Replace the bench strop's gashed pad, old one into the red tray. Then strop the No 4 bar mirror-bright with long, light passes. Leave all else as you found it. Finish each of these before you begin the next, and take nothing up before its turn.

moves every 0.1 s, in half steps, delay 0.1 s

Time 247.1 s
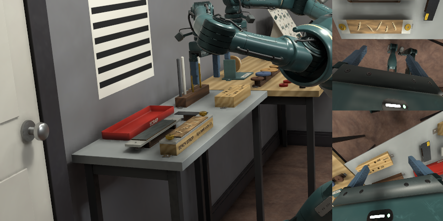C514 R558583776500600500439500421110e628539801 L523588688500600499561500579110e526544615

hold
B500501501
B501505502
B503510505
B505515508
B506519510
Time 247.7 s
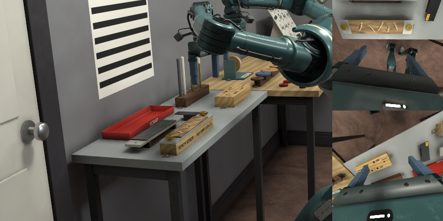C514 R555583773499600500440499420110e623539799 L521588685500600499561500580110e524544611

B507523512
B508527514
B509530516
B510533517
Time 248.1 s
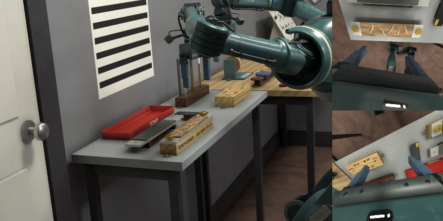C514 R543583764500600500443500418110e609539791 L512588675500600499558500582110e518544600

B510535518
B511537519
B511538520
B511539520
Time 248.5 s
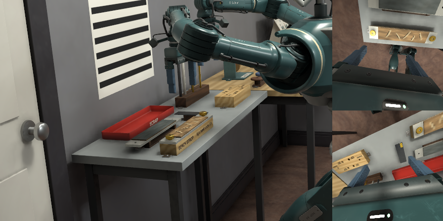C514 R528583751500600500447500416110e595539783 L502588661500600499554500584110e512544588

B511538520
B511537519
B511536519
B510533517
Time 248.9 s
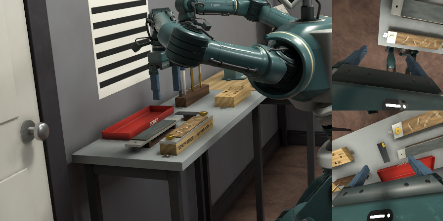C514 R511583734500600500452500412110e576539770 L490588643500600500549500587110e504544571

B509531516
B508528514
B507524513
B506519511
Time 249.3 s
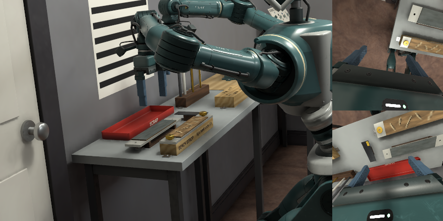C514 R497583720500600500456500410110e560539759 L481588627501600500544500590110e499544556

B505515508
B503511505
B502506503
hold
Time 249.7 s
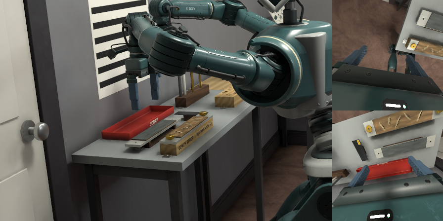C514 R490583712500600500458500409110e552539752 L476588619501600500542500591110e496544548

hold
hold
hold
hold
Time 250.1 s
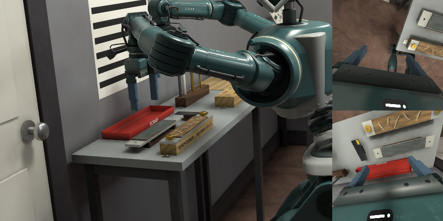C514 R490583712500600500458500409110e552539752 L476588619501600500542500591110e496544548

hold
R504504501500518500500 L503504506500518500500
R508508501500540500493 L506508511500538500492
R514514502500566500500 L506512517500562500500
R520518501500586500492 L509516523500584500491
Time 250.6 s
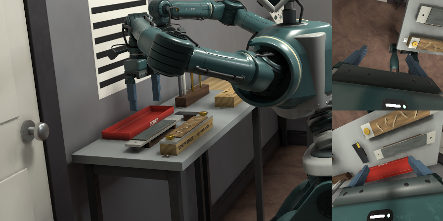C514 R491585712500600500441500419103e553539753 L477590620501600499558500581102e495545549

R523520503500598500500e520488511 L512520527500596500500e486500518
R523522503500606500494e521484509 L514520528500602502494e487498520
R525522503500608500500 L514520528500604502500e485504520
R525522503500610500495 L512520529500606500493e483506522
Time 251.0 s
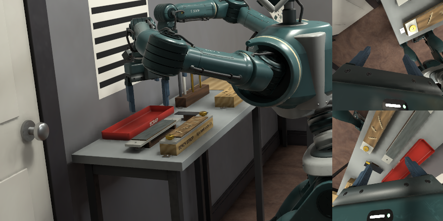C514 R496589712500600500402500479091e558536756 L479594626500600500597500523090e491546553

R525522503500610500500 L512520531500606500500e483506522
R525522505500608500494 L512520531500606500494e483506524
R525524503500610500500 L514522528500608500500e483508524
R525522503500608500494 L512520529500606502494e483508524
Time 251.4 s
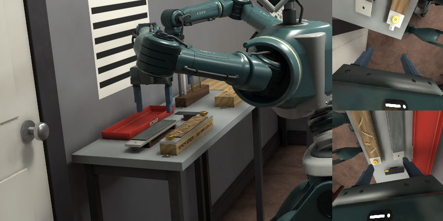C514 R501594713500600500417500556080e562534757 L482598632500600499585500448077e488547559

R525522503500608500500 L512520529500604502500e483510524
R525522503500608500494 L514520530500606500493e483510526
R525524503500610500500 L514522530500608500500e484512528
R525522503500610500495 L512522531500608500494e484512528
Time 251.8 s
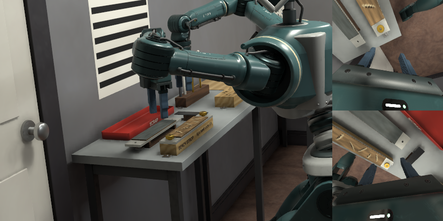C514 R506598713500600500472500596068e565531758 L484602637499600500534500406064e485548563

R525522503500610500500 L514520528500606500500e485510526
R523522503500610500494 L512520529500606500493
R523524503502610500500 L514520528500606500500
R523522505502608500494 L512520529500604500495
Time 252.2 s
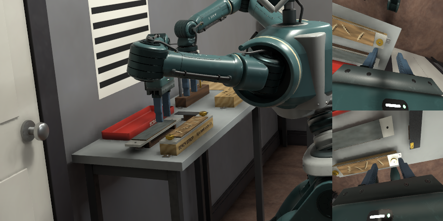C514 R511603714500600500550500586057e568528757 L487606644500600500457500410051e481551569

R525522503500608500500 L512518527500598502500e489508526
R525522503500608500495e513502508 L511518525500586502500e491506525
R525522503500602500500e509520519 L509512519500566500500e494506519
R521520503500592500500e508514515 L506508511500544498500
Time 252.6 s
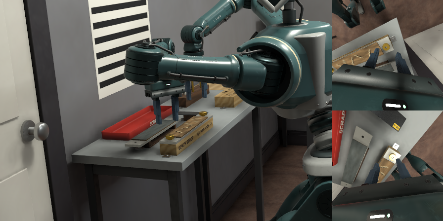C514 R516608714500600500597500525046e571526757 L490610649499600500408499460046e479554576

R514514502500570500500 L503504506502522500500
R510508501500546500500
R506504499500522500500 L498500500500500500500
R502502500500508500500
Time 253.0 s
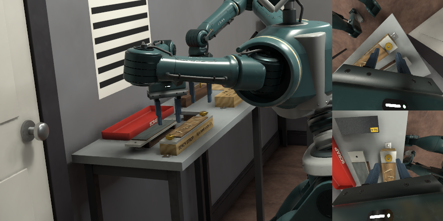C514 R520611715500600500596500471046e573527759 L491611651500600500402500480046e478555577

L500500500
hold
R498502500500500500500 L500502500500502500500
R500514500500510500500 L499516496500510500500
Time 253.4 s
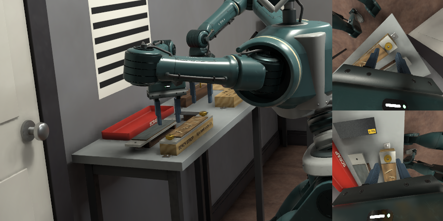C514 R520611715500600500595500469046e573527759 L491611651500600500402500480046e478555577

R500528500500522500497 L499530494500520500497
R502536498500524500500 L499536494500524500500
R502534498500522500497 L497536496500520500495
R500528500 L500532498500512500500
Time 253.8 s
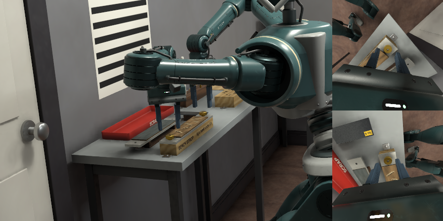C514 R520616714500600500591500458043e570528758 L490616650500600500400500491043e478557577

R500522500 L500524498
R500512500 L500512500
R500504500 L500504500
hold
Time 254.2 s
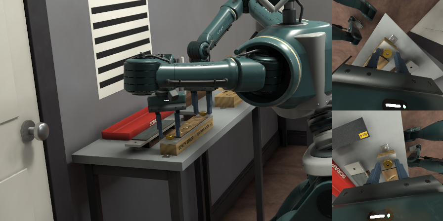C514 R520621714500600500588500453040e568529758 L490622650500600500400500497040e478560577

R500500500500500500479 L500500500500500500478
hold
hold
hold
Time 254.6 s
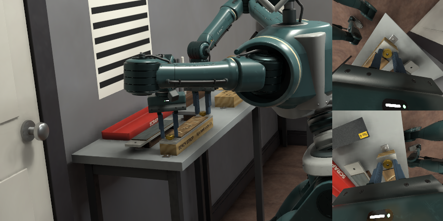C514 R520621714500600500588500453026e568529758 L490622650500600500400500497025e478560577

hold
hold
R500500500500452500490 L498500500500450500490
R500500500500402500500e503534522 L498500500500402500500e502492500
R500500500500380500500 L498500500500378500500
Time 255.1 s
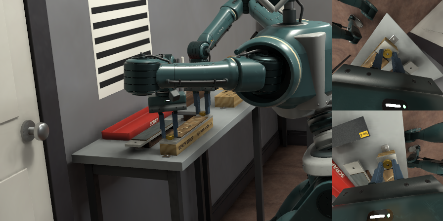C514 R520621714500600500593500464025e568530759 L490622650500600500401500485025e478560577

R500500500500380500500 L498500500500378500500
R500500500500378500500 L500500500500376500500e500494500
R500500500500378498500 L500500500500376500500
R500500500500378498500 L500500500502378498500
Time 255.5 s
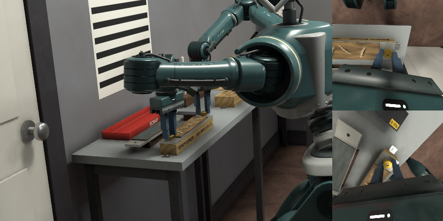C514 R520621714500600500581500559025e569538763 L490622650500600500460500409024e478559577

R500500500500378498500 L500500500502378498500e502494500
R500500500500380500500 L500500500502380498500
R500500500500380500500e501510504 L500500500500380500500
R500500500500378500500 L500500500500378500500
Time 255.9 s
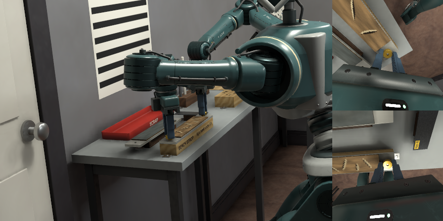C514 R520621714500600500505500600025e569542765 L490622650500600500545500411024e478558577

R500500500500378500500 L500500500500378500500e500494502
R500500500500378500500 L500500502500378500500
R500500498500378498500 L500500502502376498500e502490500
R500500498500378498500e498508502 L498500502502378498500
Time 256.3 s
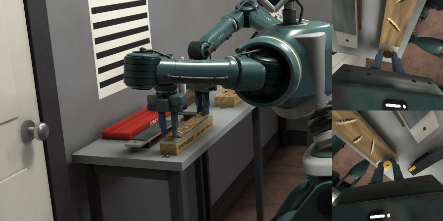C514 R520621714500600500433500575025e569544766 L490622650500600500595500469024e478557577

R500500498500378498500 L498500502502380498500
R500500498498378498500 L498500502502378498500
R500500498498378498500e501510504 L498500502502378498500
R500500498500378498500 L498500502502378498500
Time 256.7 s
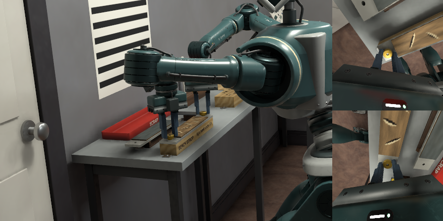C514 R520621714499600500401500484025e569547767 L490622650500600500577501563024e478555577

R500500498500380498500 L498500502502378498500e502490500
R500500498500378498500 L498500500502376500500
R500500498500378498500e498504500 L498500500502378500500
R500500498500378498500 L498500500502378500500
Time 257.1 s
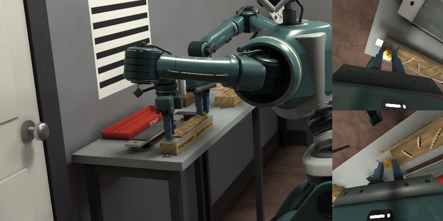C514 R520621714499600500450500413025e570549768 L490622650500600499499501600024e479554578

R500500498500378498500 L498500500502378500500
R500500498500380498500e498508502 L498500500502378500500e502490500
R500500498500388500500 L498500500502386500500
R500500498500428500500 L498500500502428500500
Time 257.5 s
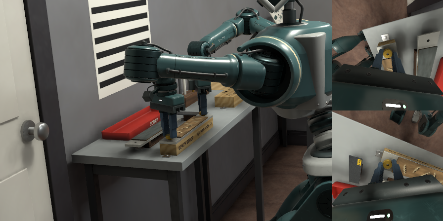C514 R520621714500600500535500406025e569551768 L490621650500600500422500562024e479552578

R500500498500472500500 L498500500500474500500
hold
L498500500500500502500
hold
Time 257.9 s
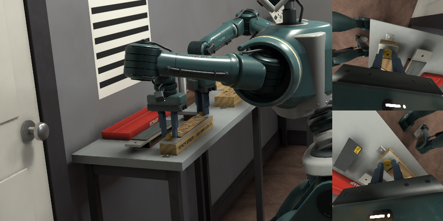C514 R520621714500600500555500416025e570551768 L490621650500600500410500544024e479552578

hold
R500500498500550500515 L498500500500550502515
R500500498500600500500e499490496 L498500500500600502500e498506498
R500500500500624500500 L500500498500622502500
R500500500500624500500 L502500500500622502500e500504498
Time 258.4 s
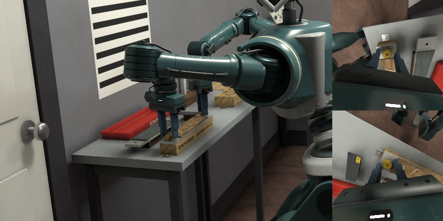C514 R520621714500600500501500400040e569550768 L490621650500600500448500586039e479553577

R500500502500624500500e499490496 L502500500500624500500
R500500500500622500500 L500500500500624500500
R500500500500622500500e499488496 L500500500500620502500
R500500500502624500500 L500502500500622502500
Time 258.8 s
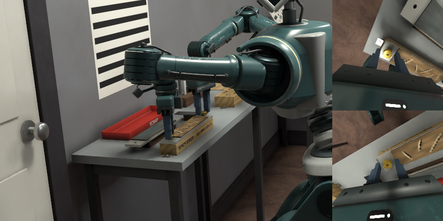C514 R520621714500600500429500429040e569548768 L490621650500600500525499597039e479554577

R500500500502622500500 L500500500498622502500e498504502
R500502500500620500500 L500500500498622500500
R500500502500622502500e504488497 L500500500500622500500
R500500502500622502500 L500500500500622500500e500504500
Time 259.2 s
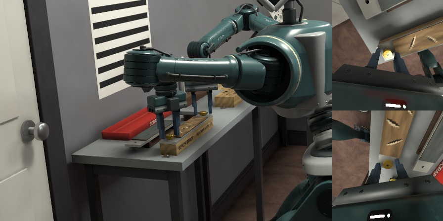C514 R520621714500600500401500511040e569546767 L490622650500600500591500541039e478556577

R500498500500622500500 L500500500500622502500
R500500500500622500500 L500500500500622502500
R500500500500622500500e499484492 L500500500500622502500e500502500
R500500500502622500500 L500500500500622502500
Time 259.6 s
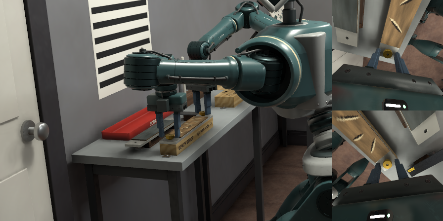C514 R520621714500600500446500584040e569544766 L490622650500600500589500455039e478557577

R500500500502622500500 L500500500500622502500
R500502500500622502500 L500502500498622500500e498506500
R500500500500622502500 L500500500500622500500
R502500500500622500500e499480490 L500500500500622502500e500500500
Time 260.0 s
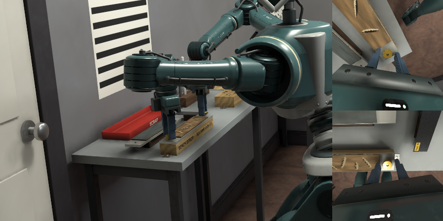C514 R520621714500600500532500595040e569541765 L490622650500600500521500402039e478558577

R500500500500624500500 L500500500500624502500
R500500500500622500500 L500500500500622502500
R500500500500624500500e499482490 L500500500500622500500e500504500
R500500500502614500479 L500500500500614500479
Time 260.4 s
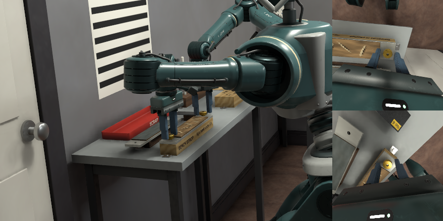C514 R520621714500600500597500523040e569536763 L490622650500600500428500430039e478559576

R500498500502572500500 L500498500500574502500
R500500500500528500500 L500500500500528502500
hold
hold
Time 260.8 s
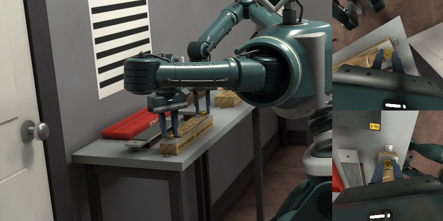C514 R520621714500600500599500490025e569535761 L490622650500600500409500458024e478560577

hold
R500500500500490500500 L500500500500492500500
R500500500500450500490 L500500500500450498490
R500500500500404500500 L500500500500404498500e500496502
R500500500500382500500 L500500500500382498500
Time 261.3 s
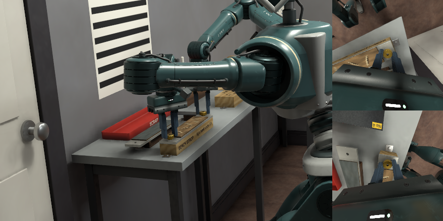C514 R520621714500600500600500505025e569535762 L490622650500600500417500445024e478560577

R500500500500378498500e501514508 L500500500500378500500e500492500
R500500500500378498500 L500500500502378500500
R500500500500378498500 L500500500502378500500
R500500500500378498500e501514506 L500500500502378498500e502492500
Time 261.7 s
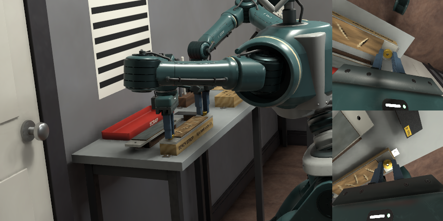C514 R520621714500600500560500580024e569539764 L490621650500600500489500401024e478559577

R502500500500378500500 L500500500502378498500
R502500500500376500500 L500500500502376500500
R502500500500376498500e501510506 L500500500500376500500
R500500500500378498500 L500500500500378500500
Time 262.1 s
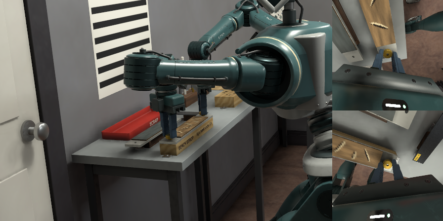C514 R520621714499600500464500593024e569543766 L490621650500600500579500438024e478557577

R500500500500378498500 L500500500500378500500e501492504
R500500500500376498500 L500500500500376498500
R500500500500376498500e501510504 L500500500500376498500e502490500
R500500500500378498500 L500500500502378498500
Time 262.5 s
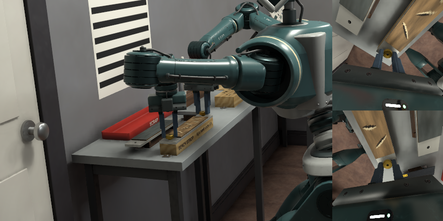C514 R520621714500600500409499541024e569545766 L490621650500600500599500512024e478556577

R500500500500378498500e501508504 L500500500502378498500
R500500500500378498500 L500500500502378498500
R500500500500378498500 L500500500502378498500
R500500500500378498500e498508502 L500500500502378498500e504490499
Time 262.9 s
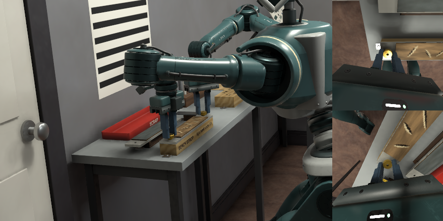C514 R520621714499600500417499445024e570548768 L490621650500600500543500590024e478555577

R500500500500378498500 L500500500502376498500
R500500500502376498500 L500500500502376500500
R500500500502384500500e498506500 L500500500502386500500
R500500500500428500500 L500500500500428500500
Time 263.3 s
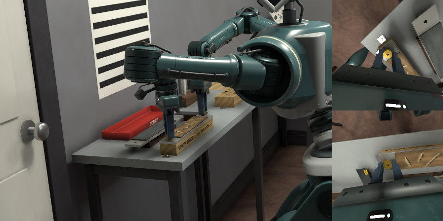C514 R520621714500600500491500400024e570550768 L490621650500600500457500590024e479553577

R500500500500472500500 L500500500500472500500
hold
hold
R500500500502550500515 L500500500500550500516e500498500
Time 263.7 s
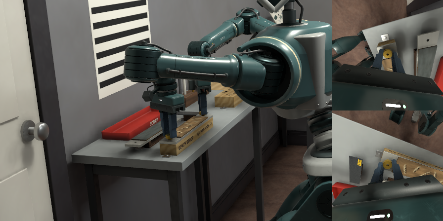C514 R520621714500600500513500401024e570550768 L490621650500600500438500579024e479553577

R500500500502600500500 L500500500500600500500
R500500500500622500500e499488496 L500500500500622502500
R500500500500622500500 L500500500500620502500
R500500500500622500500 L500500500500622500500e500504498
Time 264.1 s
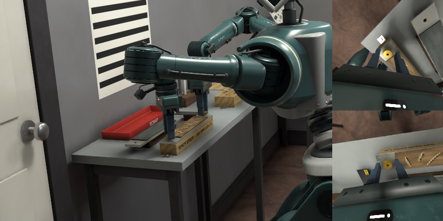C514 R520621714500600500447500415039e569548767 L490621650500600500502500600040e478554577

R500500500500622500500 L500500500500622500500
R500500500500622502500e499488496 L500500500500622502500
R500500500500622502500 L500500500500624502500
R500500500500622500500 L500500500500622500500
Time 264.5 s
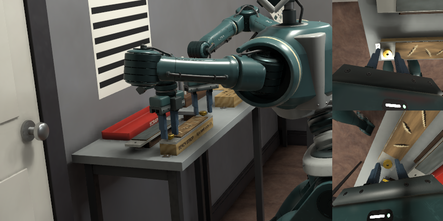C514 R520621714500600500403500478039e570547767 L490621650500600500572500569040e478555577

R500500500500624500500e499488494 L500502500498622500500e498504502
R500500500500622500500 L500500500500622502500
R502500500500622500500 L500500500500622502500
R500500500500624500500e499484494 L500500500500624502500e500502500
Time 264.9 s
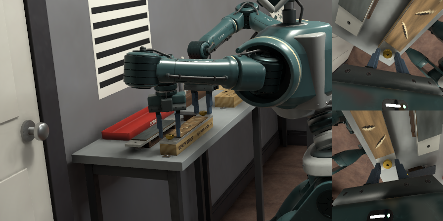C514 R520621714500600500429500570039e570544766 L490621650500600501597500476040e478557577

R500500500502622500500 L500500500498622502500
R500500500502622500500 L500500500500622500500
R500502500500622500500e499486494 L500500500500622500500e500506500
R500500500500622502500 L498500500500622502500
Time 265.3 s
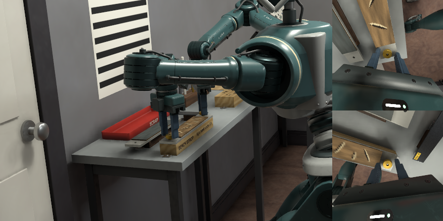C514 R520621714500600500500500600039e569542765 L491621650500600500551500414040e478558577

R500498500500622502500 L500500500500624502500
R500500500500622500500e499482490 L500500500500622502500e500502500
R500500500500622500500 L500500500500622500500
R500500500500622500500 L500500500500622500500
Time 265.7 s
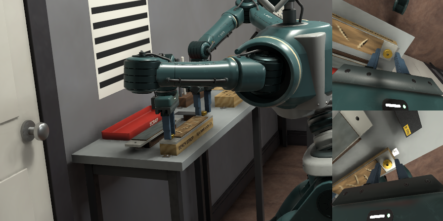C514 R520621714500600500578500562039e569538764 L490621650500600500465500406040e478559576

R500500500500614500479 L500500500500614502478e500502500
R500500500500572500500 L500500500500572502500
R500500500500526500500 L500500500500526500500
hold
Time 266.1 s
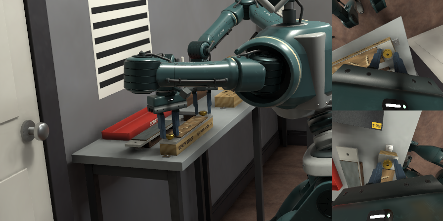C514 R520621714499600500600500491025e569535762 L490621650500600500410500457025e478559576

hold
hold
R500500502500492500500 L500500500500492500500
R500500500500450498490 L500500500500450500490
R500500500502404498500e497510504 L500500500500406500500
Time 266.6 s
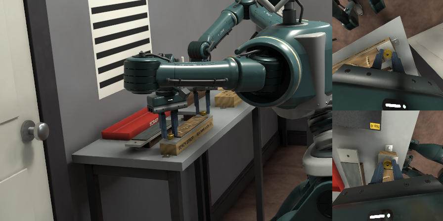C514 R520621714500600500600500493024e569535762 L490621650500600500411500455024e478559577

R500500500500382500500 L500500500500384500500
R500500500500378500500 L500500500500378498500e501494504
R500500500500380500500 L500500500500378498500
R500500500500378500500e501512506 L500500500502376500500
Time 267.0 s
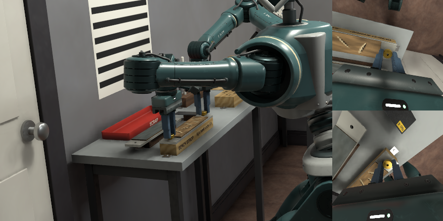C514 R520621714500600500576500565024e569539764 L490621650500600500467500406024e478559577

R500500500500378498500 L500500500502378500500
R500500500500376498500 L500500500502378498500e502492500
R500500500500378500500 L500500500502378498500
R500500500500378500500e503512506 L500500500500376500500
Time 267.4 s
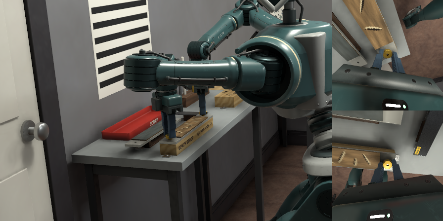C514 R520621714500600500497500600024e569542765 L490621650500600500553500415024e478558577

R500500500500378500500 L500500500500378500500
R500500500500378500500e501510504 L500500500500378498500e500490502
R500500500500378498500 L500500500502378498500
R500500500500378498500 L500500500500378498500
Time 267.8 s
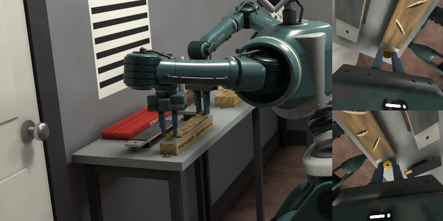C514 R520621714500600500420500560024e569544766 L490621650500600500599500489024e478556577

R500500500500376498500e503510504 L500500500500376498500e500494502
R500500500500378498500 L500500500500378498500
R500500500500378498500 L500500500502378498500
R500500500500378498500e500508502 L500500500502378498500e500492500
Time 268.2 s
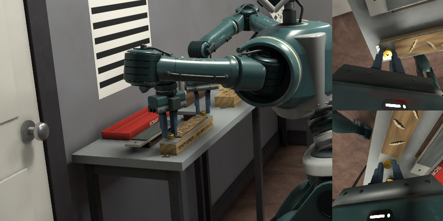C514 R520621714499600500407499464024e570548767 L490621650500600500562501579024e478555577

R500500500500380498500 L500500500502378500500
R500500500500378498500 L500500500502378500500
R500500500500376498500e498506500 L500500500502378498500e502492500
R500500500500378500500 L500500500502378498500
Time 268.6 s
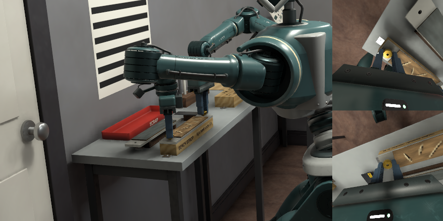C514 R520621714500600500470500405024e570550768 L490621650500600500477500597024e479553577

R500500500500378500500 L500500500502378500500
R500500500500386500500e498506500 L500500500502386500500e502494500
R500500500500426500500 L500500500502426500500
hold
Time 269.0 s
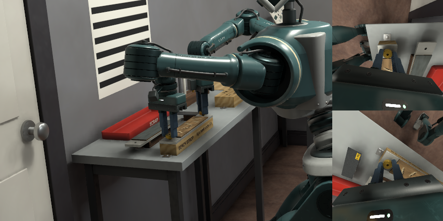C514 R520621714500600500543500410024e570551768 L490621650500600500417500555024e479552577

L500500500500496500500
R500500500500500500500
R500500500500508500516 L500500500500508500516
R500500500500550500500 L500500500500550500500
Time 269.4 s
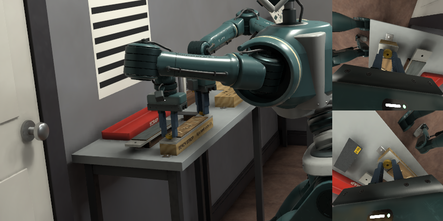C514 R520621714500600500554500416024e570551768 L490621650500600500410500544024e479552577

R500500500500594500500 L500500500500594500500e500504500
R500500500500616500500e499490496 L500500500500616502500
R500500500500622500500 L500500502500622502500
R500500500500624500500 L500500500500624500500
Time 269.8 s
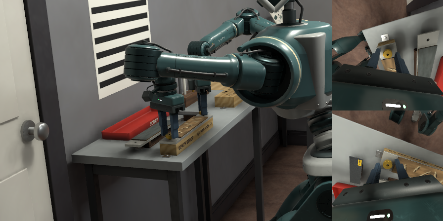C514 R520621714500600500501500400040e570550768 L490621650500600500448500586040e479553577

R502502500500622500500e497488496 L500500500500622500500e500508500
R502500500500622500500 L500500500500622502500
R500498500500622500500 L500500500500622502500
R500500500500624500500e499488496 L500500500500624502500e500504500
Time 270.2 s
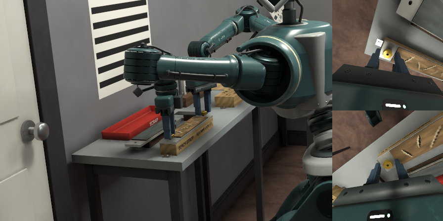C514 R520621714500600500422500437040e570548767 L491621650500600500535500594040e478555577

R500500500500622500500 L500500500498622500500
R500500500500622500500 L500500500498622500500
R500500500500622500500e499488494 L500502500500622500500e500506500
R500500500502622500500 L500500500500622502500
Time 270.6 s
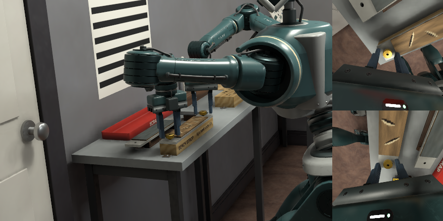C514 R520621714500600499406500533040e570545767 L490621650500600500598500520040e478556577

R500500500502622500500 L500498500500622502500
R500500500500622502500e499486494 L500500500500622500500e500504500
R500500500500622502500 L500502500500622500500
R500500500500620500500 L500500500500622502500
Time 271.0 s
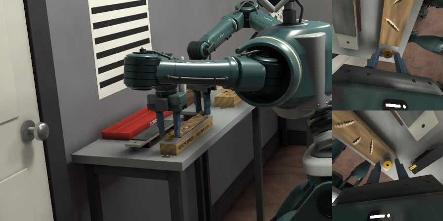C514 R520621714500600500457500590040e569543766 L490621650500600500583500445040e478557577

R500500500500622500500e499484492 L500500500500622502500e498504500
R500500500500622500500 L500500500500622502500
R500500500500622500500 L500500500500622502500
R500500500500624500500e499482492 L500500500500622500500e500502500
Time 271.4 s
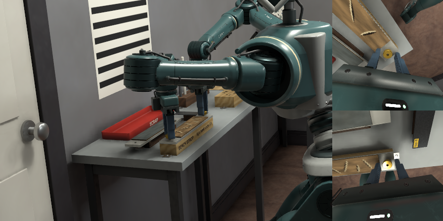C514 R520621714500600500552500585040e569539764 L491621650500600500498500400040e478559577

R500500500502624500500 L500500500500622500500
R500500500502622500500 L500500500500624502500
R500500500500614500478 L500500500500614502478e500504500
R500500500500572500500 L500500500500572500500
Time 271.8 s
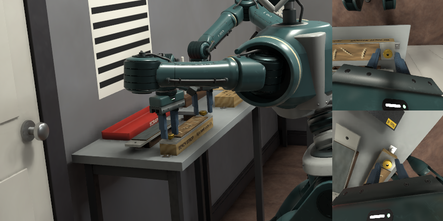C514 R520621714500600500599500512040e569536762 L490621650500600500421500439039e478560577

R500500500500526500500 L500500500500526500500
hold
L500500502500500500500
R500500500500500500500
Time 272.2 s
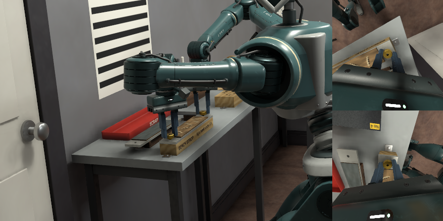C514 R520621714500600500600500491024e569535762 L490621650500600500410500457025e478560577

R500500500500492500500 L500500500500492500500
R500500500500450500490e500502502 L500500500500450500490
R502500500500406500500 L500500502500406500500
R502500500500382500500 L500500502500382500500
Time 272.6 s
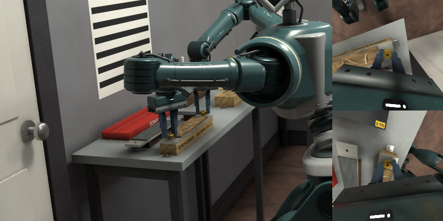C514 R520621714500600500599500515024e569536762 L490621650500600500423500437024e478559577

R502500500500378500500e501516510 L500500502500378500500e502492500
R502500500500376498500 L500500500502376498500
R502500500500378498500 L500500502502378498500
R502500500500378498500e503514508 L500500502500378498500e500494502
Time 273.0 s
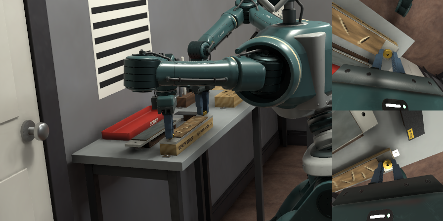C514 R520621714500600500551500586024e569539764 L490621650500600500500500400024e478558577

R502500500500378498500 L500500502500378500500
R502500500500378498500 L500500502502378500500
R502500500500376498500e501512506 L500500502502376500500e502492500
R502500500500376498500 L500500502502376498500
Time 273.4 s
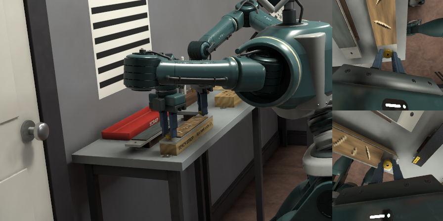C514 R520621714500600500454500589024e569543766 L490621650500600500585500447024e478557577

R502500500500376498500 L500500502502376498500
R502500500500378498500e501510504 L500500502500378500500e498492500
R502500500500378498500 L500500502500378498500
R502500500500376498500 L500500502502376498500
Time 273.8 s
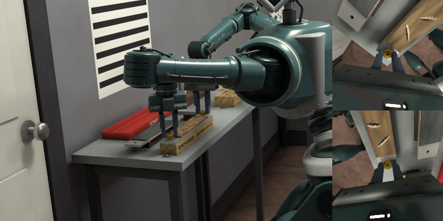C514 R520621714500600500402499520024e569546767 L490621650500600500594500533024e478556577

R502500500500378498500e501508504 L500500502502378500500e502492500
R502500500500378498500 L500500502502378500500
R502500500500376498500 L500500502502376498500
R502500500500378498500e500508502 L500500502502378498500e502492500
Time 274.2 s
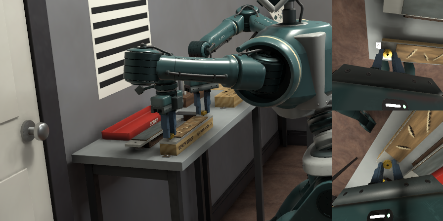C514 R520621714499600500424499435024e570549768 L490621650500600499532501595024e478555577

R502500500500378498500 L500500502502378500500
R502500500500378498500 L500500502502378500500
R502500500500386498500e496506501 L500500502502386500500e504490497
R502500500502428498500 L500500502502428500500
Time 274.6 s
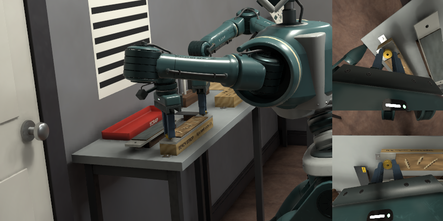C514 R520621714499600500490499400024e570550768 L490621650500600499457501590024e479553578

R502500500502472498500 L500500502502472500500
hold
hold
R502500500500550500516 L500500502502550500516
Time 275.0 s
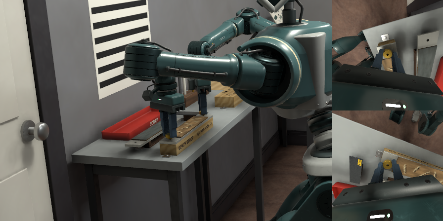C514 R520621714500600500513500401024e570550768 L490621650500600499438501579024e479552578

R502500500500600500500 L500500502502600502500
R500498500502620500500e497484494 L500500498500620502500
R498498500502622500500 L500500498500622500500
R498500500500624500500 L500500498500622500500e500504498
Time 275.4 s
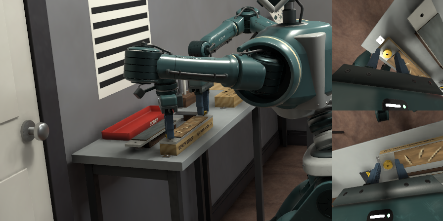C514 R520621714500600500448500415040e570549768 L490621650500600500502500600040e479554577

R500502500500624500500 L500500500500624500500
R500500500500622500500 L500500500500624502500
R500500500500622500500e501488496 L500502500500622502500e500506500
R498500500500622502500 L500500500500622500500
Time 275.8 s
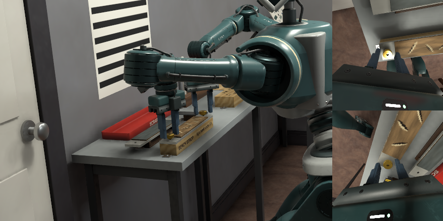C514 R520621714500600500401500488040e569547767 L490621650500600500579500561040e478556577

R500500500500622502500 L500498500500622500500
R500500500500622500500e499486496 L500500500500622502500e500504500
R500500500500624500500 L500502500500624502500
R500498500500624500500 L500500500498624502500
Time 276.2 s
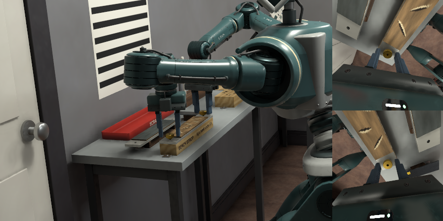C514 R520621714500600500429500570040e570545766 L490621650500600501597500476040e478557576

R500500500500622500500e499486494 L500500500498622502500e500504500
R500500502502622500500 L500500500500622500500
R500500500502622500500 L500500500500622500500e500502498
R500500500500624500500 L500500500500622502500
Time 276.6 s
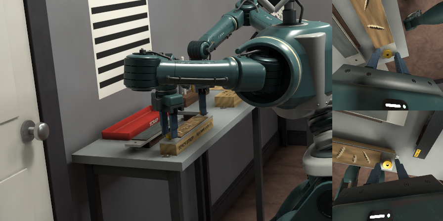C514 R520621714500600500522500598040e569541765 L490621650500600500531500405040e478558577

R498500500500622502500e499482492 L500500500500622502500
R500500500500622502500 L500500500500622500500
R500500500500622500500 L500500500500622500500e500502500
R500500500500622500500 L500500500500624502500
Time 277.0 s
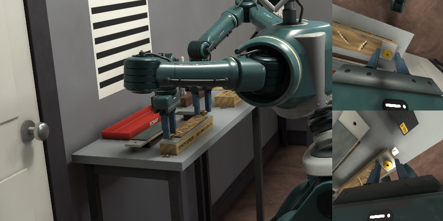C514 R520621714500600500585500553040e569538764 L490621650500600500455500411040e478559577

R500500500500614500478e496478486 L500500500500614502478
R500500500500574500500 L500500498500572500500
L500500500500528500500
hold
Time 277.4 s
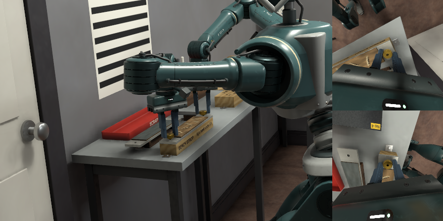C514 R520621714500600500600500490025e569535762 L490621650500600500409500457025e478560576

hold
hold
R500500500500492500500 L500500500500490500500
R500498500500450500490 L500500500500450500490
R500498500500404500500 L500500500500404500500e500494502
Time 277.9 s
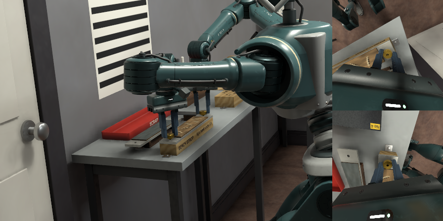C514 R520621714500600500600500493025e569535762 L490621650500600500410500456025e478560576

R500498500500382500500 L500498500500382500500
R500498500500378500500 L500498500500378500500
R500498500500378500500 L500498500500378498500e502490498
R500498500500378500500e501512504 L500498500502376498500
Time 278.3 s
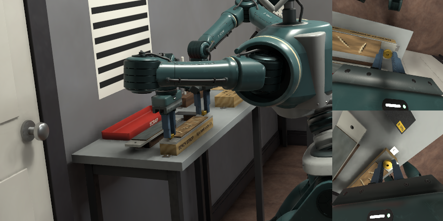C514 R520621714500600500569500573025e569540764 L491621650500600500478500402024e478558577

R500496500500378498500 L500498500500378500500
R500496500500376498500 L500498500500378500500
R500496500500378500500e503512506 L500496500500376500500
R500496500500378500500 L500496500500378500500
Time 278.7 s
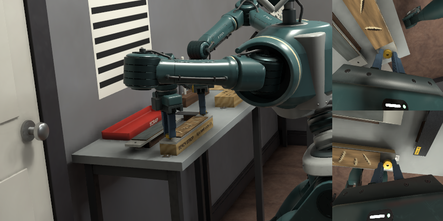C514 R520621714500600500497500600025e569542765 L491621650500600500553500415024e478557577

R500496500500378500500 L500496500502378500500e502490498
R500496500500378500500 L500496498502378500500
R500496500500378500500e503510506 L500496498500378498500
R500494500500378500500 L500496498500376498500
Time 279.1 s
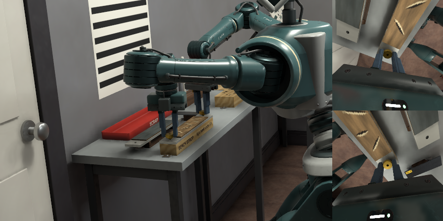C514 R520621714500600500420500560025e569545766 L490621650500600500599500489024e478556577

R500494500500376500500e503506504 L500494498500376498500e502488500
R500494500500376498500 L502494498500378498500
R500494500500378498500 L502494500502378498500
R500494500500378498500e503506504 L502494500502378498500e502488500
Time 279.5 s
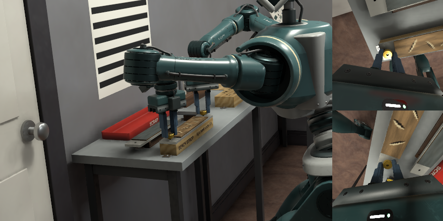C514 R520621714500600500407500464025e570548768 L490621650500600500562500579024e478555577

R500494500500378500500 L502494500502378498500
R500492500500378500500 L502494500502378498500
R500492500500378500500e500504502 L502494500502378500500e504492499
R500492500500378500500 L502496500500378500500
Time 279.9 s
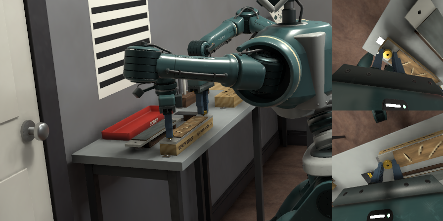C514 R520621714500600500459500409025e570550768 L490621650500600500488500599024e479553577

R500498500500378498500 L500500500500378498500e502488502
R500502500500384498500 L500500500500384498500
R500500500500428500500 L500498500500428500500
R500500500500474500500 L500498500500474500500
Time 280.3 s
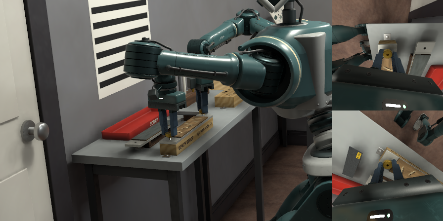C514 R520619714500600500550500414025e570552769 L490620650500600500413500548024e479551578

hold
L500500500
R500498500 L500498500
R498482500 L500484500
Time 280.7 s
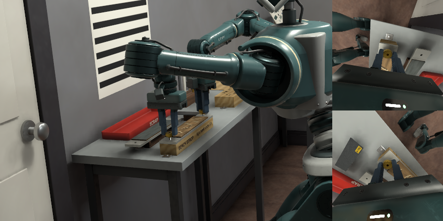C514 R520619714500600500554500416025e570552768 L490620650500600500410500544024e479551577

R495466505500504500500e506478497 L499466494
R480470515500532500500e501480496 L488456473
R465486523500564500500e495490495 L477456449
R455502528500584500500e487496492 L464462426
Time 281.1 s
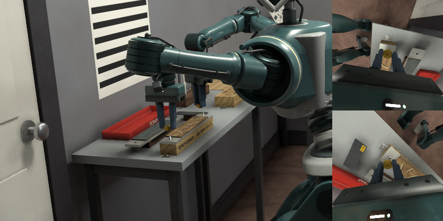C514 R517614717500600500540500408026e570549768 L489613646500600500410500545025e480548574

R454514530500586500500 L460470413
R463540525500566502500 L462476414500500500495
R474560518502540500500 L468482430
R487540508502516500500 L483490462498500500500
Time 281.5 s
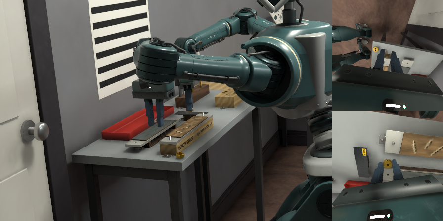C514 R508620722500600500488500401025e567550767 L481607629500600501410500544018e488550556

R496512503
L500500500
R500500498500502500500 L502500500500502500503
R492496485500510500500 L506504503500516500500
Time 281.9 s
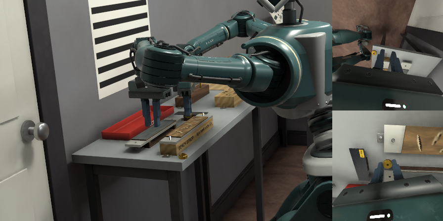C514 R507623723500600500484500401025e565552767 L480606626500600500411500545021e490552552

R486490470500522500500 L515508508500534500505
R477486447500532500500 L526516515500558500500
R468484428500538500500 L535520520500576500506
R462488412500526500500 L539524521500590500500e487502520
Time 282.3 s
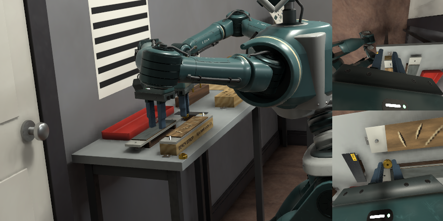C514 R502621712501600500462501407025e557550761 L485609629500600500435500576032e489553554

R459496405 L541524523500596500506e485500526
R456502401500502502500 L544524524500598502500e484504528
R457504405 L544526524500596500506e482506529
R462516414 L541524521500594500500e484506528
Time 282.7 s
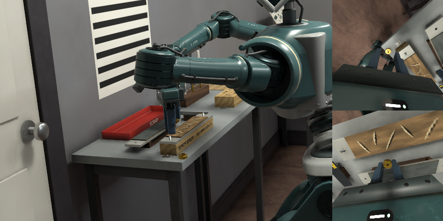C514 R494621695501600501458501409025e545550750 L493613633500600500491500600042e486553558

R468534428 L535524520500586500500e485504524
R480546456 L524526513500556500500e489510520
R492548485 L511530507500524500500
R500540498 L504522503
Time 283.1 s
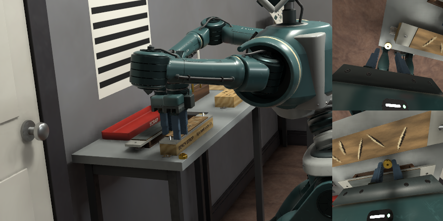C514 R489629682500600501458501409025e534555737 L499620636500600500542500591044e483555564

R500526500498500500500
R500512502
hold
hold
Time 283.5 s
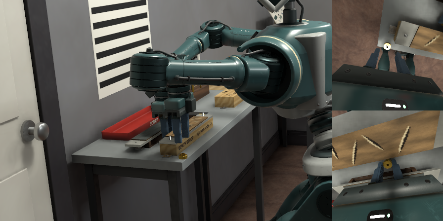C514 R489632682500600500458500409025e534556738 L499621636500600500542500591044e482556564

hold
hold
L498500500
hold
L498500500
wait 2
R500508502 L498520500
L498542500
R500506502 L498550500
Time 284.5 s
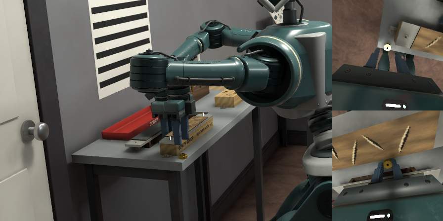C514 R489632682500600500458500409025e534556738 L499625636500600500542500591044e482558565

L500548500500500500496
R500504502 L500538500
R500502502500500500513 L500528500500500500477
L500514500
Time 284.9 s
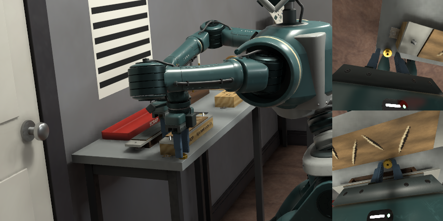C514 R489632682500600500458500409025e534556738 L499633636500600500542500591031e481562566

hold
hold
R500496500 L500498500
R500478500 L500484500
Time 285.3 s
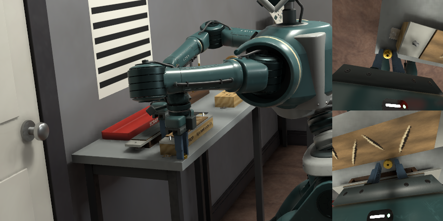C514 R489632682500600500458500409038e534556738 L499634636500600500542500591025e481563566

R500456500 L498462500500500500490
R506428501500502500500e512456502 L496436501e505464491
R512416500500512500510 L490422503506500497500e514462482
R518438500500544500500 L468430514528500486500
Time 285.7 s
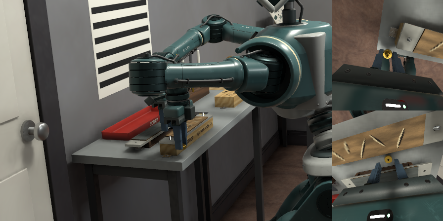C514 R489621682500600500456500410038e536552738 L498624637500600500542500591024e482559565

R524474501500578500517 L443450524555502474500
R528496500500596500500 L425460528568500469500
R533500502500600500509e515472506 L419460531572500468500
R537504503500600500500e517470504 L423462529567500471500
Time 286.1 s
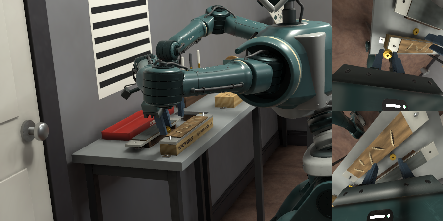C514 R496615682500600500411500455065e540543740 L484612643522587544536451579024e492564547

R537504503500602500509e517472504 L431466523559500476500
R533506502500600500500e514474502 L448474517544500482500
R529508502500594500500 L465482513531500488500
R524526501500568498500 L485492506515500494500
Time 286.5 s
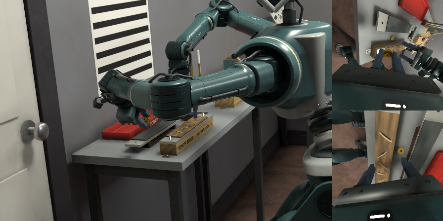C514 R503616683500600500403500525074e543537741 L472606646533563570527423557024e494569545

R518540502500540498500 L496498503
R510540501500516500500
R504530499500504500474 L500500500500500500500
R500516500
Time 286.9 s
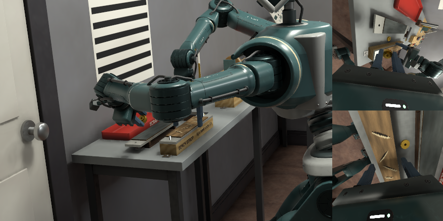C514 R505624683500600500409500542071e542539741 L472606647533562572526421556024e494569545

hold
R500500500
hold
hold
hold
R500500500500500500490
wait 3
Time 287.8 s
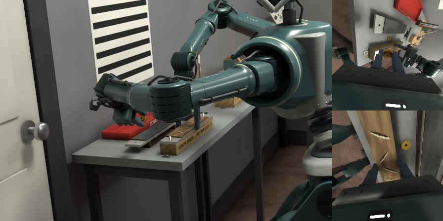C514 R505625683500600500409500542054e542539741 L472606647533562572526421556024e494569545

hold
hold
hold
L504500501
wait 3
R500482500
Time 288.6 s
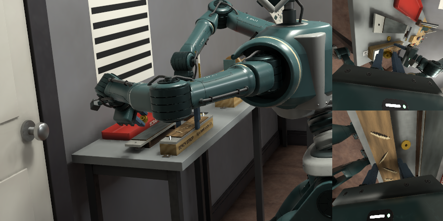C514 R505625683500600500409500542054e542539741 L472606647533562572526421556024e494569545

R500464502
R493450509
R483450522
R462468549
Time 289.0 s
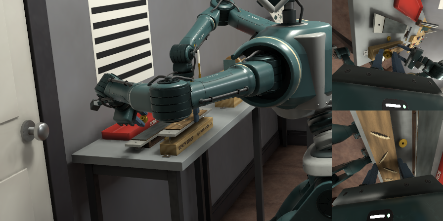C514 R504616685500600500409500542054e544536742 L472606647533562572526421556024e494569544

R443490574
R435504589e509520525
R434506592e507520519
R433504590e502522514
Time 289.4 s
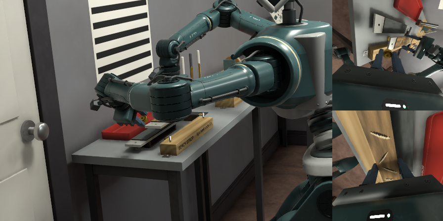C514 R491616702501600500409501542054e547540748 L472606647533562572526421556024e494569544

R433504590
R433504590
R434504592
R433504590
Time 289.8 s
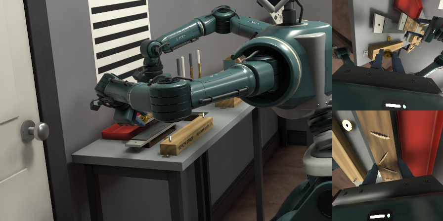C514 R479617720501600500409501542054e546545749 L472606647533562572526421556024e494570544

R433504588
R436504581
R445506570
R465514543
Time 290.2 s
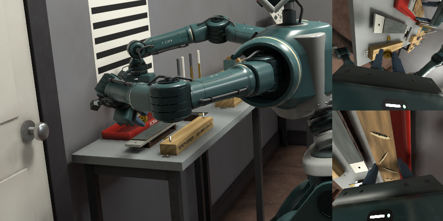C514 R465619740501600500409501542054e538555744 L472606647533562571526421556024e494569544

R483522521
R495516505
hold
R500496498
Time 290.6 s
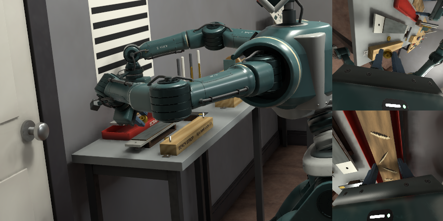C514 R462623743501600500409500542054e537558742 L472606647533562572526421556024e494569544

hold
R500498498
R505510495
R511526494
R510536497
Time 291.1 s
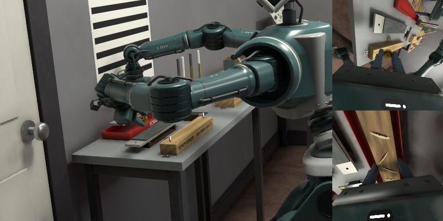C514 R463624742500600500409500542054e537558742 L472606647533562572526421556024e494570544

R504536499
R500528500
R500520500
hold
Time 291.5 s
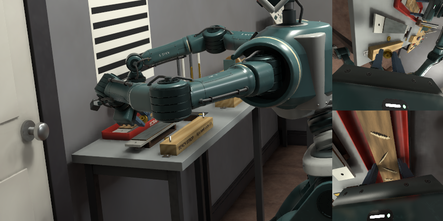C514 R464632742501600500409500542054e537562743 L472606647533562571526421556024e494570544

hold
hold
R500498500
R500500500
R502502498
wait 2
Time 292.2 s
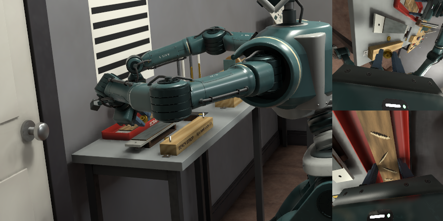C514 R464633742500600500409500542054e537563743 L472606647533562572526421556024e494569545

R500502500
hold
hold
R500498500
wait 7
R500500500500500500510
hold
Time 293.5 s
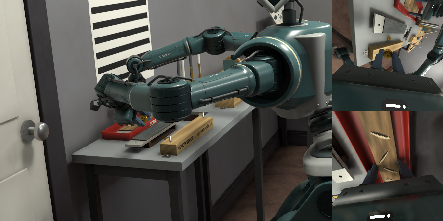C514 R464633742500600500409500542054e537563743 L472606647533562572526421556024e494570544

hold
hold
R500498500
R500484500
R500466498
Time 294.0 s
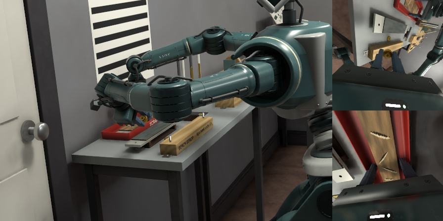C514 R464633742500600500409500542064e537563743 L472606647533562572526421556024e494570544

R503440494
R508430481500500500503
R515450448
R525478416500500500503
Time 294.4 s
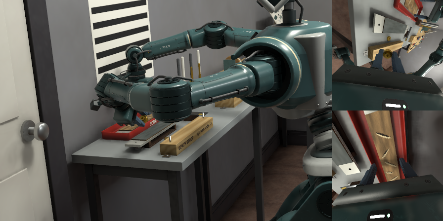C514 R465622740500600500409500542067e538556744 L472606647533562572526421556024e494570545

R531496401
R533500399
R531502397
R531502401500502498505
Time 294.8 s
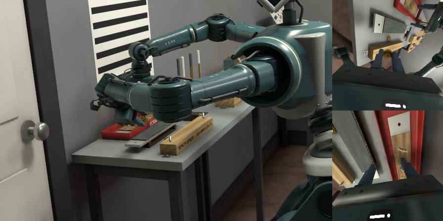C514 R471619718500600500409500542070e539550744 L472606647533562572526421556024e494570545

R528502407e488480473
R524502420
R518502441
R511500462
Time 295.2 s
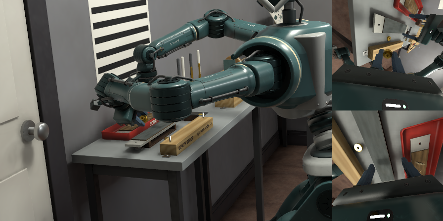C514 R476619701500600501410500543075e537547739 L472606647533562572526421556024e494569545

R504498483
R501500496
hold
hold
R502512498
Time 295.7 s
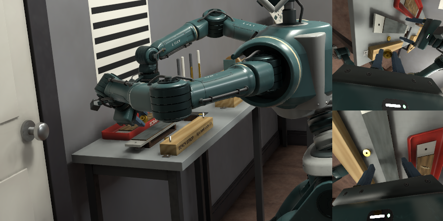C514 R477619696501600500410500543075e537547738 L472606647533562572526421556024e494569545

R504526497
R504536497
R502534498
R500528500
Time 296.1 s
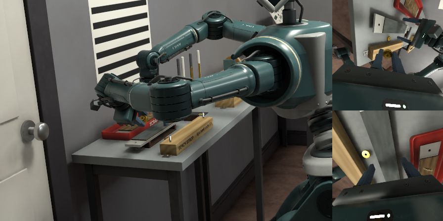C514 R478625695501600500410500543075e536550737 L472606647533562572526421556024e494569544

R500520500
R500512500
hold
hold
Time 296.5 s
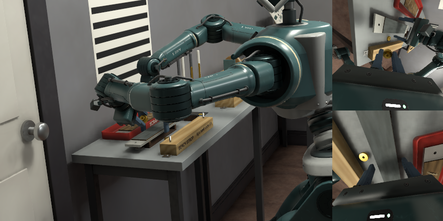C514 R478629695501600500410500543075e535551737 L472606647533562572526421556024e494569544

R500498500500498502473
hold
R500500500500500500500
hold
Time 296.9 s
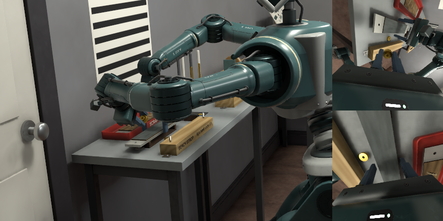C514 R478628695500600500409500542057e535551738 L472606647533562572526421556024e494569544

hold
hold
hold
R500500500500500500490
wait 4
R500480500
R504458497
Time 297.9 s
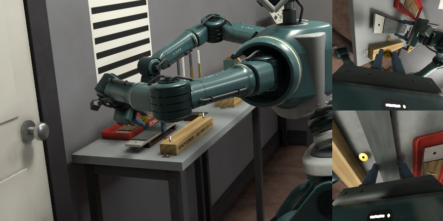C514 R478627695500600500409500542054e535551738 L472606647533562572526421556024e494569544

R523440489
R550440479
R576462468
R593486457e526464515
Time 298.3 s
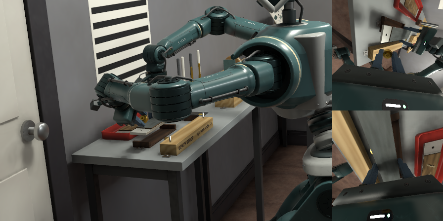C514 R485617692499600500409499542054e539545740 L472606647533561572526421556024e494569544

R587500460e519472508
R570502468500500498500e513480504
R552502479e506488501
R536502483e504492499
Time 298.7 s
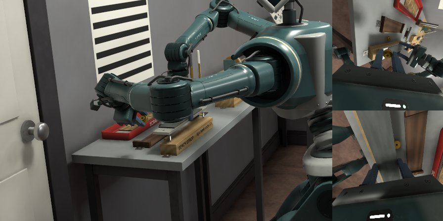C514 R503618684500600500409500542054e543538742 L472606647533562572526421556024e494569544

R519500491e502496500
Re502498502
hold
hold
R498502498
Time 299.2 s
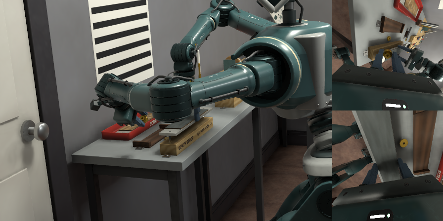C514 R505618683500600500409500542054e543538742 L472606647533562572526421556024e494570545

R496506499
R496510499
R498512500
R500512500
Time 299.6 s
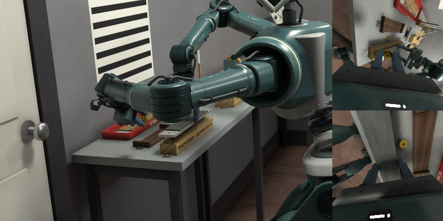C514 R505620682500600500409500542054e542539742 L472606647533562572526421556024e494570544

R500512500
R500506500
hold
R500498500
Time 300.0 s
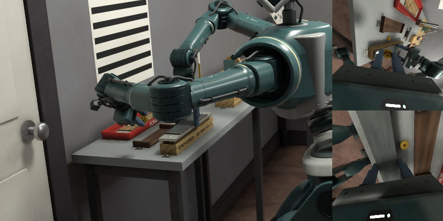C514 R505622683500600500409500542054e542540741 L472606647533562572526421556024e494570544

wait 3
R502498500
R502504500
R502508500
R500510500500498500500
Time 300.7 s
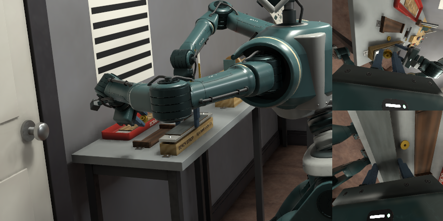C514 R505623683500600500409500542054e542541741 L472606647533562572526421556024e494570544

R500508500
R500504500
hold
hold
R500498500500500500500
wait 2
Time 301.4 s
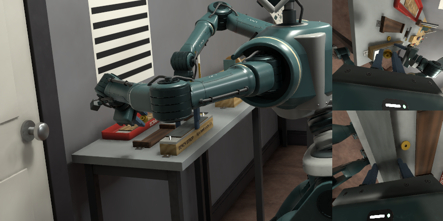C514 R505624683500600500409500542054e541541741 L472606647533562572526421556024e494570544

hold
R500500500500500500515
hold
hold
hold
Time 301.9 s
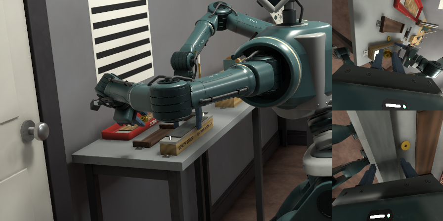C514 R505624683500600500409500542069e541541741 L472606647533562572526421556024e494570544

R500494500
R500476500
R498454500494500503500
R492438503481500509500
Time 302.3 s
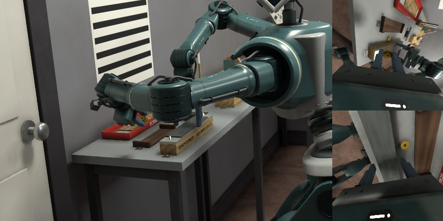C514 R505619682499600499409500542069e543539743 L472606647533562572526421556024e494570544

R488436504462500515494 L503496506502500498500
R480440503441500524500 L509484519508500497500
R478448499430500532490 L517470536513500494500
R476450501424500532500e593580590 L523458553519500491500
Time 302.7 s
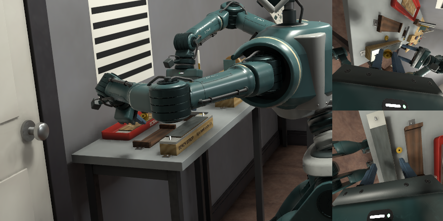C514 R502608683486594468409500542059e553542755 L474604649534558574525419553024e494570545

R476448503424500532495 L528452561523500489500
R476444505424500534500 L529448565525500489500
R479442507424500534496 L529448565525500489500
R479442511426500532500 L529448563523500489500
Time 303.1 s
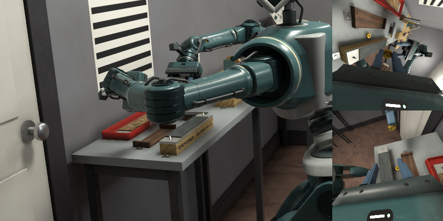C514 R496595684464550421409500541050e575568773 L480592664538541583517409537024e489572551

R480442513428500532496 L528450561523500489500
R482442515430500532500 L526450559525500489500e482528533
R484448516435500529500 L526452555523500491500e484538532
R487462512450500521500 L520462544517500492500e488538530
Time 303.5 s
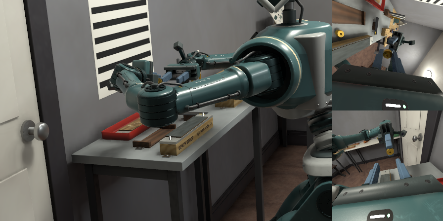C514 R493583688458499409409500542046e582592771 L486582677541523588510403521024e485577558

R495476507467500512500 L514474530513500494500e491530525
R498486500485500506500 L506488513e497516510
L503496504
L500498500
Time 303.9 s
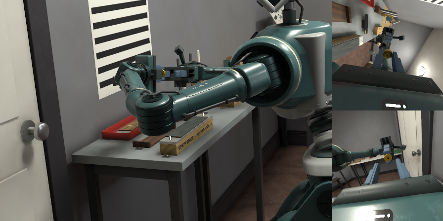C514 R492580689458483411409500542046e582600768 L488578681542517589507401516024e484581561

hold
R497498496
R492492483
R484488474500500500496
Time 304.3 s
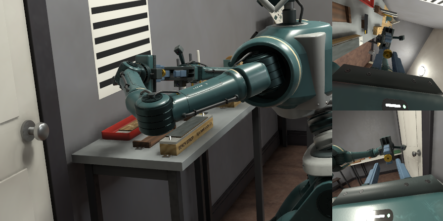C514 R491579688458483411409500542046e581600767 L488578681542517589507402516024e484581561

R486490472
R489494477500500500497
R491496479
R492498483
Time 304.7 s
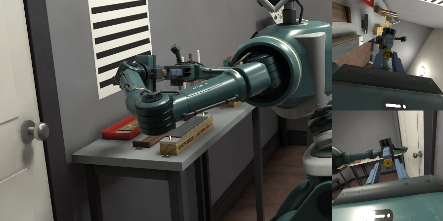C514 R488577682458483411409500542040e576600766 L488578681542517589507402516024e484581561

R495498491
hold
hold
R502500500500500500478
hold
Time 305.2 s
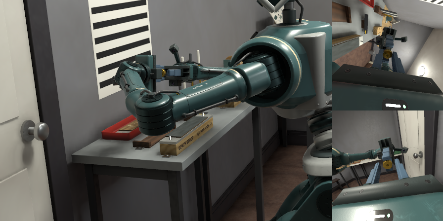C514 R487577681458483411409500542040e575600765 L488578681542517589508402516024e484581561

R500500500
hold
hold
hold
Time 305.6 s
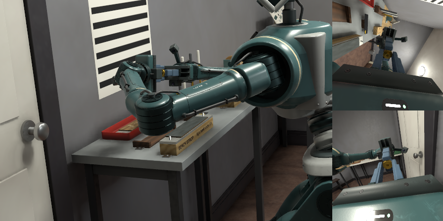C514 R487577681458483411409500542024e575600765 L488578681542517589507402516024e484581561

hold
R500500500500500500490
hold
hold
hold
hold
L500500500500500500519
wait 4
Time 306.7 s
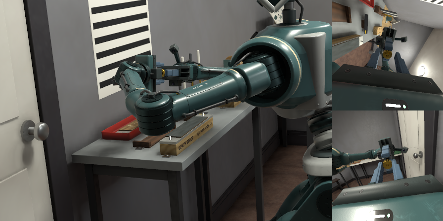C514 R488577681458483411409500542024e575600765 L488578681542517589508402516043e484581561

hold
R503500506 L497500494
R511504523 L491500477e510510485
R519510538507498505500 L486504470492500503500e511504478
R528522543531498522500 L493524481473500512500e499478494
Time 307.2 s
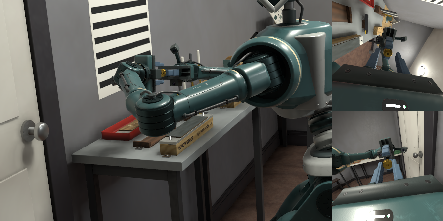C514 R489578684458483411409500542024e579600767 L487578678542518589508402516043e486581558

R534532544557498537500 L500542498456500520500
R538538541575496548500 L505552507449500523500
R538540539584492551500e532432528 L505554509447500525500
R537542535586482553500e525438523 L503556508447500525500
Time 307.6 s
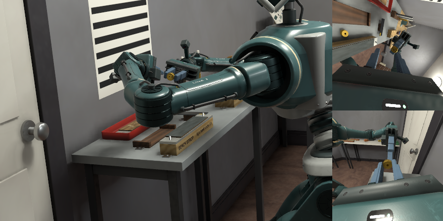C514 R496585693461513409415458530024e587588773 L486587677537550578521413545043e482571564

R537542535584472551500 L503554508447500525500
R535542536583464547500 L503554506447498523500
R535540536583458545500 L505552505447498523500
R535538534578450540500 L504550503447500523500e487448586
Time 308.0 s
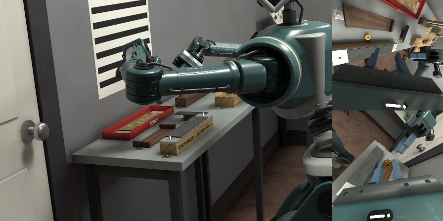C514 R503593700467549420433427483024e588581775 L487597679526579556533438571043e478563574

R535538532575440532500 L503548504447500525500e492452594
R532538530576434526500 L502548502447500525500e499456599
R532536528572430523500 L504548501451500523500
R534532526566424513500 L505554505462500517500
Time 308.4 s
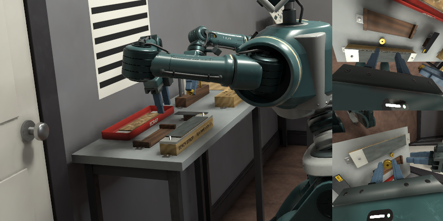C514 R512602707480585451478447418024e582574774 L487609679508598516541482589043e477552599

R532530526563420504500e446476485 L505558509473500512500
R527528523558422498500e445472483 L505552509
R525524519550432495500 L505538507e500512518
R518516514536450495500 L503520504
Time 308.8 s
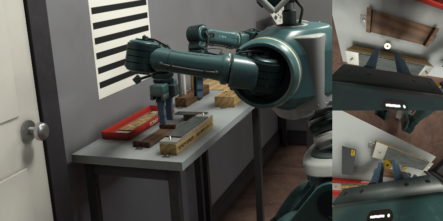C514 R517608712495598482526484405024e573570772 L488619681500600500542500591043e478554608

R512510511522466497500
R507506505510484499500
hold
hold
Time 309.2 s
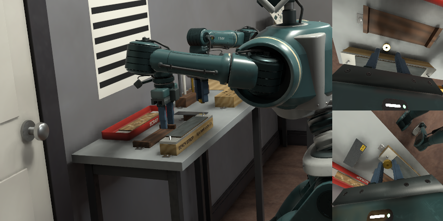C514 R520610714500600500551500414024e569568770 L489622681500600500542500591043e478554608

hold
L500516498
L499532496
L499542496
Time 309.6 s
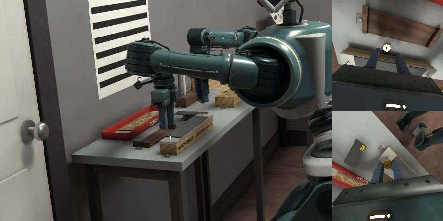C514 R520610714500600500551500414024e569568770 L488625681500600500542500591043e477556608

L499540496500500500496
L500534498
L500526500500500500478
L498514500
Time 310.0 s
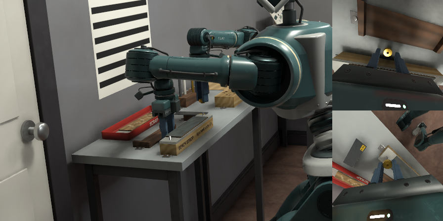C514 R520610714500600500551500414024e569568770 L488632680500600500542500591030e477560609

hold
L500502500
L500498500
L500480500
L500456500500500500490
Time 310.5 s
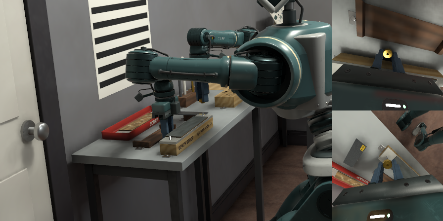C514 R520610714500600500551500414024e569568770 L488632680501600500542500591025e477559608

L500426498e505458493
L501406494500496500500
L503418477498470500500
L502446457498440500500
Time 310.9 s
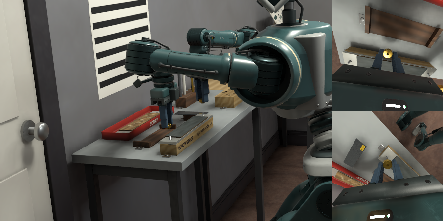C514 R520610714500600500551500414024e569568770 L488616679500600500539499592024e478550605

L504474439500418500500e502474441
L505490431500408500500e505474433
L504498427500404498500
L505498429500404498500
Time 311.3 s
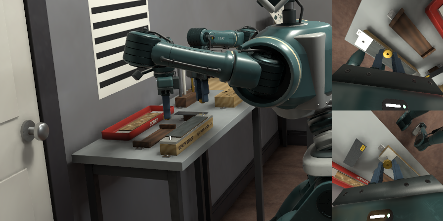C514 R520610714500600500551500414024e569568770 L489611666500600500479500598024e479545591

L505498433500408498500
L504496439498416500500
L502498453498436500500e512488456
L502498469500458500500
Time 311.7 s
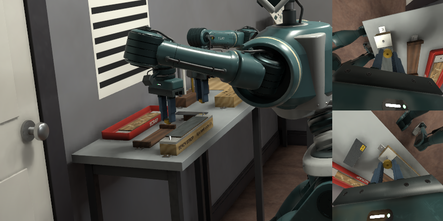C514 R520610714500600500551500414024e569568770 L490611653500600500425500566024e481544579

L502500486500478500500
hold
hold
hold
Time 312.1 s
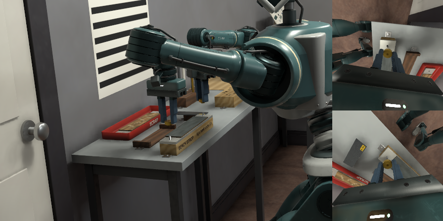C514 R520610714500600500551500414024e569568770 L491610650500600500416500554024e482543577

R498516500500492500500 L500514500500494500500
R498530500500486500500 L498528500500488500500
R498536500500484500500 L498534500500486500500
R500534500500486500500 L500530500500488500500
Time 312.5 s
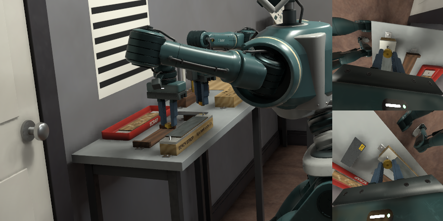C514 R520613714500600500555500416024e569570770 L490613650500600500414500551024e481544577

R500526500 L500524500
R500520500 L500520500
R498516500 L500518498
R500516500 L500514500
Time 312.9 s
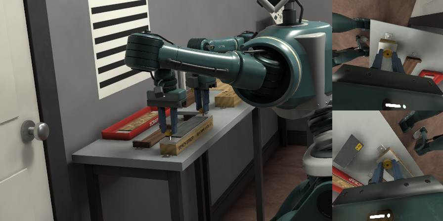C514 R520619714500600500560500420024e569572770 L490619650500600500411500546025e480547578

R500510500 L500508500
hold
hold
R500504500500548500500 L500502500500548500500
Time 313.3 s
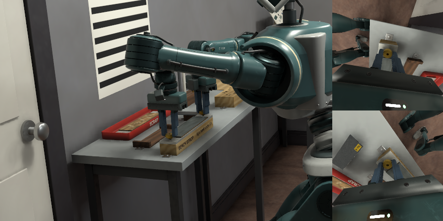C514 R520621715500600500560500420024e569573770 L490621650500600500411500546024e480548578

R500504500500598500500 L500502500500598500500e498508498
R500504500500622500500 L500502500500622500500
R500504498500622500500 L500502500500622500500e498510498
R500504498500624500500 L500502500500622500500
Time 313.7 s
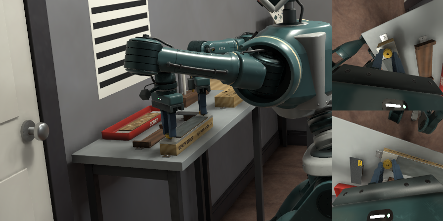C514 R520621715500600500497500400024e569573770 L490621650500600500459500591024e479549578

R500504498500624500500 L498502500500622502500e500506500
R500504498500624500500 L498502500500622502500
R500504498500622500500 L498502500500622502500
R500504498500622498500 L500502500500622500500e498510500
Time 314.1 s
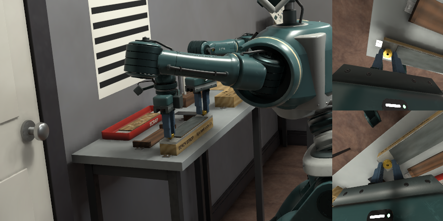C514 R520621715500600500414500448024e569575770 L490621650500600500555500583024e479552577

R500504498500624500500 L500502502500622500500
R500504498500624500500 L500502502500622502500
R500504498500624500500 L500502502500624502500e498506500
R500504498500622500500 L500502502500622502500
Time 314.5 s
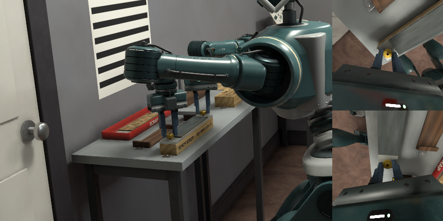C514 R520621715500600500403500524024e569575770 L490621650500600500598500520024e479553577

R500504498500622500500 L500502502500622502500
R498504498500624500500e497498496 L500502502500622502500e500504500
R498504498500622500500 L500502502500620502500
R498504498500622500500 L500502502500622502500
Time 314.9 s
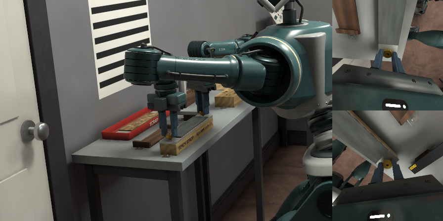C514 R520621715500600500468500595024e569575770 L490621650500600499570499429024e478555577

R498504498500624500500 L500502502502622502500e500508498
R498504498500624500500 L500502502502622502500
R498504498500622500500 L500502502502622502500
R498504500500624500500 L500502502502622500500e500506498
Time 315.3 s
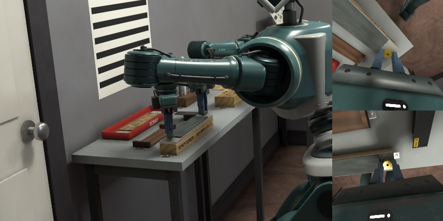C514 R520621715500600500544500590024e569576770 L490621650500600499499499400024e478556577

R498504500502624500500 L500502502500622500500
R500504500502624500500e498498498 L500502502500624500500
R500504500500624500500 L500502500502624500500
R500504500500624500500 L500502500502622500500e502502498
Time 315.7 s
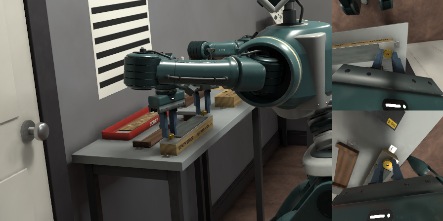C514 R520621715500600500599500511024e569576770 L490621650500600500415500448024e478558577

R500504500500614500500 L500502500500612500500
R500504500500572500500 L500502500500572500500
R500504500500528500500 L500502500500528500500
R500504500500506500500
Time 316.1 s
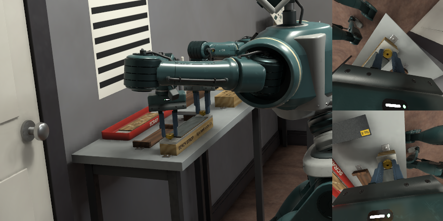C514 R520621715500600500591500459024e569577770 L490621650500600500400500498024e478558577

hold
R500500500
hold
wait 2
R500502500500450500516 L500502500500450500515
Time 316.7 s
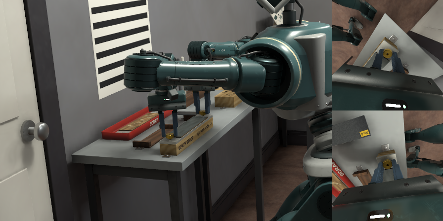C514 R520621715500600500591500458024e569577770 L490621650500600500400500499024e478558577

R500504500500400500500 L500502500500400500500
R500502500500380500500 L500502500500378500500e501494504
R500500500500380500500 L500500500500378500500
R500498500500378500500 L500500500500378498500e502488500
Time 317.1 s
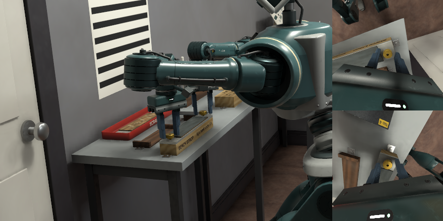C514 R520621714500600500597500525040e569578770 L490621650500600500424500435039e478558577

R500500500500378500500 L500500500500378498500
R500500500500378500500 L498500500500378500500
R500500500500378500500e503490504 L500500500500378500500
R500500500500378500500 L500500500500378500500e501492504
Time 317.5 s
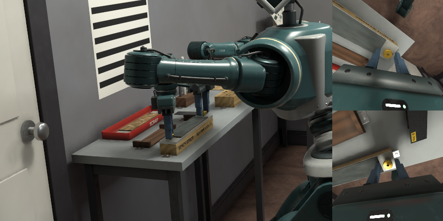C514 R520621714500600500531500595040e569577770 L490621650500600500514500401039e478556577

R500500502500378500500 L500500500500378500500
R500500500498378500500 L500500500500378500500e500492502
R500500500498378500500 L500502500500378498500
R500500500500378500500 L500500500500378498500e502488502
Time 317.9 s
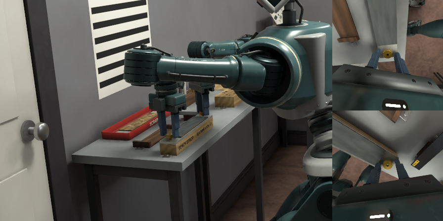C514 R520621715500600500445500583040e569576770 L490621650500600500586500449039e478555577

R500500500500378500500 L500500500500378500500
R500498500500376500500 L500498500500378500500
R500498500500376500500 L500500500502376500500e502492502
R500500500500378500500 L498500500502376500500
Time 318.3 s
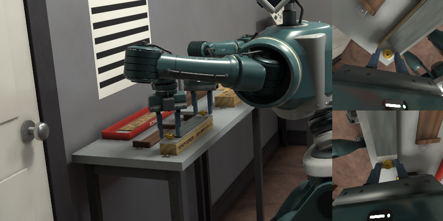C514 R520621715500600500400500508040e569576770 L490621650500600500594500535039e479553577

R500500500500378500500 L500500500500378498500
R500500500500378500500 L500500500500378498500e503488504
R500500500500378498500 L500500500500378498500
R500500500500378498500 L500500500500378500500
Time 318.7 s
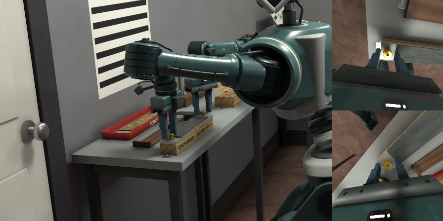C514 R520621715500600500423500436040e569576770 L490621650500600500541500591039e479551578

R500500500498378500500 L500500500500378500500e502488502
R500500500498376500500 L500500500500376500500
R502498500500384500478e498492498 L500500500500384500479
R500500500500426500500 L500502500500426500500
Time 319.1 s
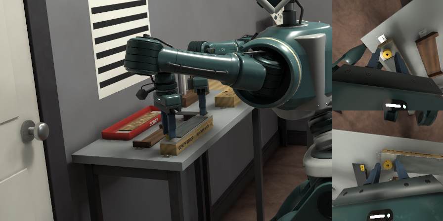C514 R520621715500600500511500401035e569575770 L490621650500600500446500584036e480549578

L500500500
R500502500500496500500 L500500500502496500500
R500502500500508500500 L500500502502508500500
R500502500500550500500 L500500502500550500500
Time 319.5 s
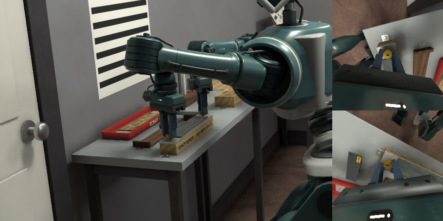C514 R520621715500600500523500403025e569575770 L490621650500600500437500578025e480548578

R500502500500596500500 L500500502500596500500e498508500
R500502500500618500490 L500500502500620500490
R500502500500622500500 L500500502500624500500e498508498
R500502500500624500500 L500500500500624500500
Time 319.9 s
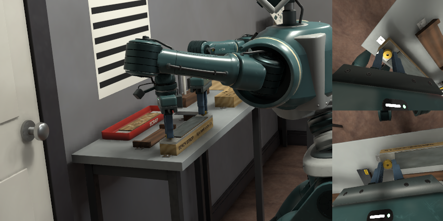C514 R520621715500600500457500410025e569575770 L490621650500600500500500600024e479550578

R500502500500622500500 L500500500500622500500e500506498
R500502500500622500500e500500500 L500500500500622500500
R500502500500622500500 L500500500500622502500
R500502500500624500500 L500500500500622502500
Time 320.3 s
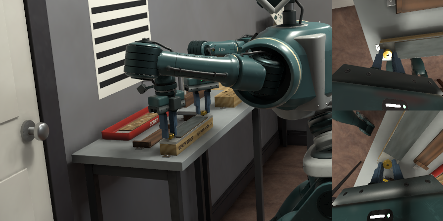C514 R520621715500600500401500489025e569576770 L490621650500600500585500553024e479552578

R500502500500622500500 L500500500500622500500e498510498
R500502500500622498500 L500500500500622500500
R500502500500622498500 L498500500500622502500e500504498
R502502500502622500500e500496502 L498500500500622502500
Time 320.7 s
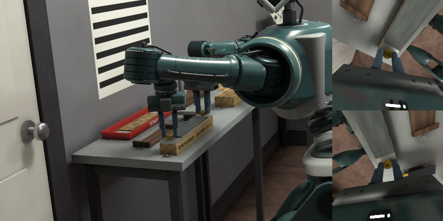C514 R520621715500600500429500571025e569577770 L490621650501600500594499467024e479554577

R502502500500622500500 L498500500500622502500
R502502500500622498500 L498500500500622502500
R502502500500624498500 L498500500500622502500e499502496
R502502500500622500500 L498500500502622502500
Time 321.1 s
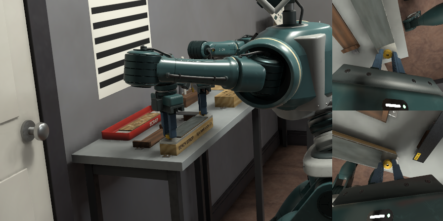C514 R520621715500600500511500599025e569576770 L491621650501600499533499406024e478556577

R502502500500622500500 L498500500502624502500
R502502500500624498500 L498500500502624502500e499506496
R502502500500622498500 L498500500502622502500
R502502500500622498500 L498500502502622502500
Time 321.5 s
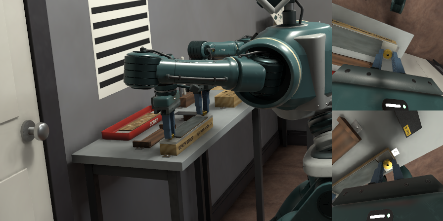C514 R520621715500600500585500553025e569577770 L491621650500600499447499415024e478557577

R500502500500614498500 L498500502502614502500e500506500
R500502500500574500500 L498500502502574500500
hold
hold
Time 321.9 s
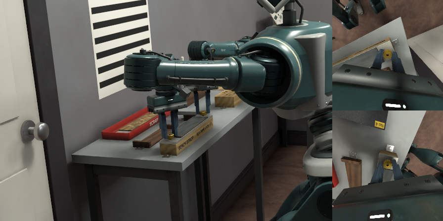C514 R520621715500600500600500501025e569577770 L490621650500600499410500456024e478558577

hold
R500502500500450498515 L498500502502450500516
R500502500500400498500 L498500502502400500500e502494500
R500500500500378500500e503494504 L498500502502378500500
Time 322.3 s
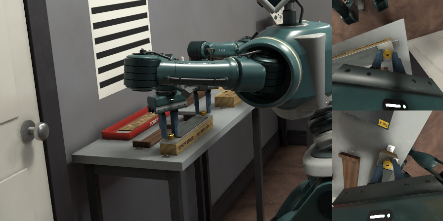C514 R520621715500600500597500525032e569577770 L490621650500600500423500436031e478558577

R500498500498378500500 L500498500500378498500
R500498500500378500500 L502498500500378498500
R500500500500378500500 L500500500500376500500e501492504
R500500500500378500500 L500502500500378500500
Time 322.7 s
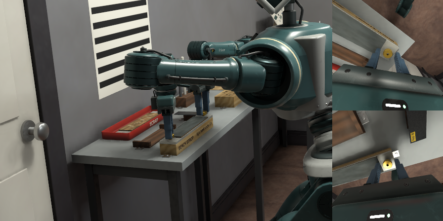C514 R520621715500600500541500591040e569577770 L490621650500600500502500400040e478557577

R500500500498376500500 L500500500500378500500e500492502
R500502500498378500500 L500500500500378498500
R500500500500378500500 L500500500500376498500e502488502
R500500500500378500500 L500500500500378500500
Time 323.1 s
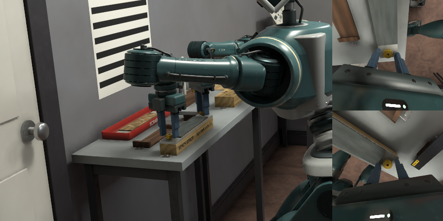C514 R520621715500600500455500589040e569576770 L490621650500600500580500440040e478555577

R500498500500376500500 L500500500500378500500
R500500500498378500500e503492504 L502500500500378498500e500494500
R500500500500378500500 L500500500500378498500
R500500500500376500500 L500500500500376500500e502488502
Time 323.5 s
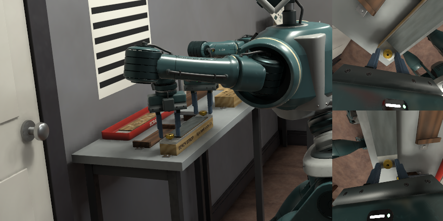C514 R520621715500600500400500509040e569575770 L490621650500600500594500535040e479553578

R500500500500376500500 L500500500500376500500
R500500500498378500500 L500500500502378500500e504486499
R500500500500378500500 L500500500500378500500
R500500500500378500500 L500500500500378498500
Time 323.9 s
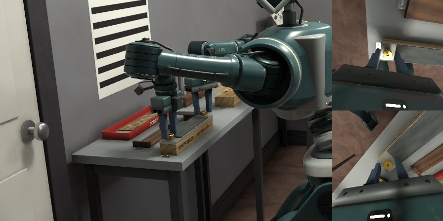C514 R520621715500600500423500436040e569576770 L490621650500600500541500591040e479551578

R500500500500378500500 L500500500500378498500
R500500500500378498500 L500500500500378500500e502488500
R500500500500386500479 L500500500500386500478
R500500500500428500500 L500500500500428500500
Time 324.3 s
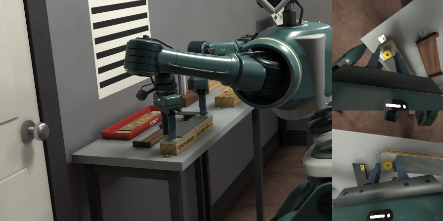C514 R520621715500600500511500401038e569576770 L490621650500600500447500585035e480549578

R500500500500472500500 L500500500500472500500
hold
hold
hold
R500500500500508500500 L500500502502508500500
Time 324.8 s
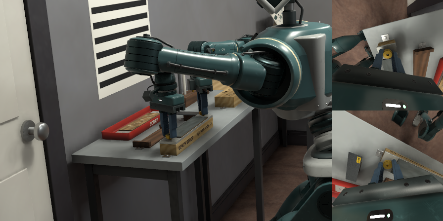C514 R520621715500600500523500403025e569576770 L490621650500600499437501577024e480549578

R500500500500550500490e500494500 L500500502502550500490e500500498
R500500500500596500500 L500500500500596502500
R500500500500618500500 L500500500500618502500
R500500500500622500500 L500500500500622500500e497512496
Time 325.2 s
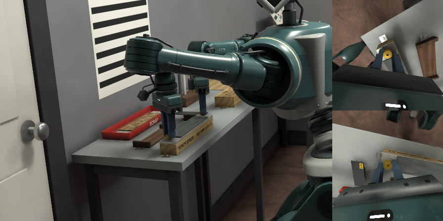C514 R520621715500600500489500401024e569575770 L490621650500600500467500594024e479549578

R500500500502622500500 L500500500500622500500
R500500502502624500500 L500500500500624500500e500506498
R500500502500622500500 L500500500500622500500
R500500502500622500500e502496502 L500500500500622500500
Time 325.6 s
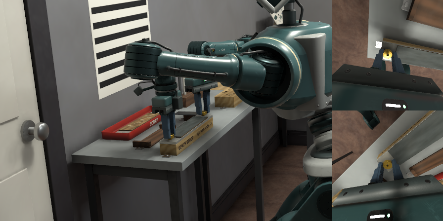C514 R520621714500600500415500447024e569576770 L490621650500600500553500585024e479551578

R500500502502622500500 L500500500500622500500
R500500502502624500500 L500500500500624502500e499504496
R500500502502624500500 L498500500500622502500
R502500502500622500500 L498500500500622502500
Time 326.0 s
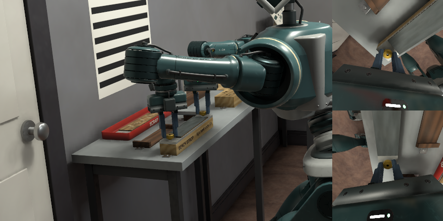C514 R520621714500600500406500533024e569576770 L490621650500600500599500511024e479553577

R502500502500622500500 L498500500500622502500e498508500
R502500502502622498500 L498500500500622502500
R502500502502622498500 L498500500500622502500
R502500502500624498500 L498500500500624502500e500504498
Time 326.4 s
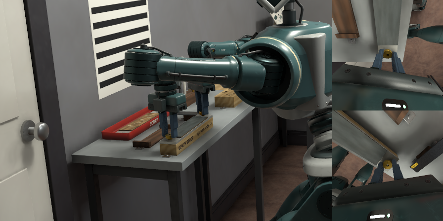C514 R520621715500600500477500597024e569577770 L490621650501600500563499422024e478556577

R502500500500624500500 L498500500502624502500
R502500500500622500500e500496500 L498500500502624502500
R502500500500622498500 L498500500502622502500
R502500500500624498500 L498500500502622502500e500504500
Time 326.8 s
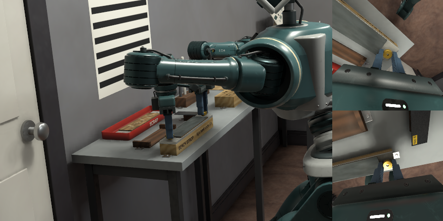C514 R520621715500600500562500579024e569577770 L491622650501600499478499402024e478557577

R502500500500624498500 L498500500502624502500
R502500500500622500500 L498500502502624502500
R502500500502620498500 L498500502502622502500e500504500
R502500498500614498500 L498500502502614502500
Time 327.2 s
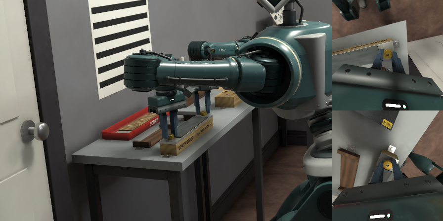C514 R520621715500600500599500512024e570577770 L490622650500600499415500447024e478558577

R500500498500574500500 L498500502502572500500
L498500502500528500500
hold
R500500498500500500500
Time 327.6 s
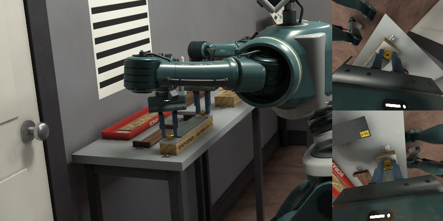C514 R520621715500600500591500458024e569578770 L490622650500600499400500499024e478559577

hold
hold
L500500500500500500500
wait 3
R500500500500450500516 L498500502502450500516
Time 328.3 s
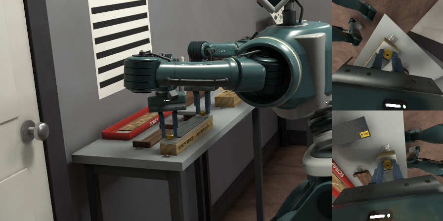C514 R520621715500600500590500457024e569578770 L490622650500600499400500499024e478559577

R500500500500400500500 L498500502502400500500
R500500500500376500500 L500500500500378500500e501494504
R500500500500376500500 L500500500500376498500
R500498500500378500500 L500500500500378498500e502488502
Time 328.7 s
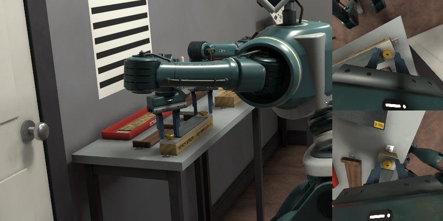C514 R520621715500600500599500514040e569578770 L490622650500600500417500445040e478559577

R500498500500378500500 L500500500500376500500
R500500500500378500500 L502498500500378500500
R500500500500378500500e500492500 L502498500500378498500
R500500500500376498500 L500500500500378498500
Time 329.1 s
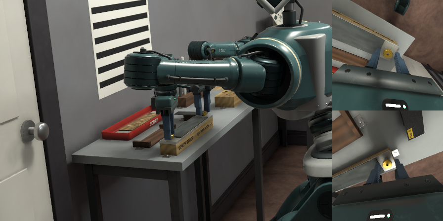C514 R520621715500600500541500591040e569577770 L490621650500600500502500400040e478557577

R498500500500378500500 L500500500500378500500
R500502500498378500500 L500502500500378500500e501494504
R500500500498378500500 L500500500500378498500
R500500500500378500500 L500500500500376498500e502488500
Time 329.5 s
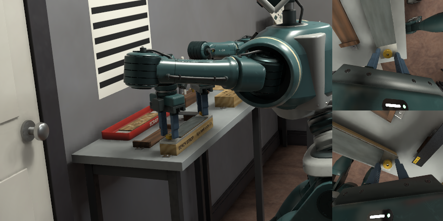C514 R520621715500600500465500594040e569577770 L490622650500600500572500431040e478556577

R500500500500378500500 L500500500500376498500
R500500500500378500500 L500500500500378500500
R500500500500378500500e498492498 L500498500500378500500
R500500500500378500500 L500500500500378500500
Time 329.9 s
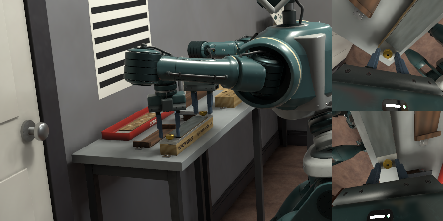C514 R520621715500600500402500520040e569576770 L490622650500600500597500525040e479554577

R500498500500378500500 L500500500500378498500e502488500
R500500500500376500500 L500502500500378498500
R500500500500376498500 L500500500500378500500
R500500500500376498500 L500500500500376500500e502488500
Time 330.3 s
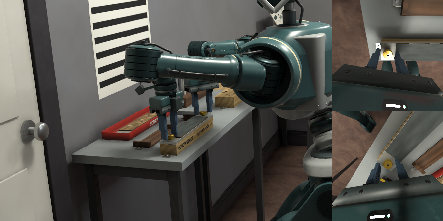C514 R520621715500600500423500436040e569576770 L490622650500600500541500591040e479553578

R500500500498378500500 L500500500502378500500
R500500500498378500500 L500500500500378500500
R500500500500386500478e498492498 L500500498500386498478
R500500500500428500500 L500500500500428500500
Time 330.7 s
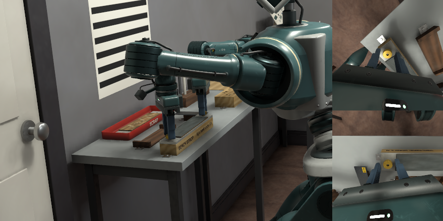C514 R520621715500600500502500400040e569575770 L490622650500600500455500589040e479551578

R500500500500472500500 L500500500500472500500
hold
hold
hold
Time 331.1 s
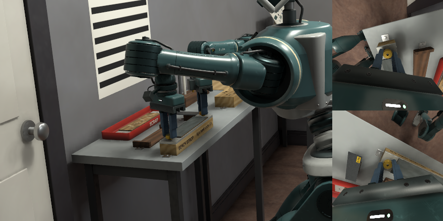C514 R520621715500600500524500403024e569575770 L490622650500600500437500577024e479550578

R500500502500510500500 L500500500500508500500
R500500502500550500490 L500500500500550500490
R500500500502596500500 L500500500500596500500e500504498
R500500500502618500500 L500500500500618500500
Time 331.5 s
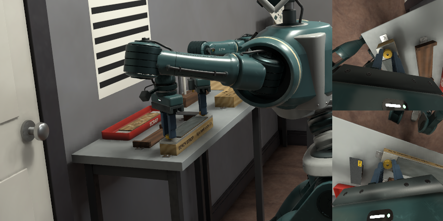C514 R520621715500600500489500401024e569575770 L490622650500600500467500594024e479551578

R500500502502624500500 L500500500500622500500
R500500502502622500500 L500500500500622502500e498510498
R500500502502622500500 L500500500500622502500
R500500502502622500500 L500500500500622500500e500504498
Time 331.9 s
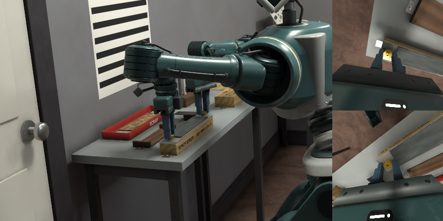C514 R520621715500600500415500447024e570576770 L490622650500600500553500585024e479553577

R500500502502624500500e500498502 L500500500500624500500
R500500502502622500500 L500500500500622500500
R500500502502622498500 L500500500500622500500e498508498
R500500502500622498500 L500500500500622502500
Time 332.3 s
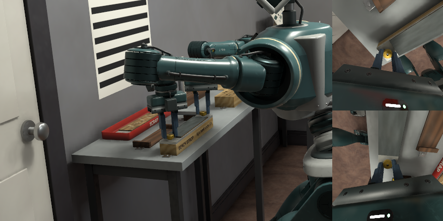C514 R520621715500600500402500522024e569576770 L490622650500600500597500522024e479555577

R500500502500622500500 L500500500500622502500e499502496
R500500502502624500500 L500500500500624502500
R500500502502624500500 L500500500500624502500
R500500502500624500500 L500500500500624502500e499502496
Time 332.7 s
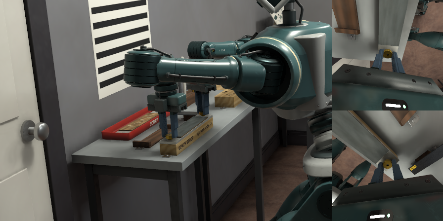C514 R520621715500600500467500594024e569577770 L490622650501600500571499429024e478557577

R500500502500622500500 L500500500500622502500
R500500502502622500500 L500500500500622502500
R500500502502622500500e498496498 L500500500502622502500
R500500500500624500500 L500500500502624502500
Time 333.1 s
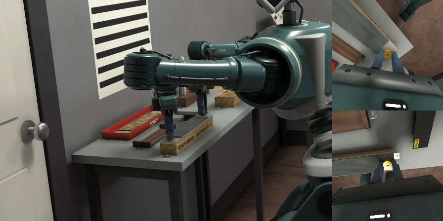C514 R520621715500600500553500585024e569577770 L490622650500600499489499401024e478558577

R500500500500624498500 L500500500502624502500e502500498
R500500500500622498500 L500500500502622502500
R500500500502614500500 L500500500500614500500
R500500500502572500500 L500500500500572500500
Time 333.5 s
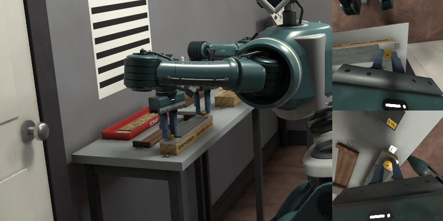C514 R520621715500600500599500513024e569578770 L490622650500600500417500445024e478559577

R500500500500528500500 L500500500500528500500
hold
hold
R500500500500450498516e503492504 L500500500500450500516
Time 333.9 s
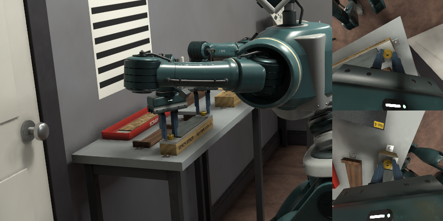C514 R520621715500600500600500501024e569578770 L490622650500600500410500456024e478559577

R500500500500400498500 L500500500500400500500
R500500500500378500500 L500500500500380500500e500494502
R500500500500378500500 L500500500500378500500
R500500502500378500500 L500498500502378500500e502490500
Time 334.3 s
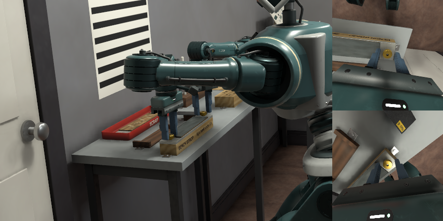C514 R520621715500600500577500564040e569577770 L490622650500600500458500409040e478558577

R500500500500378500500 L500500500502378500500
R500500500498378500500 L500500500500378498500
R500500500498378500500 L500500500500380498500e500494502
R500500500500378500500 L500500500500378498500
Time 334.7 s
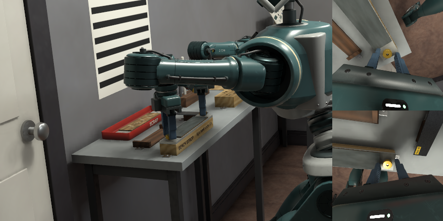C514 R520621715500600500498500600040e569577770 L490622650500600500545500410040e478557577

R500500500500378500500 L500500500500378498500e502488500
R500500500500378500500 L500500500500378500500
R500500500500378500500 L500500502500378500500
R500500500500378500500e498492498 L500500500500380500500
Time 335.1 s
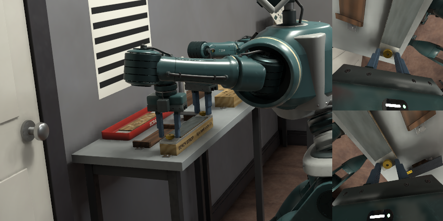C514 R520621715500600500415500552040e569577770 L490622650500600500599500490040e478555577

R500500500500378500500 L498500500500378498500
R500500500500378500500 L500500500500378498500e502490502
R500502500498378500500 L500500500500378500500
R500500500498380498500 L500498500500380500500
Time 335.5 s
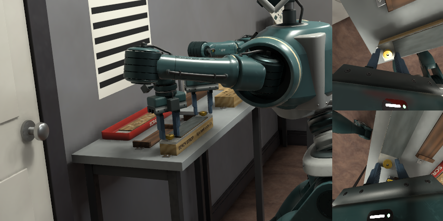C514 R520621715500600500403500476040e569576770 L490622650500600500578500563040e479554577

R500498500500380500500e500492500 L500498500502380500500e502490500
R500500498500378500500 L500500500502378500500
R500500500500378500500 L500500500500380498500
R500502500500378500500 L500502500500378498500e502490502
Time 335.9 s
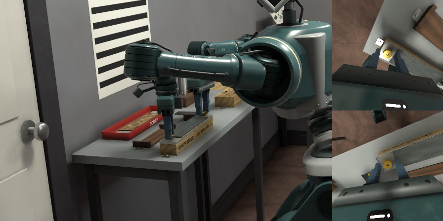C514 R520621715500600500468500405040e569576770 L490621650500600500489500599040e479552577

R500500500500380500500 L500500500500378498500
R502500500500378500500 L500500500500378500500
R500500500500386500478e498492498 L500500500500386500478
R500500500500426500500 L500500500500428500500
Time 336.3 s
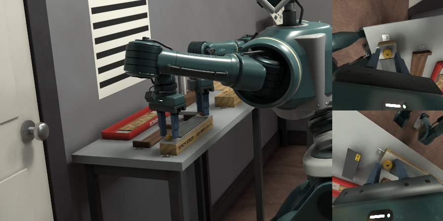C514 R520621715500600500543500410040e569576770 L490622650500600500423500564040e479551578

R500500500500472500500 L500500500500474500500
R500500500 L500500500500496500500
hold
hold
hold
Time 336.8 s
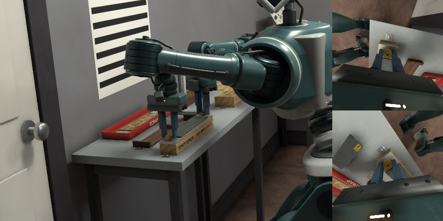C514 R520621715500600500562500421024e569575770 L490622650500600500411500546024e479550578

R500500500500500500490 L498500500500500500490
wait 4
R500500500500546500500 L498500500500546500500
R500500500500592500500 L498500500500592500500e500502498
R500500500500612500500 L498500500500612502500
R500500500500612500500 L500500500500614502500
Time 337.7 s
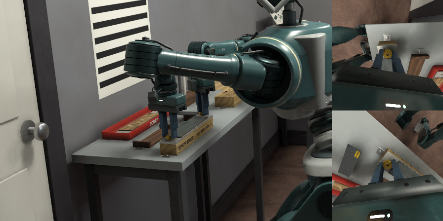C514 R520621715500600500523500403024e569575770 L490622650500600500437500578024e479551578

R500500500500612500500 L500500500500614502500e498508498
R500500500500614500500 L500500500500612500500
R500500500500614500500 L500500500500614500500
R500500500500614500500 L500500500500614500500e500506498
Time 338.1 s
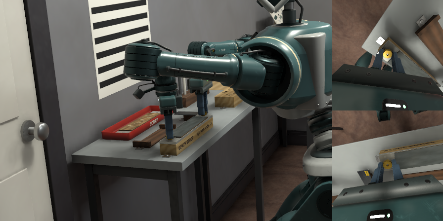C514 R520621715500600500453500412024e569576770 L490622650500600500505500600024e479552578

R500500500500614500500 L500500500500614500500
R500500500500614500500e500496500 L500500500500614500500
R500500500500614500500 L500500500500614502500
R500500500500614500500 L500500500500614502500e500504498
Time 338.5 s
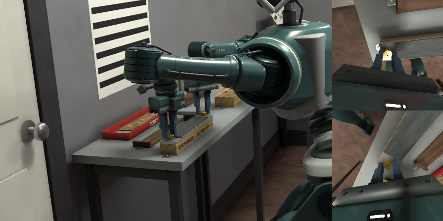C514 R520621715500600500403500475024e570576770 L490622650500600500577500564024e479554577

R500500502500612500500 L500500500500612500500
R500500502500614498500 L500500500500614500500
R500500500500614498500 L498500500500614502500e499502496
R500500500502614500500 L498500500500614502500
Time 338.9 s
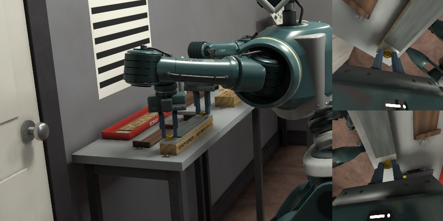C514 R520621715500600500416500554024e570577770 L490622650500600500599500487024e478556577

R500500500502614500500 L498500500500614502500
R500500500500614500500e500496500 L498500500500614502500e499502496
R500500500500614500500 L498500500500612502500
R500500500500612500500 L498500500500612502500
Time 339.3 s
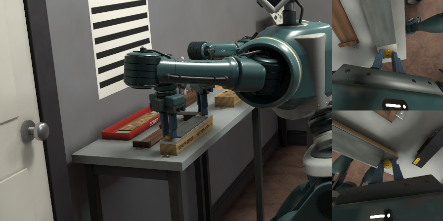C514 R520621715500600500483500599024e569577770 L490622650501600500557499418024e478556577

R500500500500612500500 L498500500502614502500
R500500500500614500500 L498500500502614502500e500504500
R500500500500614500500 L498500500502612502500
R500500500500614500500 L498500500502614502500
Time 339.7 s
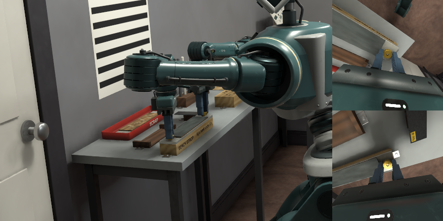C514 R520622715500600500561500579024e569577770 L490622650501600499478500402024e478558577

R500500500500614498500 L498500500500616502500e500502498
R500500500500500500500 L500500500500500500500
hold
hold
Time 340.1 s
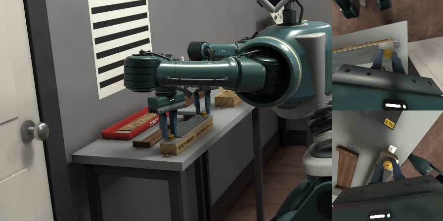C514 R520622715500600500589500546024e570578770 L490622650500600500439500421024e478559577

hold
hold
R500500500500498500516 L500500500500498500516
hold
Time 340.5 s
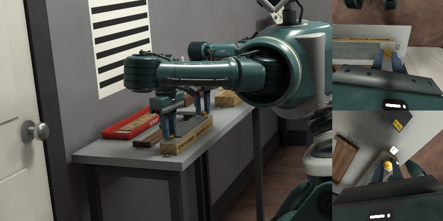C514 R520622715500600500588500547027e570578770 L490622650500600500440500420028e478559577

hold
hold
hold
R500490500 L500486500
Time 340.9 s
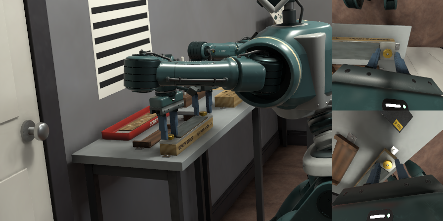C514 R520622715500600500588500548040e570578770 L490622650500600500441500419040e478559577

R500472500500500500504 L500466498
R489468520500490500500 L491448479
R470476548500474500506 L479440452
R455490573500462500500 L466446424
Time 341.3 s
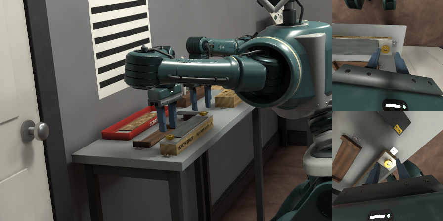C514 R517616719500600500583500555049e570576770 L488612645500600500441500419040e480555571

R449500586500454500505 L457456405
R446506592500452500500 L454466397e550502405
R446506594500452500503 L455470403
R451510587500456502500 L465478422
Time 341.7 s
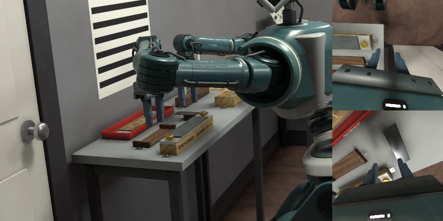C514 R506617739500600499560500580057e572575771 L479604625501600500441501419040e490556551

R456518577502460502500 L474484445
R469526553502470500500 L486490470
R483530522 L494496489
R495524505
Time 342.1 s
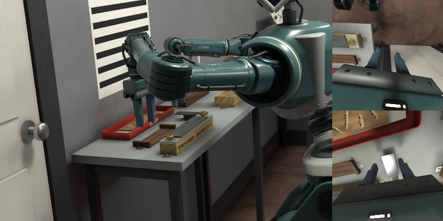C514 R500621750501600500542500591057e571576770 L476602617501600500441501419040e494557546

R500512500500500502500
hold
hold
R500502500
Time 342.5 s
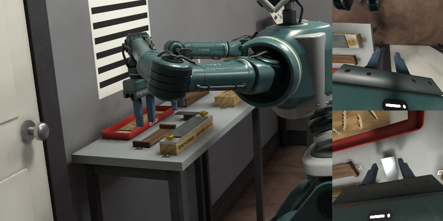C514 R500623750500600500542500591057e571577770 L476602617501600500441500419040e494557546

R506516499
R512528496500498500500
R510532497
R504528497
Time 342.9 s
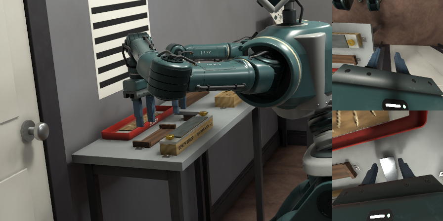C514 R501627750500600500542500591057e572578771 L476602617501600500441500419040e494557546

R500516500
hold
hold
R500500500500500500475
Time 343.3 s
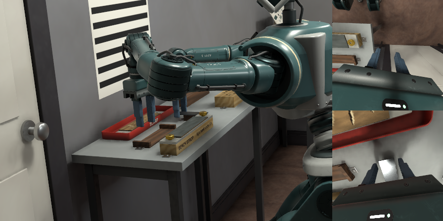C514 R501630750500600500541500591057e573580771 L476602617501600500441500419040e494557546

hold
hold
hold
hold
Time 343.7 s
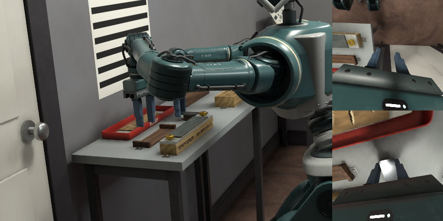C514 R501630750500600500541500591039e573580771 L476602617501600500441500419040e494557546

hold
hold
R500500500500500500490
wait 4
R500482500
R499462496
R501442480
R504440457500500498500
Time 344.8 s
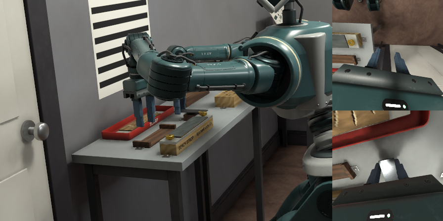C514 R501626750499600500542500591039e573578771 L476602617501600500441500419040e494557546

R508460426e475480491
R511486402
R512502391
R511506389 L500500500500500502500
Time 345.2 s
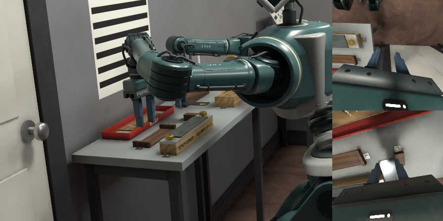C514 R503618732500600500542500591039e566575768 L476602617501600500441500419040e494557546

R512504393500500500500
R511506404
R507516434
R504526467
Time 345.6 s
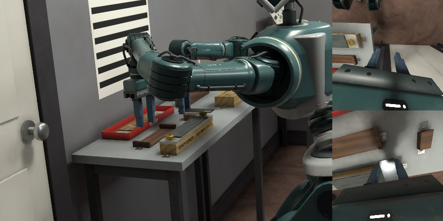C514 R505619713500600501542500591039e558576763 L476602617500600500441500419040e494557546

R501526490 L500500500
R500518498
hold
hold
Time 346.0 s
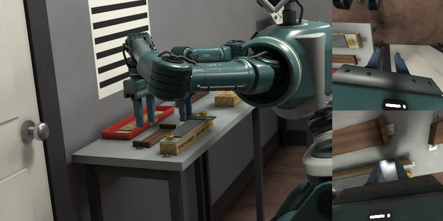C514 R505624708500600500542500591039e556579762 L476602617500600500441500419040e494558546

R489502475
R477502449
R465502422
R457502407
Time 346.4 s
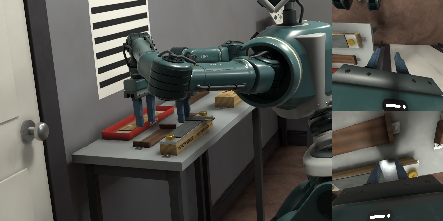C514 R502624701500600500542500591039e548579755 L476602617500600500441500419040e494558546

R454502399
R454502397
R456502397
R456502401
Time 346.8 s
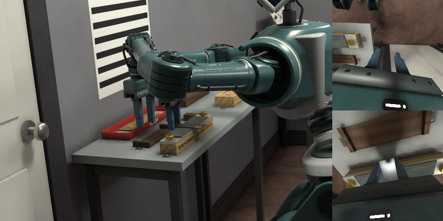C514 R492624680500600500542500591039e534579737 L476602617500600500441500419040e494558546

R468502426
R482502458
R504502512
R524502557
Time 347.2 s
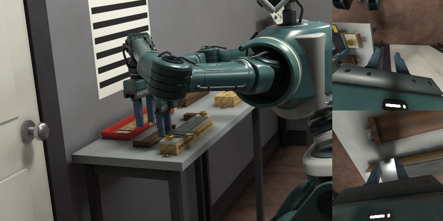C514 R486624667500600500542500591039e529578728 L476602617500600500441500419040e494558546

R538502590
R544502601
R544502605
R546502605
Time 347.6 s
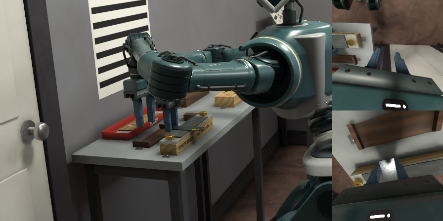C514 R494624685500600500542500591039e540579747 L476602617500600500441500419040e494558545

R546502605
R543502597
R529502567
R511502525
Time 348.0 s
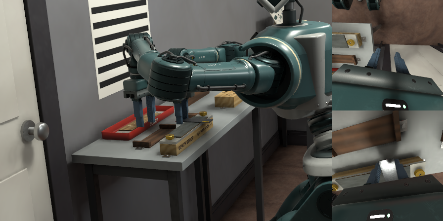C514 R503624703500600500542500591039e552579759 L476602617500600500441500419040e494558545

R488502473
R471502431
R459502407
R454502399
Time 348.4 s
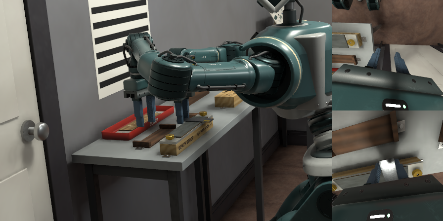C514 R500624697500600500542500591039e545579752 L476602617500600500441500419040e494558546

R454502397
R456502399
R457502403
R462502412
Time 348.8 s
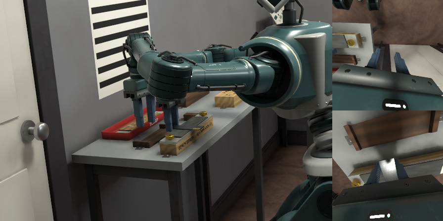C514 R490624676500600500542500591039e532578734 L476602617500600500441500419040e494558546

R477502451
R497502496
R519502548
R536502584
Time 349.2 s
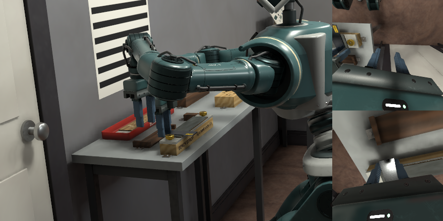C514 R487624668500600500542500591039e529578729 L476602617500600500441500419040e494558546

R544502603
R547502607
R546502605
R546502603
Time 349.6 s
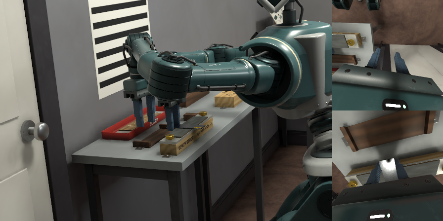C514 R495624687500600500542500591039e540579746 L476602617500600500441500419040e494558545

R543502595
R535502578
R517502534
R494502485
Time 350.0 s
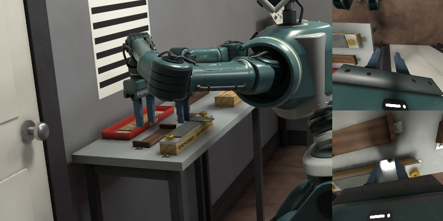C514 R504624707500600500542500591039e555579761 L476602617500600500441500419040e494558545

R474502439
R460502413
R454502399
R454502397
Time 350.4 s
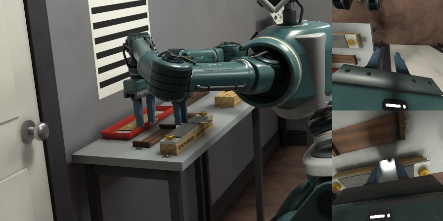C514 R498624693500600500542500591039e542579749 L476602617500600500441500419040e494558546

R456502397
R456502401
R462502414
R471502435
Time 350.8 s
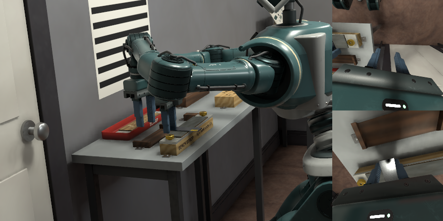C514 R488624672500600500542500591039e530578731 L476602617500600500441500419040e494558546

R485502464
R494502487
hold
hold
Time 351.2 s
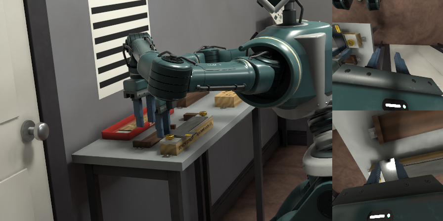C514 R486624666500600500542500591039e528578726 L476602617500600500441500419040e494558546

R510502527
R522502556
R535502582
R543502597
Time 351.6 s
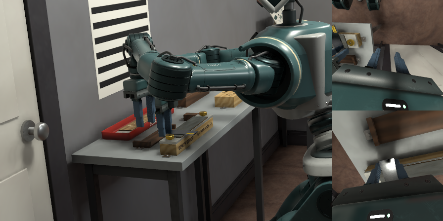C514 R488624671500600500542501591039e531578731 L476602617500600500441500419040e494558545

R546502605
R546502605
R546502605
R544502599
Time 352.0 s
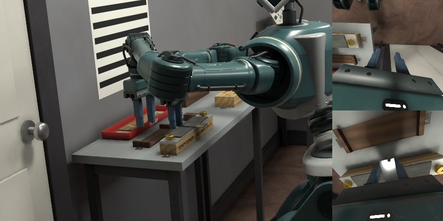C514 R497624691500600500542500591039e543579750 L476602617500600500441500419040e494558545

R535502578
R520502546
R497502494
R477502447
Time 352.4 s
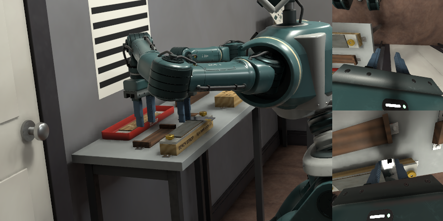C514 R504624707500600500542500591039e555579761 L476602617500600500441500419040e494558545

R462502414
R456502401
R456502397
R456502399
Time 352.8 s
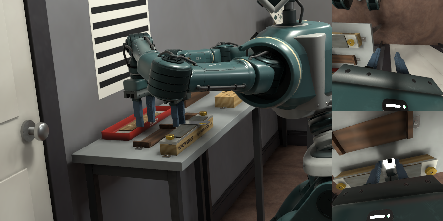C514 R497624692500600500542500591039e543579750 L476602617500600500441500419040e494558546

R454502399
R457502407
R471502435
R491502475
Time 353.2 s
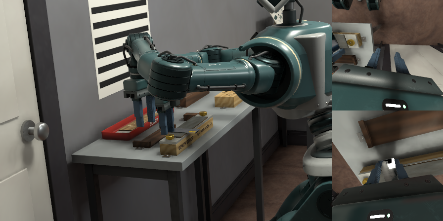C514 R487624669500600500542500591039e529578728 L476602617500600500441500419040e494558546

R512502529
R532502572
R541502597
R546502603
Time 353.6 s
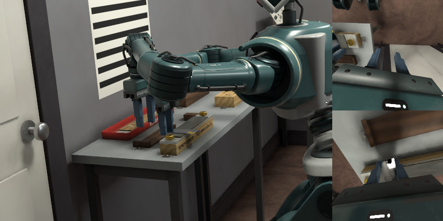C514 R489624674500600500542501591039e532578735 L476602617500600500441500419040e494558545

R546502605
R546502605
R544502599
R540502587
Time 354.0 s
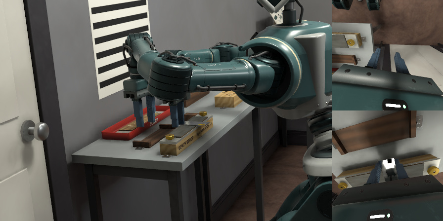C514 R500624698500600500542500591039e549579757 L476602617500600500441500419040e494558545

R523502551
R503502506
R480502456
R465502420
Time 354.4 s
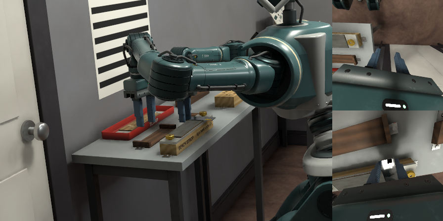C514 R504624706500600500542500591039e554579760 L476602617500600500441500419040e494558545

R456502401
R454502397
R454502397
R454502397
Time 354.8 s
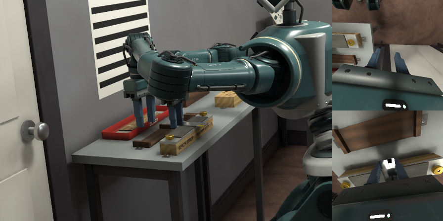C514 R495624687500600500542500591039e540579746 L476602617500600500441500419040e494558546

R459502407
R468502424
R486502468
R506502517
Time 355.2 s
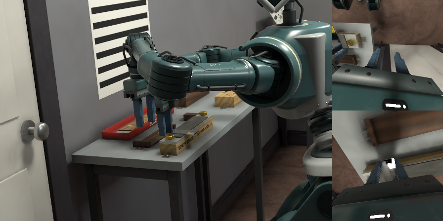C514 R486624667500600500541500591039e529578728 L476602617500600500441500419040e494558546

R527502565
R541502591
R544502603
R546502605
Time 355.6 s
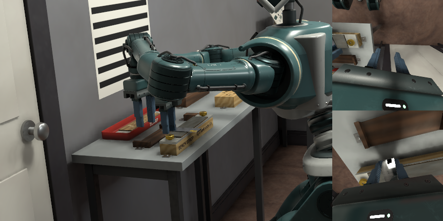C514 R492624681500600500542500591039e538579743 L476602617500600500441500419040e494558545

R546502603
R546502603
R540502587
R531502568
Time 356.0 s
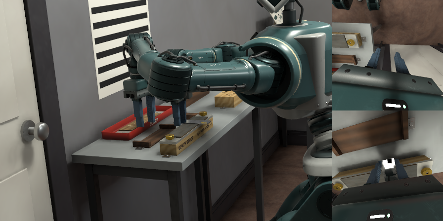C514 R502624702500600500542500591039e552579759 L476602617500600500441500419040e494558545

R517502538
hold
hold
hold
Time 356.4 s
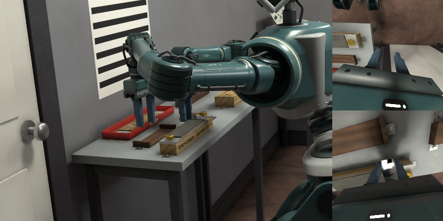C514 R505624708500600500542500591039e556579762 L476602617500600500441500419040e494558545

R501484504
R499468510
R495468539
R492482574
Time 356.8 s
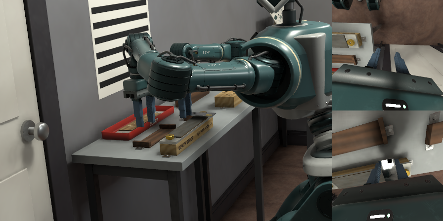C514 R505620710500600500541500591039e556577762 L476602617500600500441500419040e494558546

R491494596
R490502604
R488504609
R488506607
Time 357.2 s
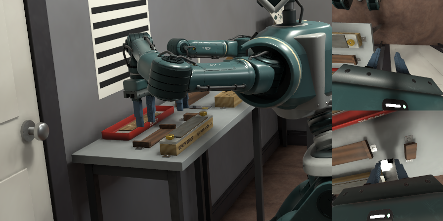C514 R503619733500600500542500591039e567576769 L476602617500600500441500419040e494558545

R490518594
R492532578
R496540545
R498540516
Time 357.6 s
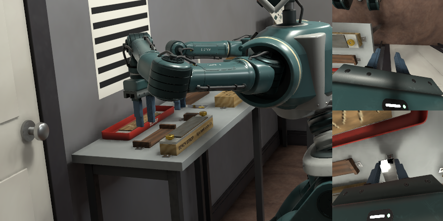C514 R501624749500600500542500591039e572577771 L476602617500600500441500419040e494558545

R498530500
R500520498
R500510498
hold
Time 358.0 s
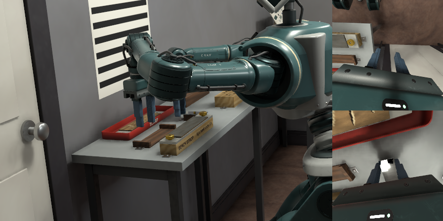C514 R501630750500600500542500591039e572579771 L476602617500600500441500419040e494558545

hold
R500502500500498500517
hold
hold
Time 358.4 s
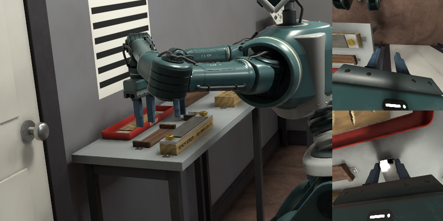C514 R501630750500600500541500591052e572579771 L476602617500600500441500419040e494558546

hold
R500488500
R500470500
R506444497
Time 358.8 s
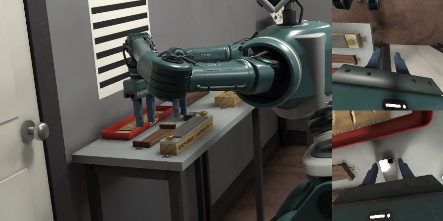C514 R501628750500600500541500591056e572579771 L476602617500600500441500419040e494558546

R517418492
R532408486
R546412480
R546430480e526466511
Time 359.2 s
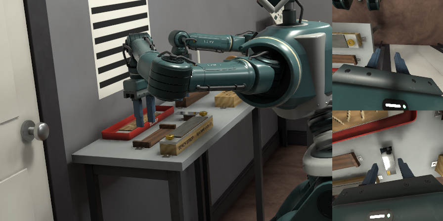C514 R507609747499600500541500591056e575572772 L476602617500600500441500419040e494558546

R536452485e521462507 Le500498500
R523474491e515468504
R510490497e502486500
hold
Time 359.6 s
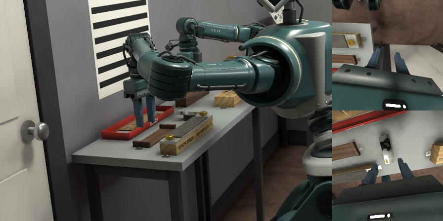C514 R512602744499600500541500591056e579566774 L476602617500600500441500419040e494557545

hold
hold
hold
hold
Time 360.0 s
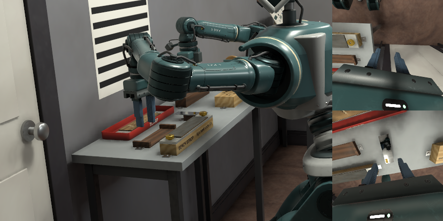C514 R512602744500600500541500591056e579566774 L476602617500600500441500419040e494558546

hold
R500500500
hold
hold
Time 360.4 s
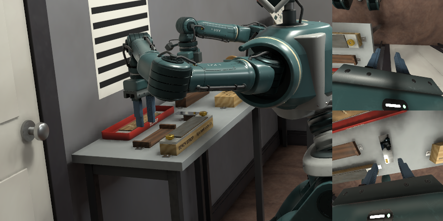C514 R512602744500600500541500591056e579566774 L476602617500600500441500419040e494558546

done
